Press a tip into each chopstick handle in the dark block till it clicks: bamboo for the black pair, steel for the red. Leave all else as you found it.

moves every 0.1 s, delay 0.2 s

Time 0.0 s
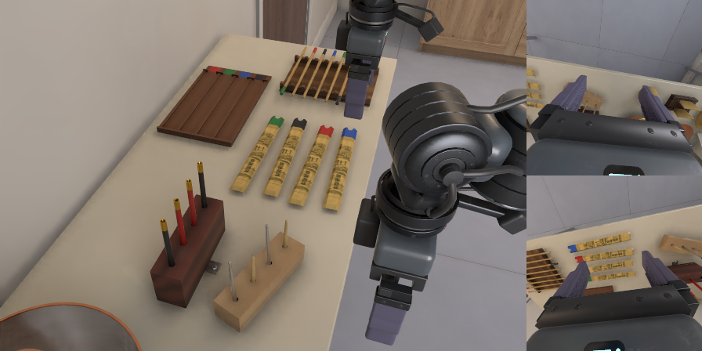C543 R541613423500600500471500404094e630555437 L537615330500600500471500404094e627568324

hold
B501500495
B504500483
B508500467
B511499452
B514499441
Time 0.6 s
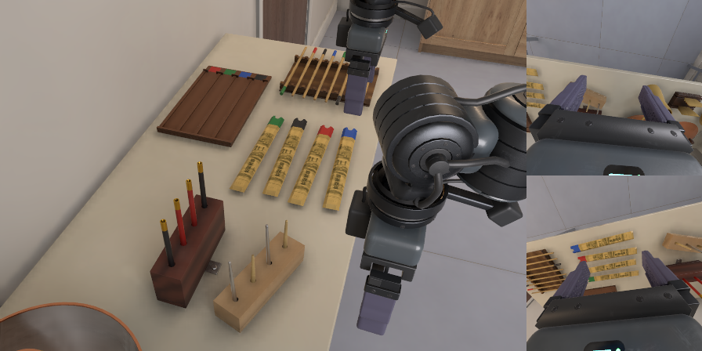C543 R541613426500600500469500405094e631555438 L535615332500600500469500405094e625568325

B515499435
B515499435
B514499438
B512500446
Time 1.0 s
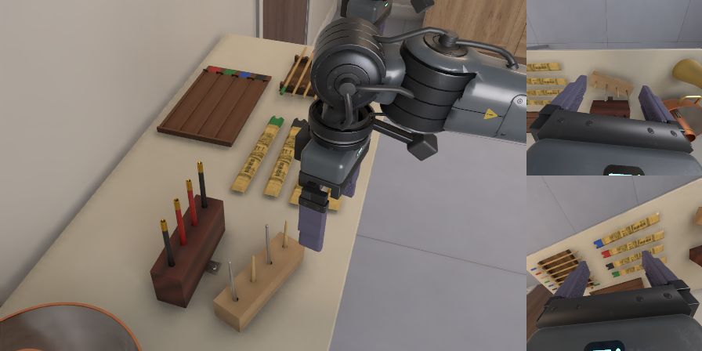C543 R546612453500600500451500413094e636555446 L522614362500600500451500413094e610568336

B510500458
B506500474
B501499490
hold
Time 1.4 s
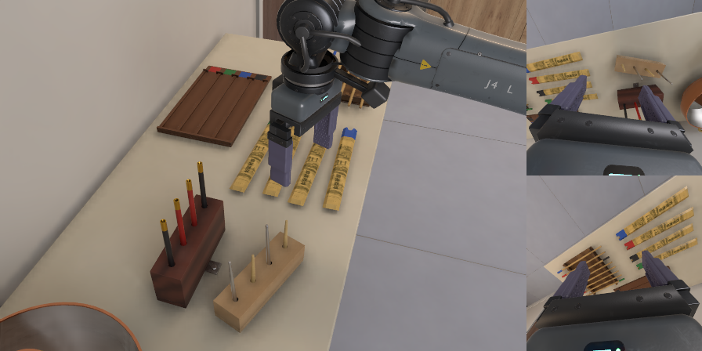C543 R553613471500600500439500421094e642555452 L516615385500600500439500421094e598568348

hold
hold
hold
hold
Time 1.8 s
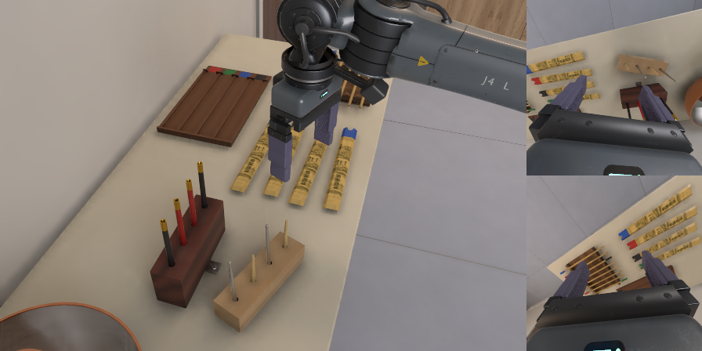C543 R555613473500600500438500422094e643555453 L516615388500600500438500422094e598568349

L496506495500496500460
L491513490500492500460
L485518484500488500460
L482521480500485500500
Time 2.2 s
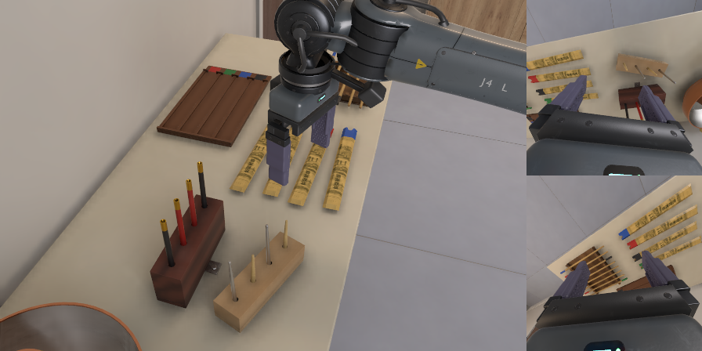C543 R555613473500600500437500422094e643555453 L515616386500600500441500419094e598568349

L486517485500490500500
L493511492500497501460
L498505497500500501460
L500502499500500500468
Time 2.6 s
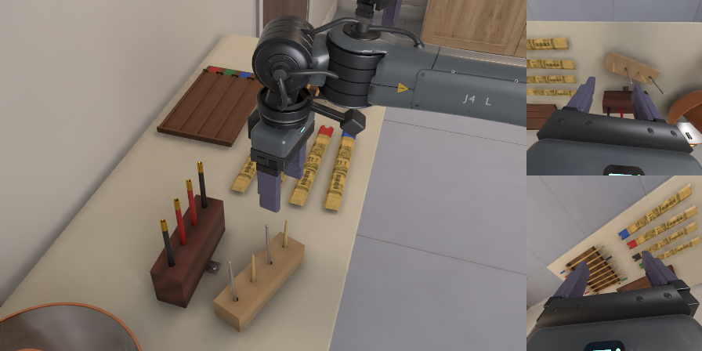C543 R555613473500600500437500422094e643555453 L509624379501600500455500411058e594567351

L500500500
hold
hold
hold
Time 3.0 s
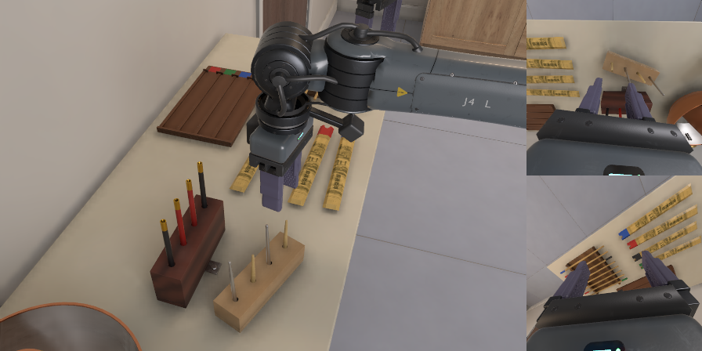C543 R555613473500600500437500422094e643555453 L509625379500600500455500411036e594567351

hold
L502507500
L504517501
L505531502501500501500
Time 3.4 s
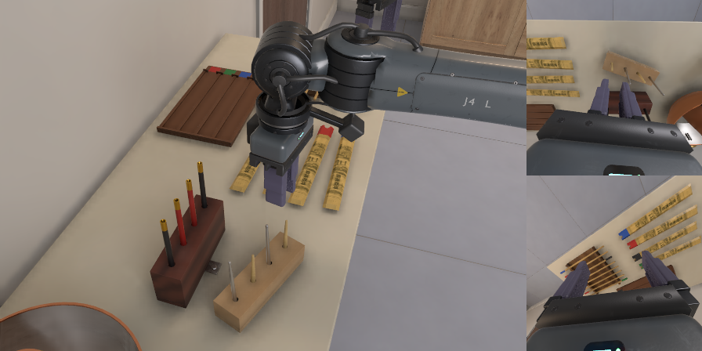C543 R555613473500600500437500422094e643555453 L509625379500600500455500411022e594567351

L504541502502500501500
L503545502502500500500
L500542502502500501478
L500530502
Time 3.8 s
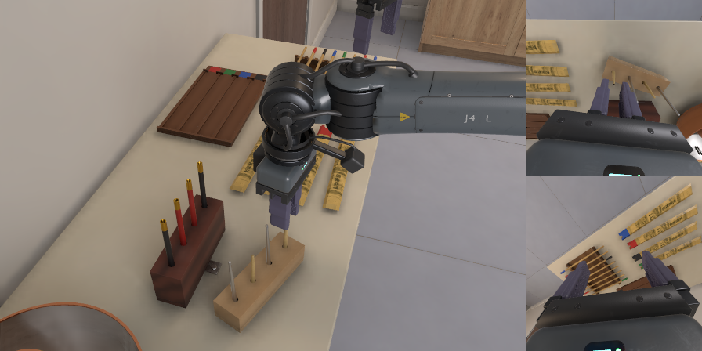C543 R555613473500600500437500422094e643555453 L511641380500600502455502411022e596567353

L501518501
L499508500
hold
hold
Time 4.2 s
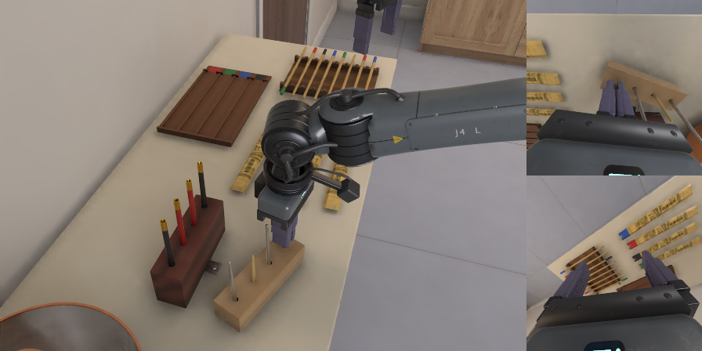C543 R555613473500600500437500422094e643555453 L510652380499600503455503411005e593566356

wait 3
L501495499
L501486499
L497476501
L492470503
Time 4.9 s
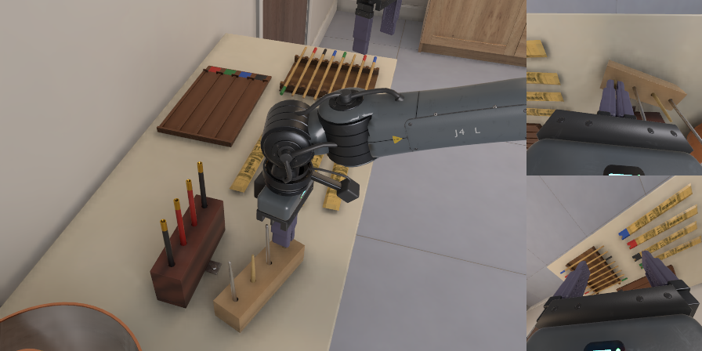C543 R555613473500600500437500422094e643555453 L511651380499600503455503411005e594566356

L484465506
L476462510499500499500
L471462513
L468464514499500500500
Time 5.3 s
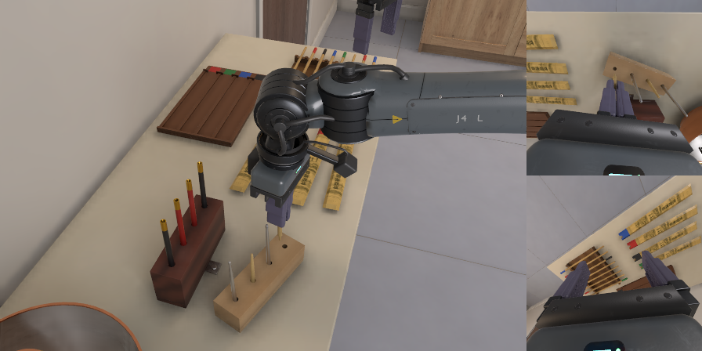C543 R555613473500600500437500422094e643555453 L507638381499600503455502411005e593566355

L469466515499500500500
L469466515499500499500
L468465514499500499500
L469466514499500500500
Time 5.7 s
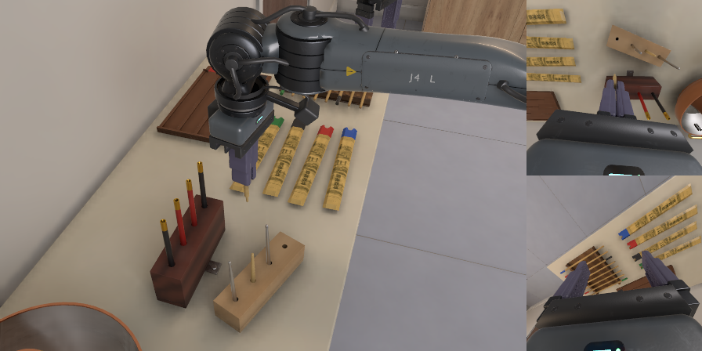C543 R555613473500600500437500422094e643555453 L493622387499600502455501411005e579562358

L474471512
L480478510
L488492506
L496503502
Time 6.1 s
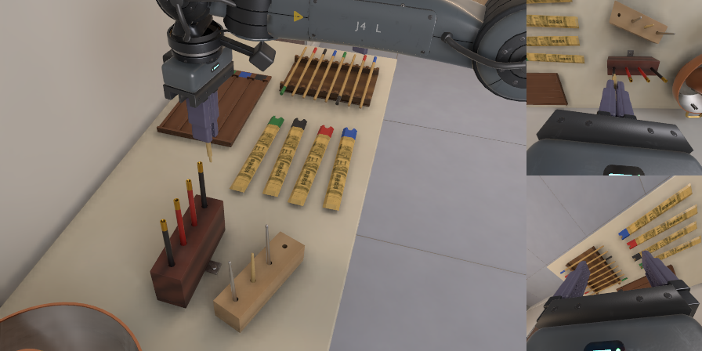C543 R555613473500600500437500422094e643555453 L480607393500600500455500411005e565553362

L500505500
hold
L500500500
hold
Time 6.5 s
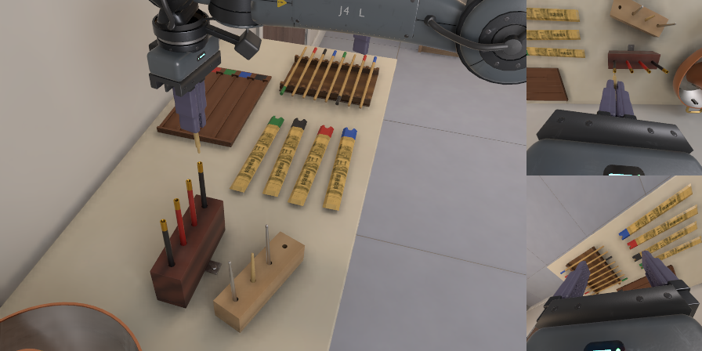C543 R555613473500600500437500422094e643555453 L477606394500600500455500411005e562551364

hold
hold
L500505500
L500510500
L500511500
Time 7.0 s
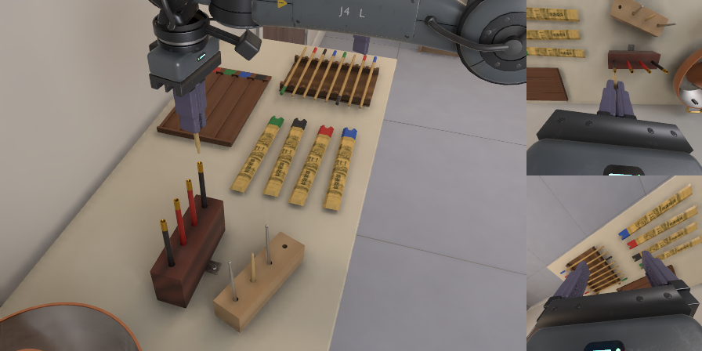C543 R555613473500600500437500422094e643555453 L477606394500600500455500411005e562551364

L499509501
L499508501
L500509500
L502508499
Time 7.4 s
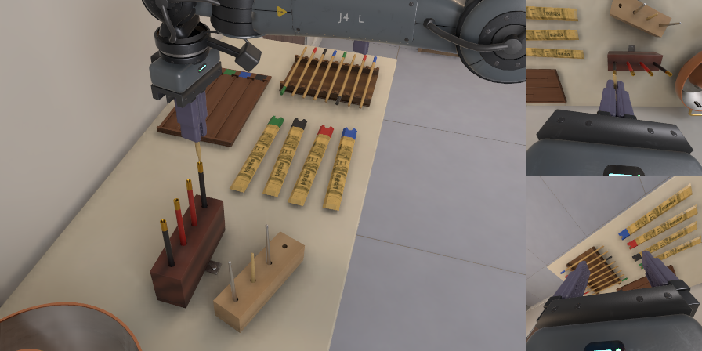C543 R555613473500600500437500422094e643555453 L477611394500600500455500411005e562551364

L503509499
L503509499
L503510499
L504511499
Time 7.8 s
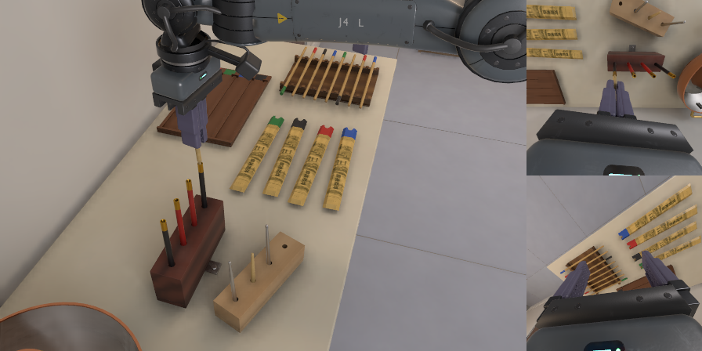C543 R555613473500600500437500422094e643555453 L477613394500600500455500411005e562551364

L505510499
L505510498
L505511498
L503507499
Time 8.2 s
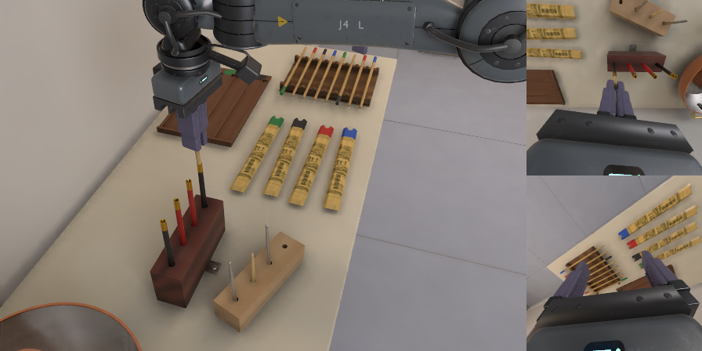C543 R554613473500600500437500422094e643555453 L477614394499600501455500411005e562551364

L501502500
L500497500
L500493500
hold
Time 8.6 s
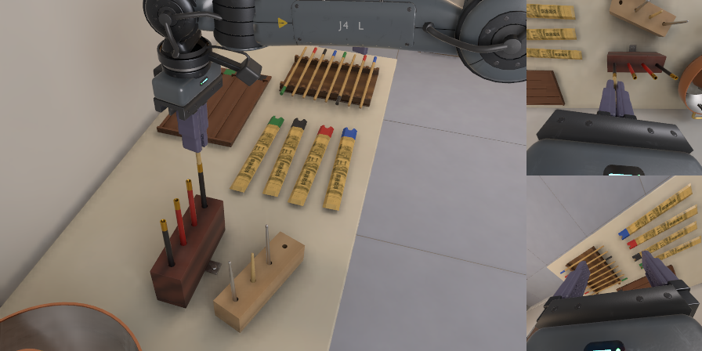C543 R555613473500600500437500422094e643555453 L477615394500600500455500411005e562551364

L499498500
hold
hold
L500506500
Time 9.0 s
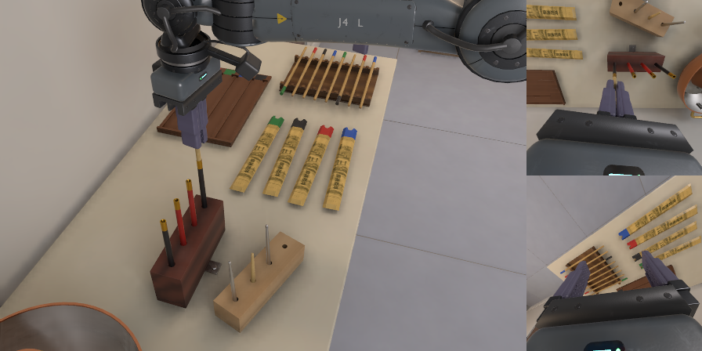C543 R555613473500600500437500422094e643555453 L477613394500600500455500411005e562551364

L500511500500500500517
L501508501
hold
hold
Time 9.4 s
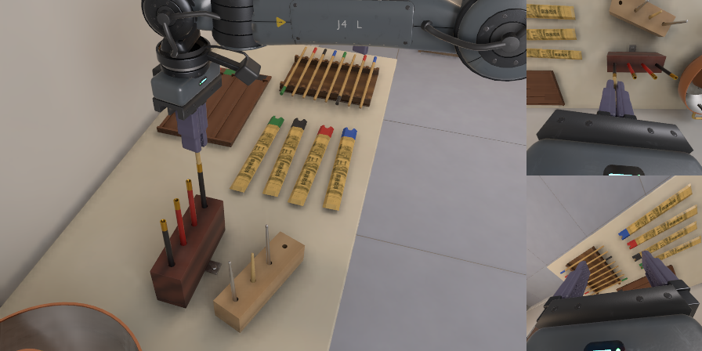C543 R555613473500600500437500422094e643555453 L476615394500600500455500411005e561550365

hold
hold
L500499499
L506500496
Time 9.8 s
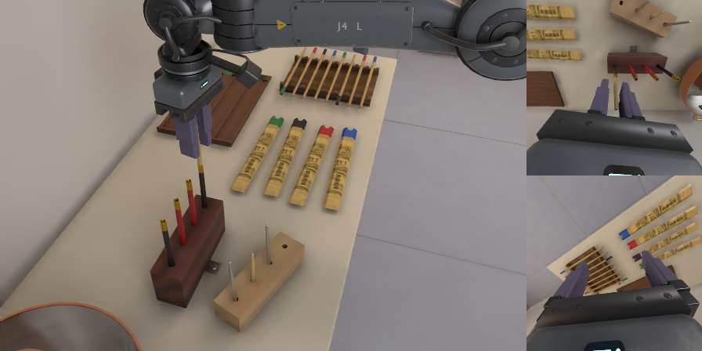C543 R555613473500600500437500422094e643555453 L477616395500600500455500411022e561550365

L514500492
L523502484
L530503477
L532506470
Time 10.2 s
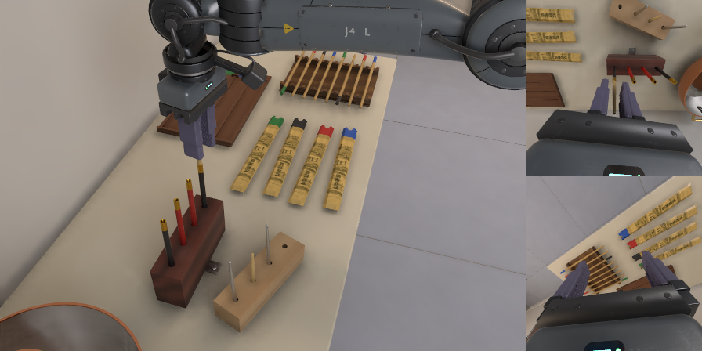C543 R555613473500600500437500422094e643555453 L480616393500600500455500411022e565553363

L530509466
L524513463
L516517462
L508520466
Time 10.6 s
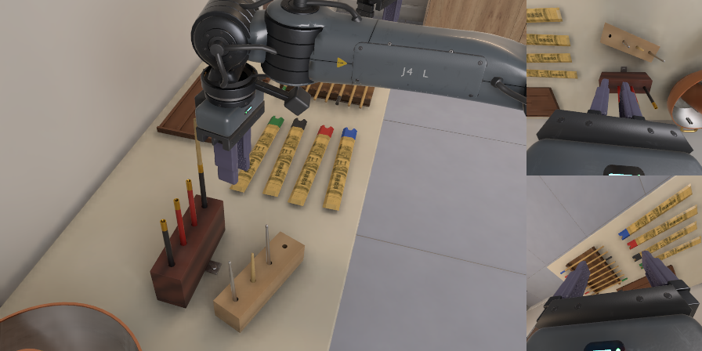C543 R555613473500600500437500422094e643555453 L493619381500600500455500411022e580563355

L502521472
L499517483
L499511492
L499505498
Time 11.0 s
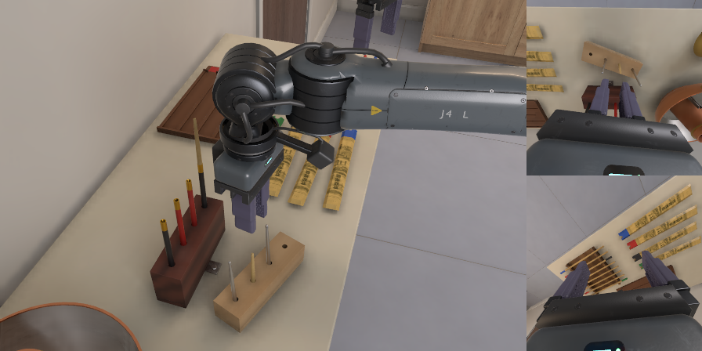C543 R555613473500600500437500422094e643555453 L498627366500600501455500411022e587565350

hold
hold
L500500500
L500501500
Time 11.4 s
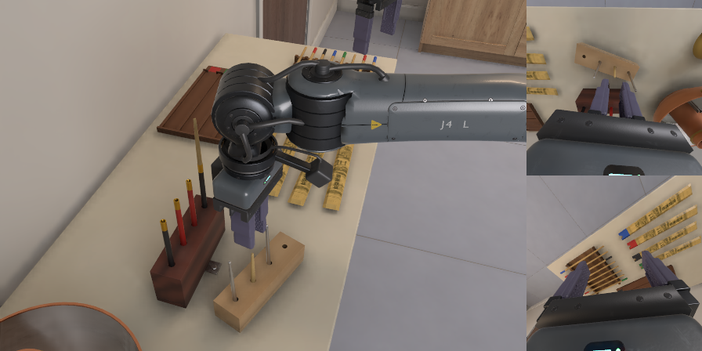C543 R555613473500600500437500422094e643555453 L498630364500600500455500411022e587565350

L500506500
L500514500
L500525500
L500534500
L500537500
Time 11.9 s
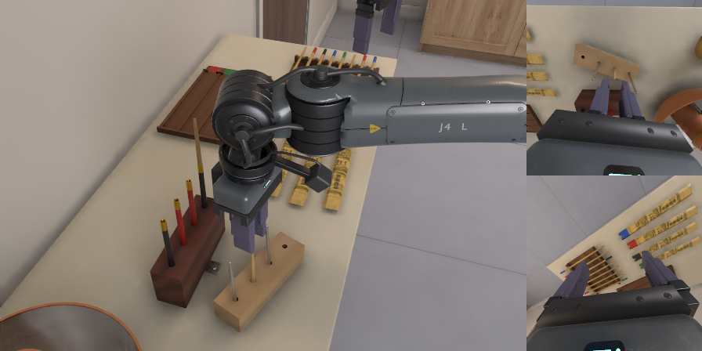C543 R555613473500600500437500422094e643555453 L498633364500600500455500411022e587565350

L500535500500500500478
L500524500
L500514499
L500506500
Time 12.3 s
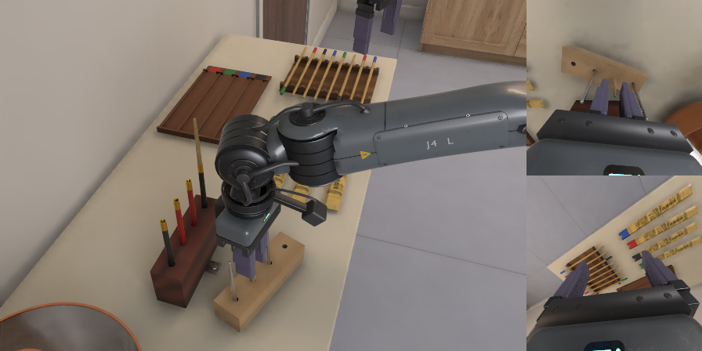C543 R555613473500600500437500422094e643555453 L498649364500600500455500411022e582564351

L500501500
hold
hold
hold
hold
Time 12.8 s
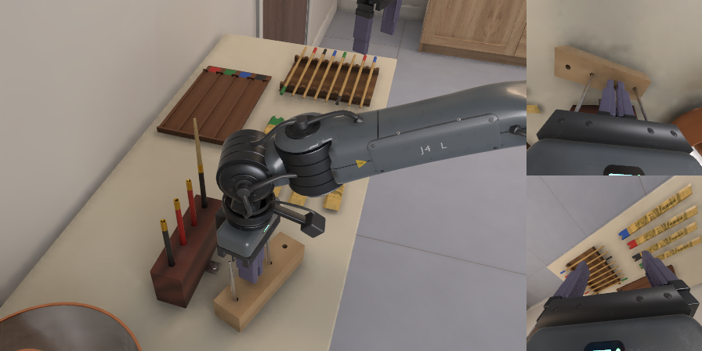C543 R555613473500600500437500422094e643555453 L498652364500600500455500411005e581563352

L500491500
L499481500
L495472500
L490466500
L481461501
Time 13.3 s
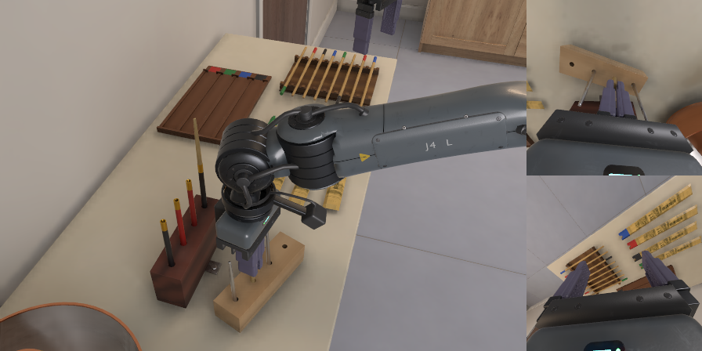C543 R555613473500600500437500422094e643555453 L498647364500600500455500411005e583564351

L472458502
L467457502
L466459501
L466460501
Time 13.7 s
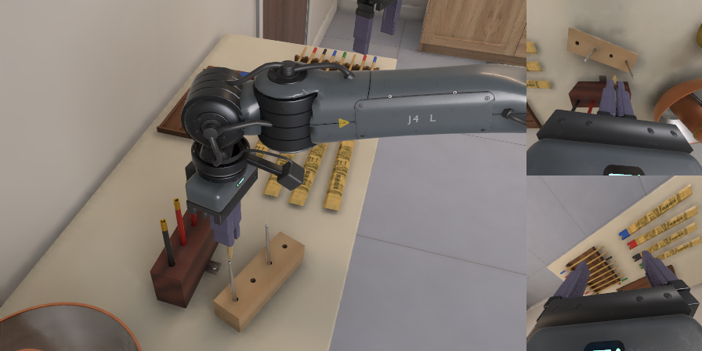C543 R555613473500600500437500422094e643555453 L488629364500600500455500411005e578562351

L466460502
L470464502
L477471501
L487488500
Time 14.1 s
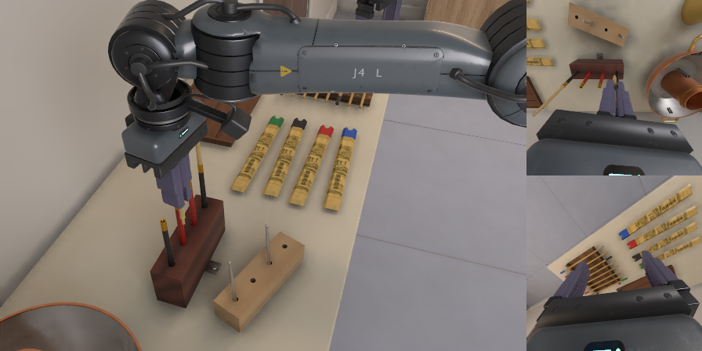C543 R555613473500600500437500422094e643555453 L473611364500600500455500411005e564555352

L494502500
hold
hold
L500500500
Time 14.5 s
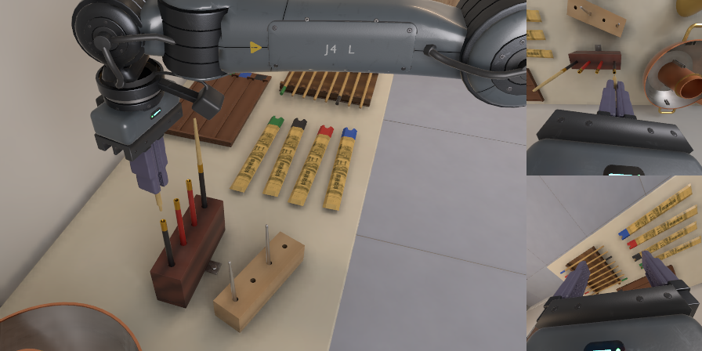C543 R555613473500600500437500422094e643555453 L468607364501600500455500411005e557550353

hold
L500501500
L500505500
L500510500
L500511500
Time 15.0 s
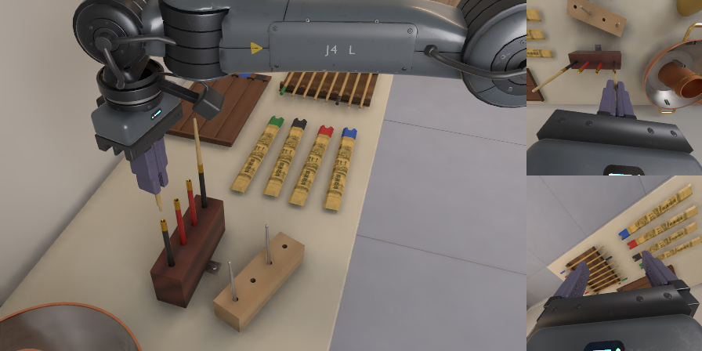C543 R555613473500600500437500422094e643555453 L468607364500600500455500411005e558550353

L500509500
L500508500
L500509500
L501509500
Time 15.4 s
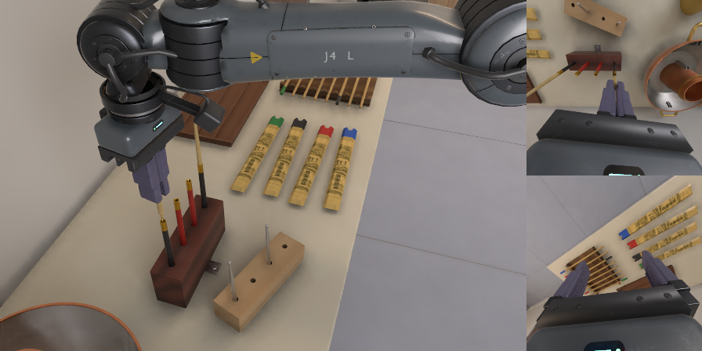C543 R555613473500600500437500422094e643555453 L468611364500600500455500411005e557549353

L503509500
L504510500
L504511500
L505512499
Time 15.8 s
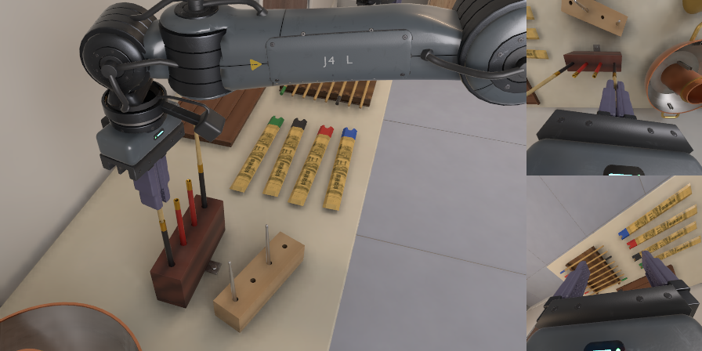C543 R555613473500600500437500422094e643555453 L468614364500600500455500411005e557549353

L507513499
L505511500
hold
L503507500
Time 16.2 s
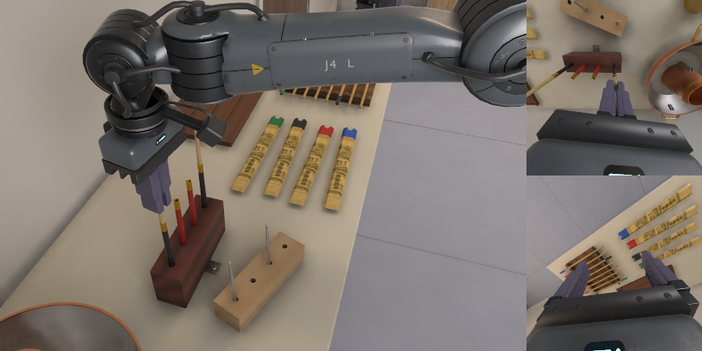C543 R555613473500600500437500422094e643555453 L468615364500600500455500411005e558550353

L502502500
L501498501
L500495501
L499494500
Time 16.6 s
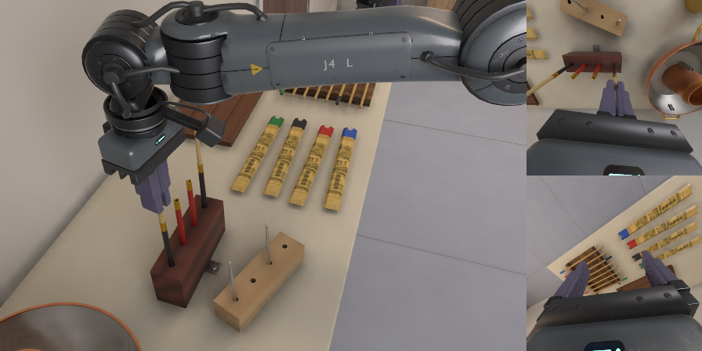C543 R555613473500600500437500422094e643555453 L468615364500600500455500411005e557549353

hold
hold
hold
L500504500
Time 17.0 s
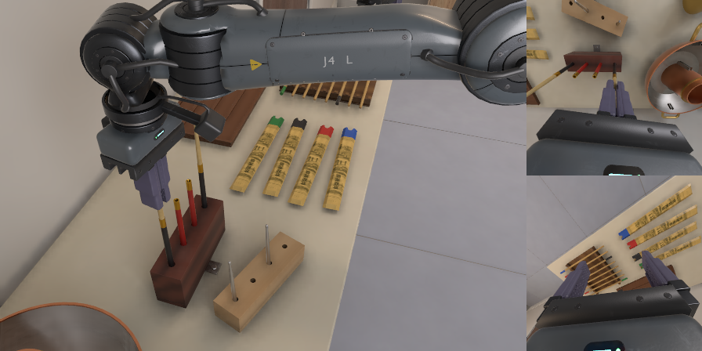C543 R555613473500600500437500422094e643555453 L468614364500600500455500411005e557549353

L500508500500500500517
hold
hold
L501502500
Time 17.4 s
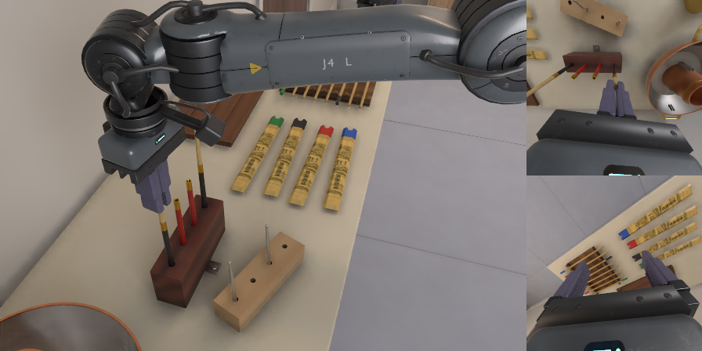C543 R555613473500600500437500422094e643555453 L468615364500600500455500411006e557549353

hold
hold
L501500499
L509500496
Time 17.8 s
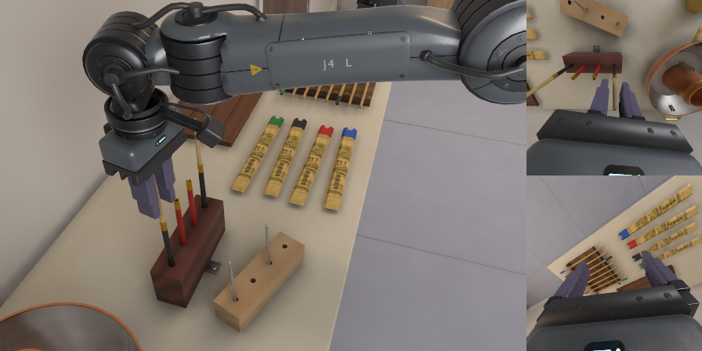C543 R555613473500600500437500422094e643555453 L468616364500600500455500411022e557549353

L519502491
L532510486
L540518483
L541525484
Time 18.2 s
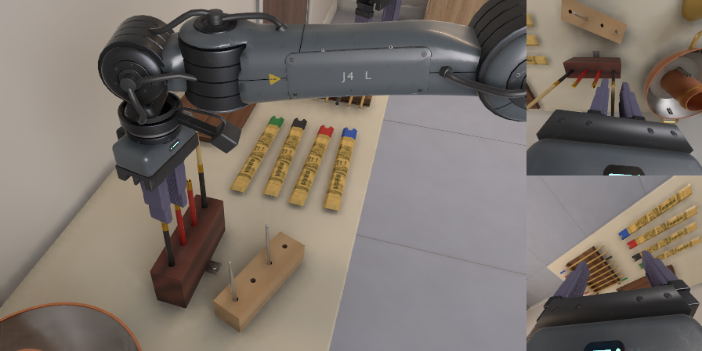C543 R555613473500600500437500422094e643555453 L474617362500600500455500411022e562553352

L536527487
L523522492
L510514497
L502507499
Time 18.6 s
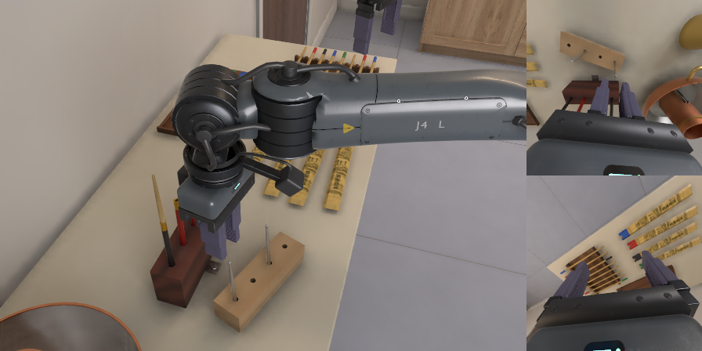C543 R555613473500600500437500422094e643555453 L491627355500600500455500411022e579563348

hold
hold
hold
L498506500
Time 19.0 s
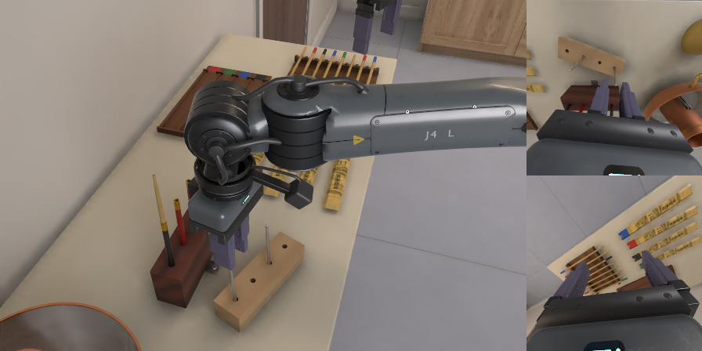C543 R555613473500600500437500422094e643555453 L492630355500600500455500411022e582564348

L497515500500500499500
L498526500500500498500
L499535500500500498500
L500539500500500498500
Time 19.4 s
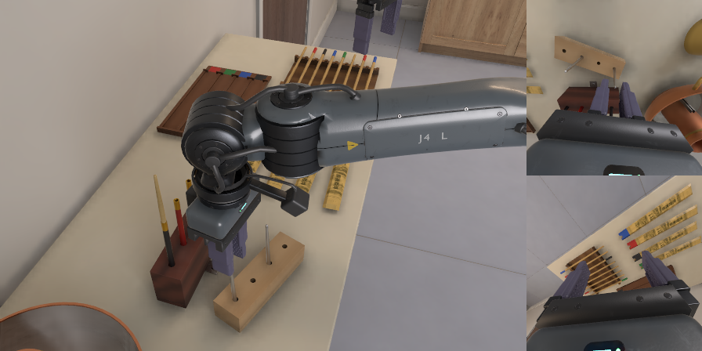C543 R555613473500600500437500422094e643555453 L491635355501600500455501411022e580563348

L501537500500500498478
L501526500
L501515501
L500507500
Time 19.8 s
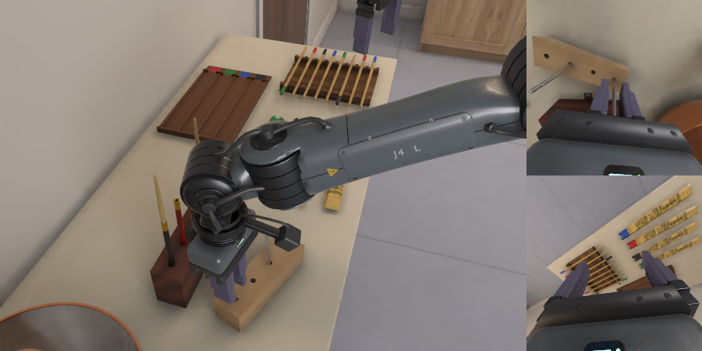C543 R555613473500600500437500422094e643555453 L491651355505600500455503411022e572559349

L500502500
hold
hold
hold
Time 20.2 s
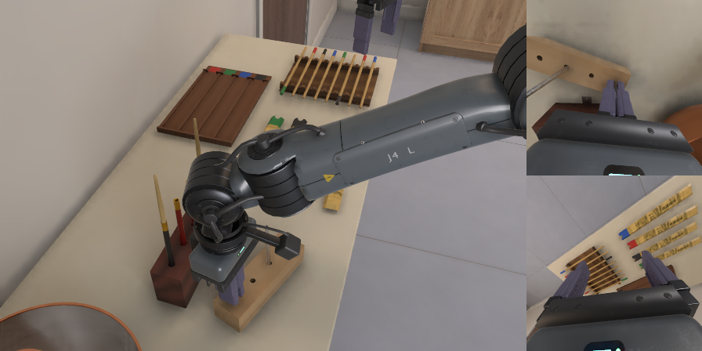C543 R555613473500600500437500422094e643555453 L491654355505600500455502411005e570558349

hold
L500491500
L499481500
L498472501
L497463503
L494456507500500501500
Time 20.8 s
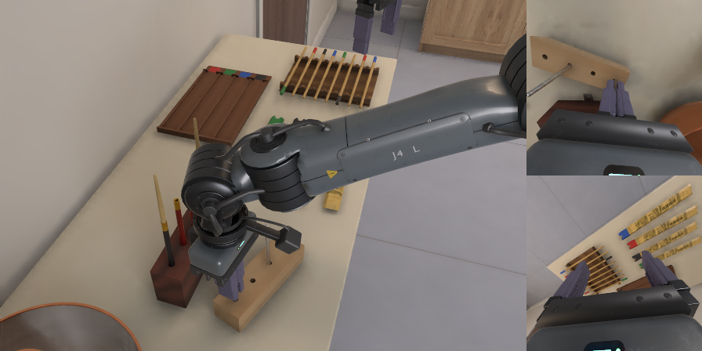C543 R555613473500600500437500422094e643555453 L491651355504600500455502411005e572559349

L491452512
L487452517500500501500
L483453521500500502500
L478456523
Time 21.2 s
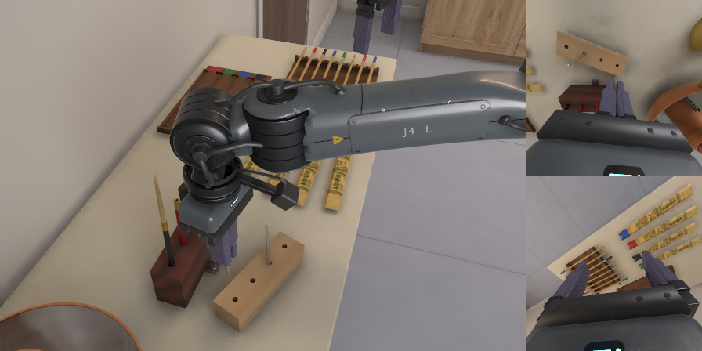C543 R555613473500600500437500422094e643555453 L489631358503600500455502411005e576561349

L475461525500500501500
L472471525500500501500
L473482521
L482494513
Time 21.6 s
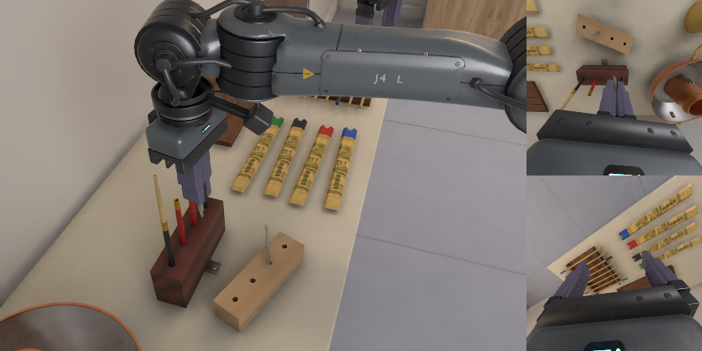C543 R555613473500600500437500422094e643555453 L479611368501600500455500411005e568557353

L492503506
L498506502
L499502500
hold
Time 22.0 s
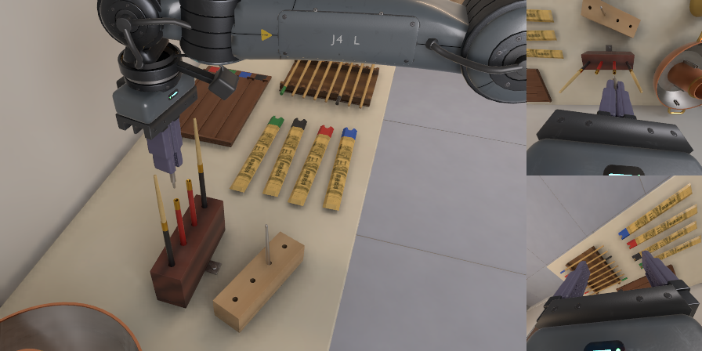C543 R555613473500600500437500422094e643555453 L471608374501600500455500411005e560551356

hold
L501505500
L501510500
L500511500
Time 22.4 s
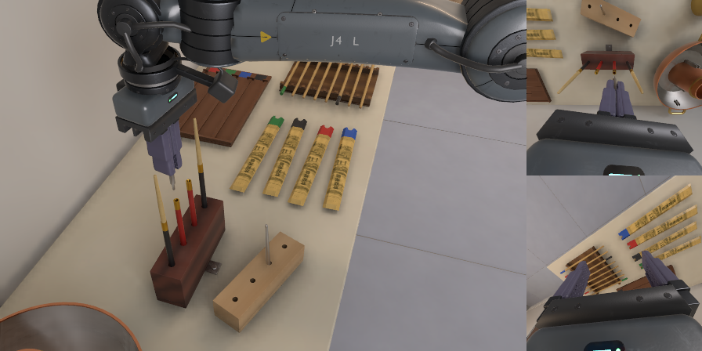C543 R555613473500600500437500422094e643555453 L471608374500600500455500411005e559551356

L500510500
L500508500
L501509500
L501509500
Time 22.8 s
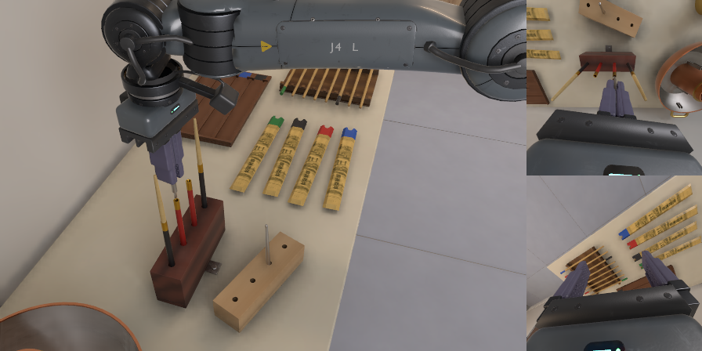C543 R555613473500600500437500422094e643555453 L471613374500600500455500411005e559550356

L502509499
L503510499
L504512499
L505513499
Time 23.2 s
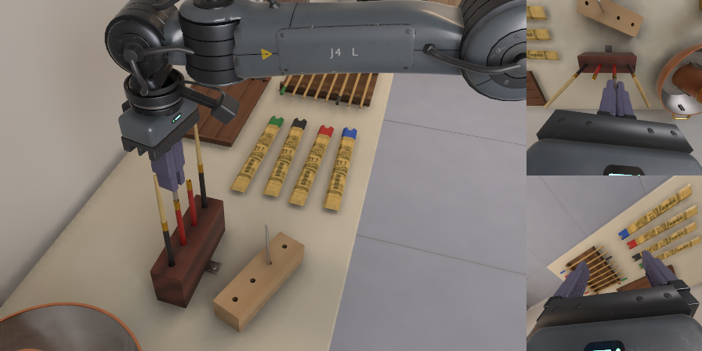C543 R555613473500600500437500422094e643555453 L471616374500600500455500411005e559550356

L507514499
L508515499
hold
L505508500
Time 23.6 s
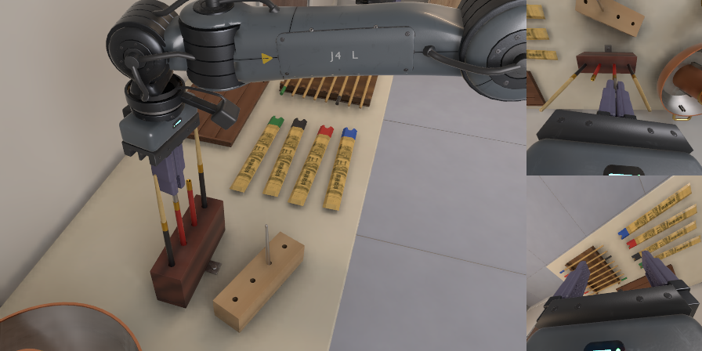C543 R554612473500600500437500422094e643555453 L471617374499600500455500411006e560551356

L502502500
L500497500
L499494500
L499494500
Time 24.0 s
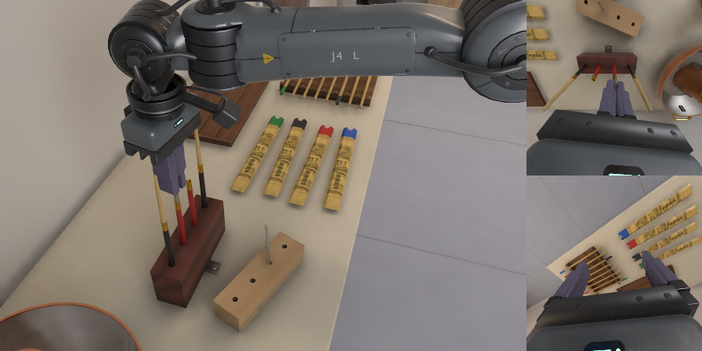C543 R555613473500600500437500422094e643555453 L471617374500600500455500411005e560551356

L499497500
hold
hold
L500504500
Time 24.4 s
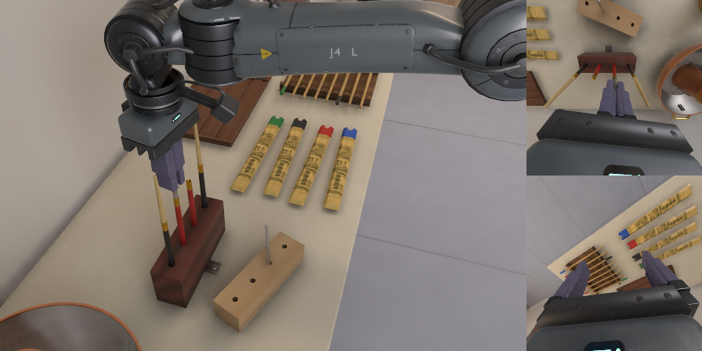C543 R555613473500600500437500422094e643555453 L471615374500600500455500411005e559550356

L500507500500500500517
L500505500
L500502500
hold
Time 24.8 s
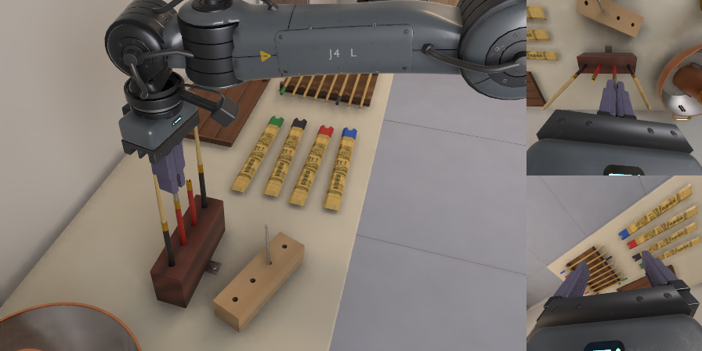C543 R555613473500600500437500422094e643555453 L471617374500600500455500411005e559550356

hold
hold
L502501500
L508499497
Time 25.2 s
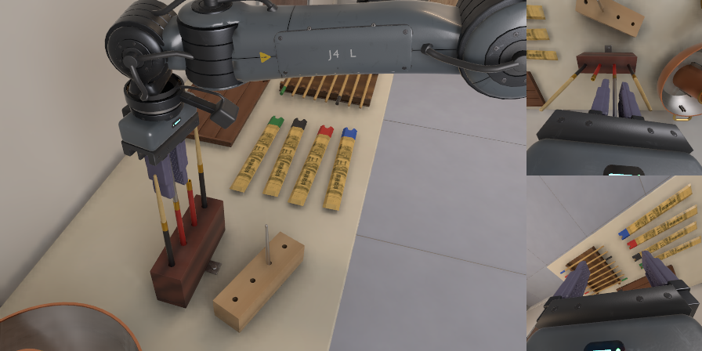C543 R555613473500600500437500422094e643555453 L471617374500600500455500411022e559550356

L517498494
L530501493
L541506494
L546513496
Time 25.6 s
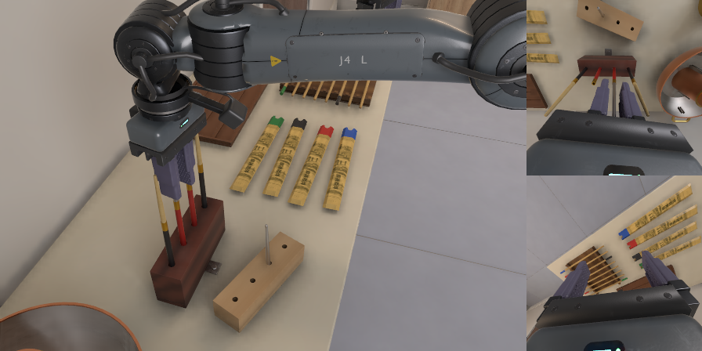C543 R555613473500600500437500422094e643555453 L475616373500600500455500411022e563553355

L546518498
L541522500
L534524501
L521519501
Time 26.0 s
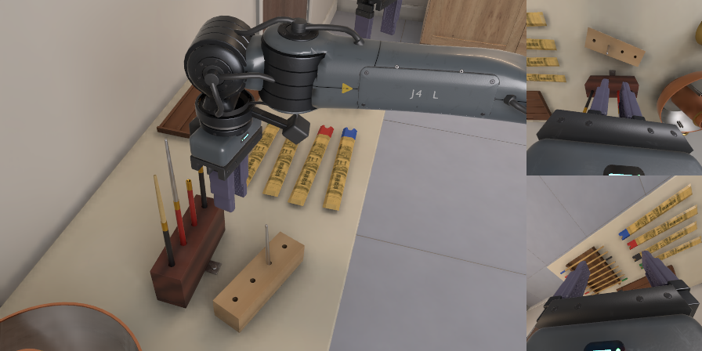C543 R555613473500600500437500422094e643555453 L494621371500600500455500411022e582564352

L509512501
L502505501
hold
hold
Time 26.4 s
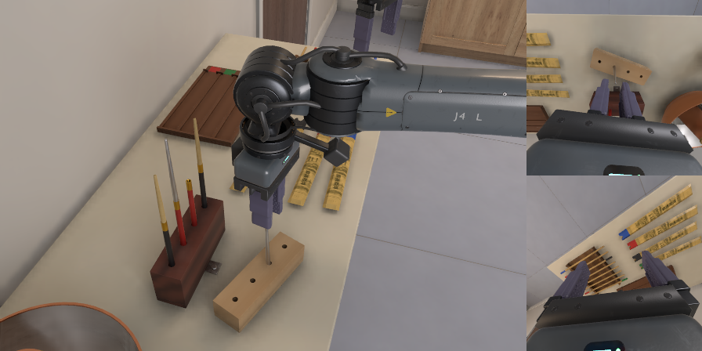C543 R555613473500600500437500422094e643555453 L504629372500600500455500411022e591566350

hold
L499507500
L498515499500500499500
L499526499
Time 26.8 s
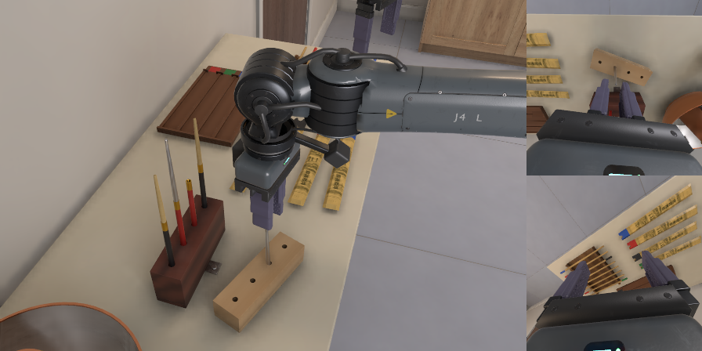C543 R555613473500600500437500422094e643555453 L504630372500600500455500411022e592566350

L499535500500500498500e490496510
L500539500
L500536501500500499478
L501526499
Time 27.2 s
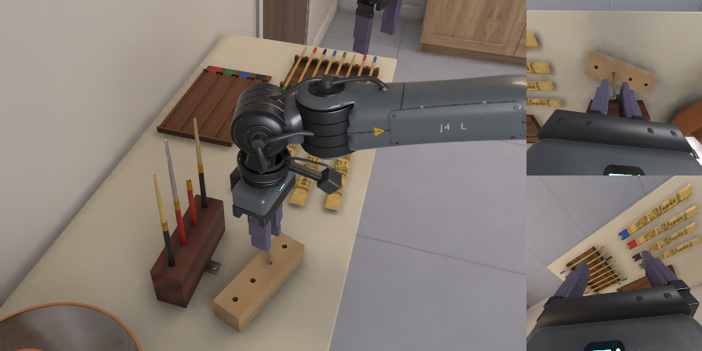C543 R555613473500600500437500422094e643555453 L504643372503600500455502411022e588565353

L501515500
L500507501
L500502500
hold
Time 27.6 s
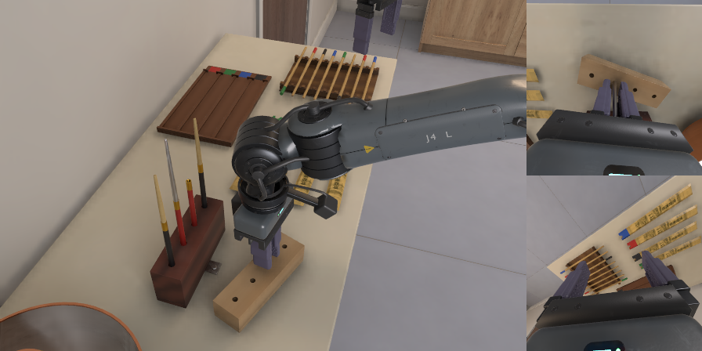C543 R555613473500600500437500422094e643555453 L504654372504600500455502411010e584564355

hold
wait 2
L499492500
L499483500
L499476500
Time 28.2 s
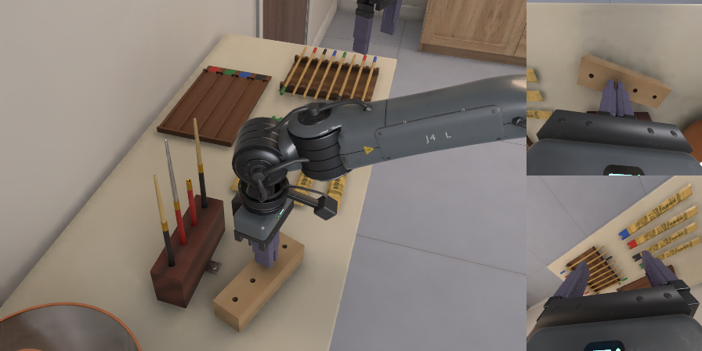C543 R555613473500600500437500422094e643555453 L504654372503600500455502411005e584564355

L497470501
L493463502
L488457503500500501500
L483456505
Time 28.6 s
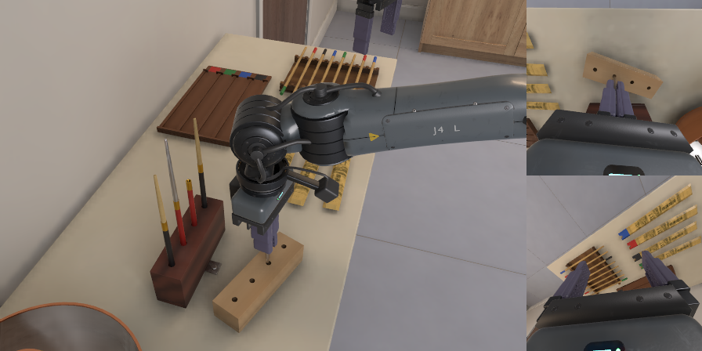C543 R555613473500600500437500422094e643555453 L503643372503600500455502411005e587565354

L480458508
L475459511500500501500
L472462512
L469467514500500501500
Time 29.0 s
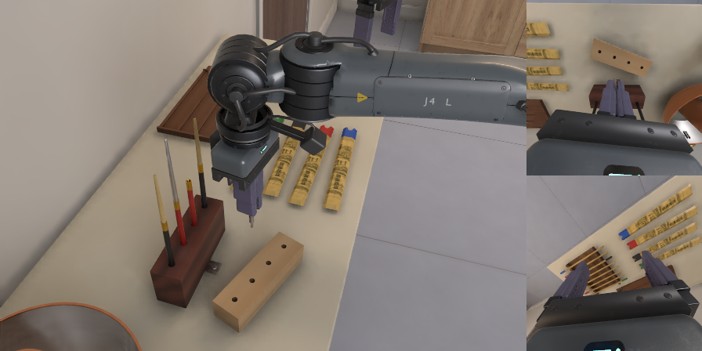C543 R555613473500600500437500422094e643555453 L498627374502600500455501411005e583564353

L466472516
L468481516
L472491514500500501500
L483500509
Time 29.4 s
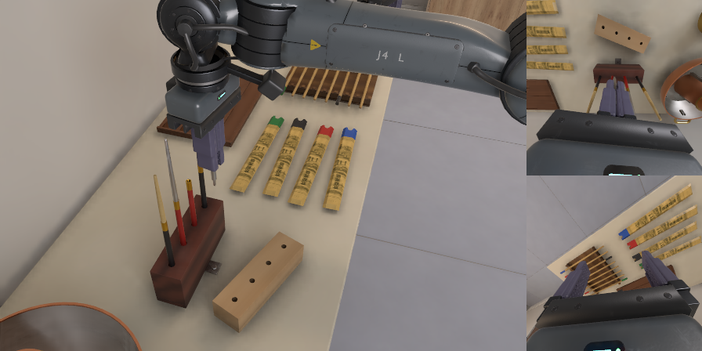C543 R555613473500600500437500422094e643555453 L482609380501600500455500411005e569557357

L493505504
L498504501
hold
hold
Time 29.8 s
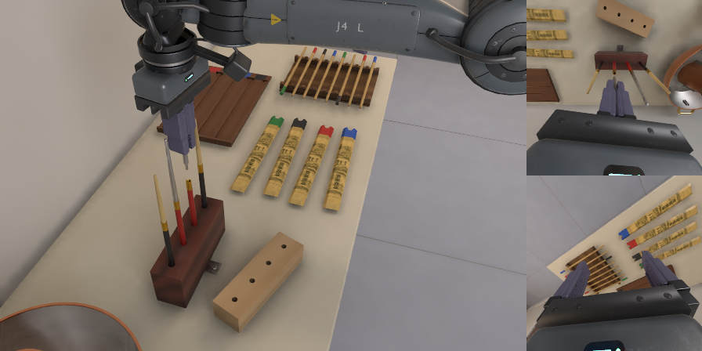C543 R555613473500600500437500422094e643555453 L474608384500600500455500411005e561551360

hold
L501506500
L501511500
L501511500
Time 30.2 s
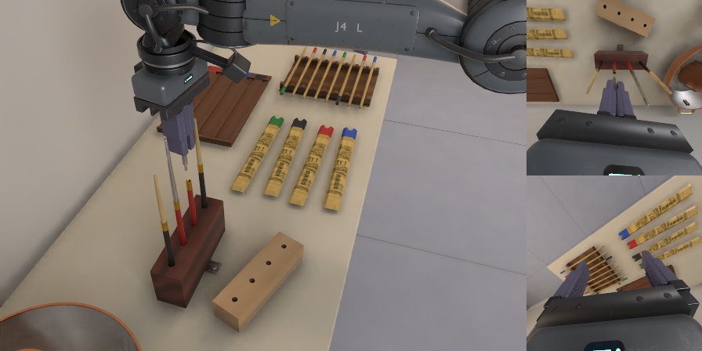C543 R555613473500600500437500422094e643555453 L474608384500600500455500411005e561551360

L500509500
L500508500
L501509500
L501509500
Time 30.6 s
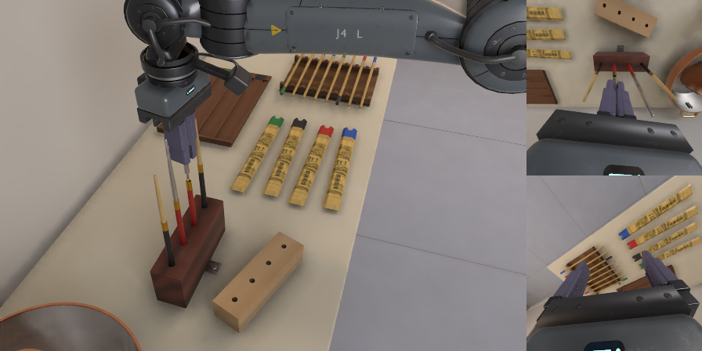C543 R555613473500600500437500422094e643555453 L474613384500600500455500411005e561551360

L502509499
L503510499
L505513499
L506513499
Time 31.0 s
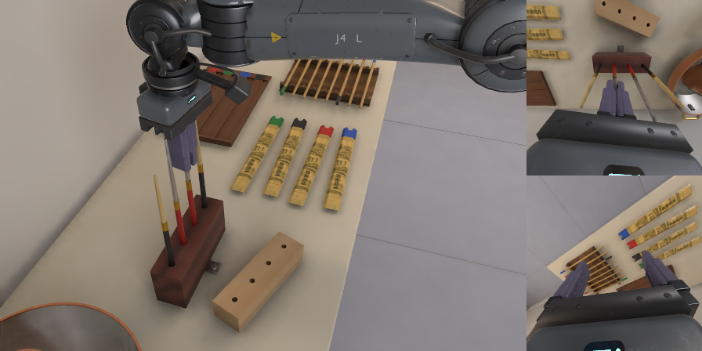C543 R555613473500600500437500422094e643555453 L474616384500600500455500411005e561551361

L507515498
L508515498
hold
L505509499
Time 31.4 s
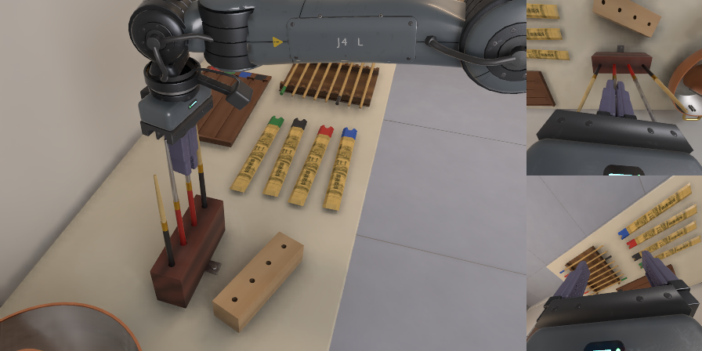C543 R554612473500600500437500422094e643555453 L474617384499600500455500411006e562551361

L502502500
L500498501
L499494501
L499493500
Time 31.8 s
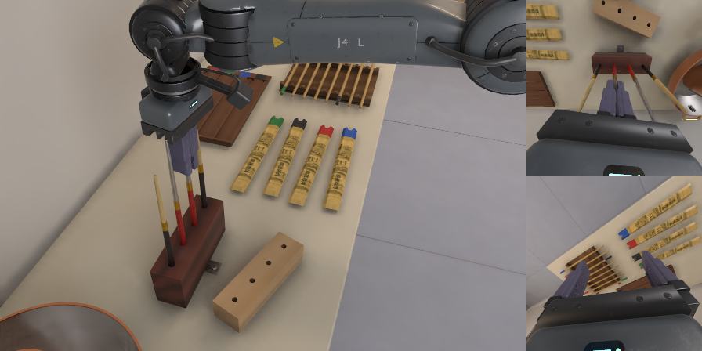C543 R555613473500600500437500422094e643555453 L474617384499600500455500411005e562551360

hold
L500500500
hold
hold
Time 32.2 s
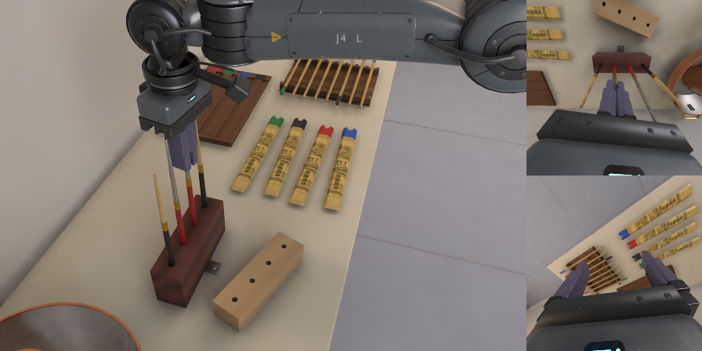C543 R555613473500600500437500422094e643555453 L474615384500600500455500411005e561551361

hold
hold
L500501500
L500504500
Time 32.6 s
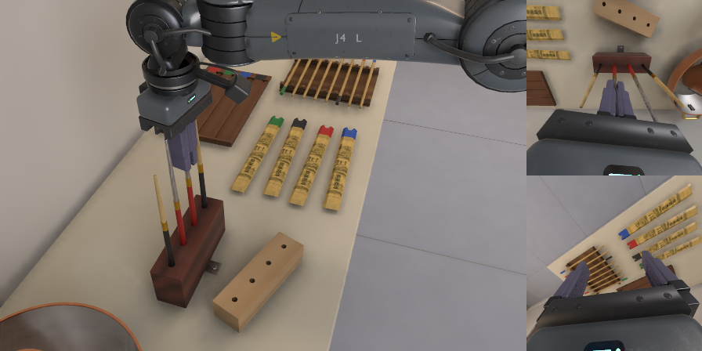C543 R555613473500600500437500422094e643555453 L474615384500600500455500411005e561551361

L500507500500500500517
L500506500
hold
hold
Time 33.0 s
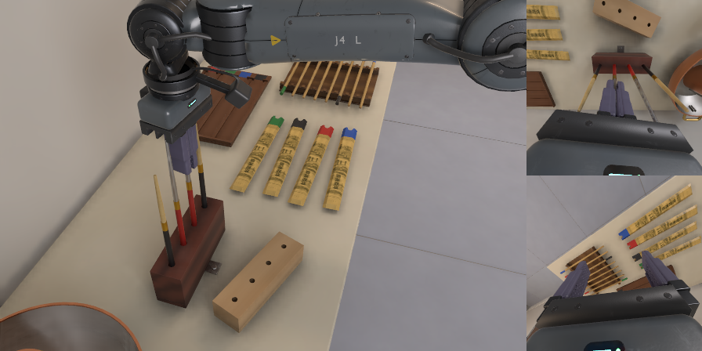C543 R555613473500600500437500422094e643555453 L474617384500600500455500411005e561551361

L503502499
L508501496
L516499492
L527496486
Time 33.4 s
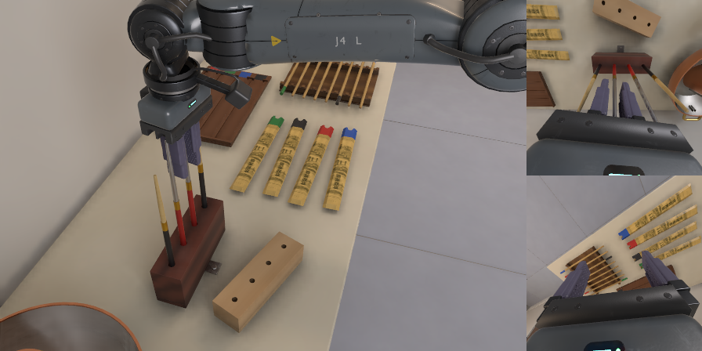C543 R555613473500600500437500422094e643555453 L474617384500600500455500411022e561551361

L534494482
L523497487
L507499496
hold
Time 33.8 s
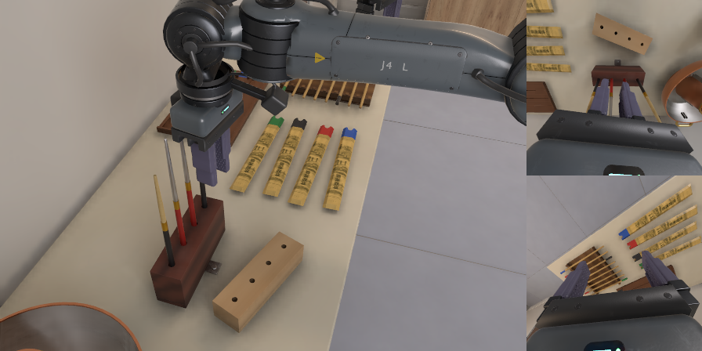C543 R555613473500600500437500422094e643555453 L485615379500600500455500411022e573559356

Le495497503
L511499494500500499540
L529496486500500500540
L540495478499500500540
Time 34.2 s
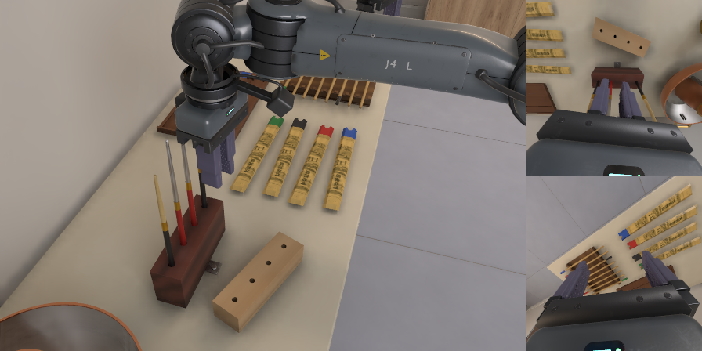C543 R555613473500600500437500422094e643555453 L487615378500600500455500411022e574560356

L540495478499500500540
L531495483500500500540
L521497489500500499528e516504486
L511499495e505501491
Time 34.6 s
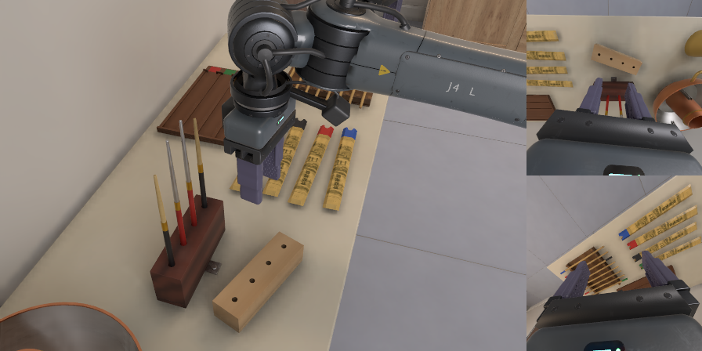C543 R555613473500600500437500422094e643555453 L503612369499600500455500411049e587565347

hold
L500500500500500500500
hold
hold
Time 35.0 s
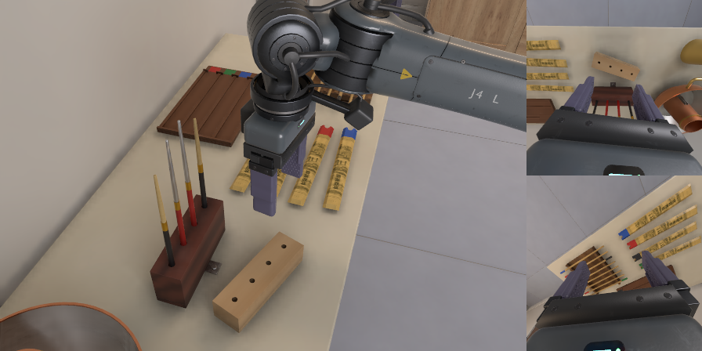C543 R555613473500600500437500422094e643555453 L508612367500600500455500411070e592567343

hold
hold
hold
hold
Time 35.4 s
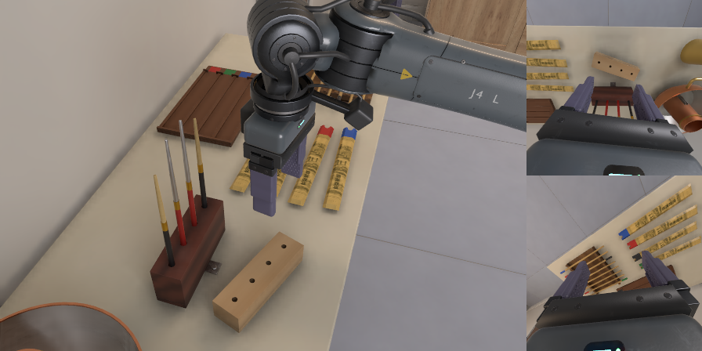C543 R555613473500600500437500422094e643555453 L508612367500600500455500411070e592567343

hold
hold
hold
hold
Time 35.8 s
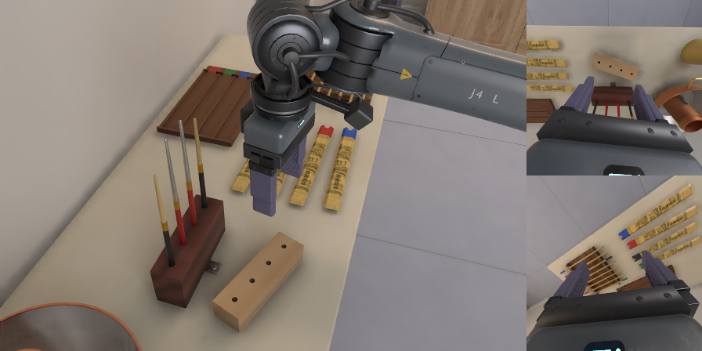C543 R555613473500600500437500422094e643555453 L507612367500600500455500411070e592567343

hold
hold
hold
hold
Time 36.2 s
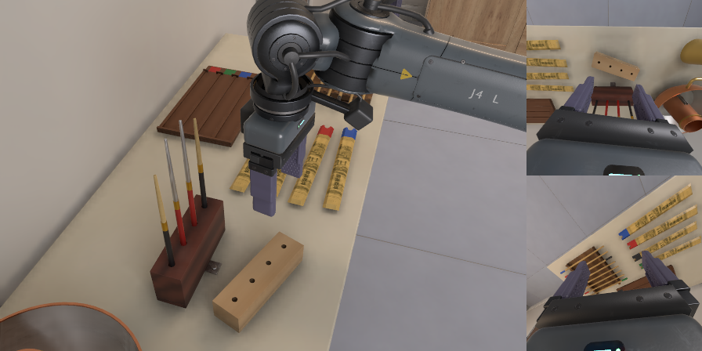C543 R555613473500600500437500422094e643555453 L507612367500600500455500411070e592567343

hold
hold
hold
hold
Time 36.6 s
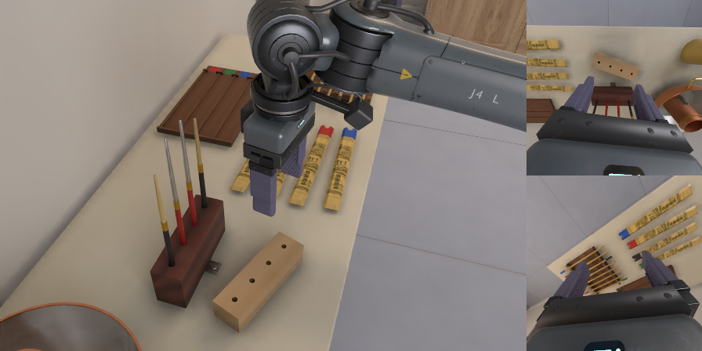C543 R555613473500600500437500422094e643555453 L507612367500600500455500411070e592567343

hold
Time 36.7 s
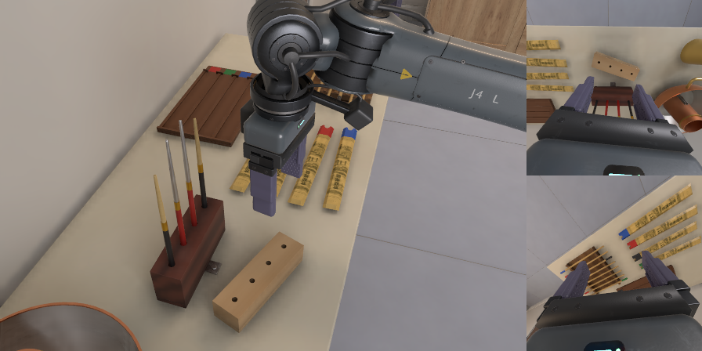C543 R555613473500600500437500422094e643555453 L507612367500600500455500411070e592567343

hold
hold
hold
hold
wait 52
done
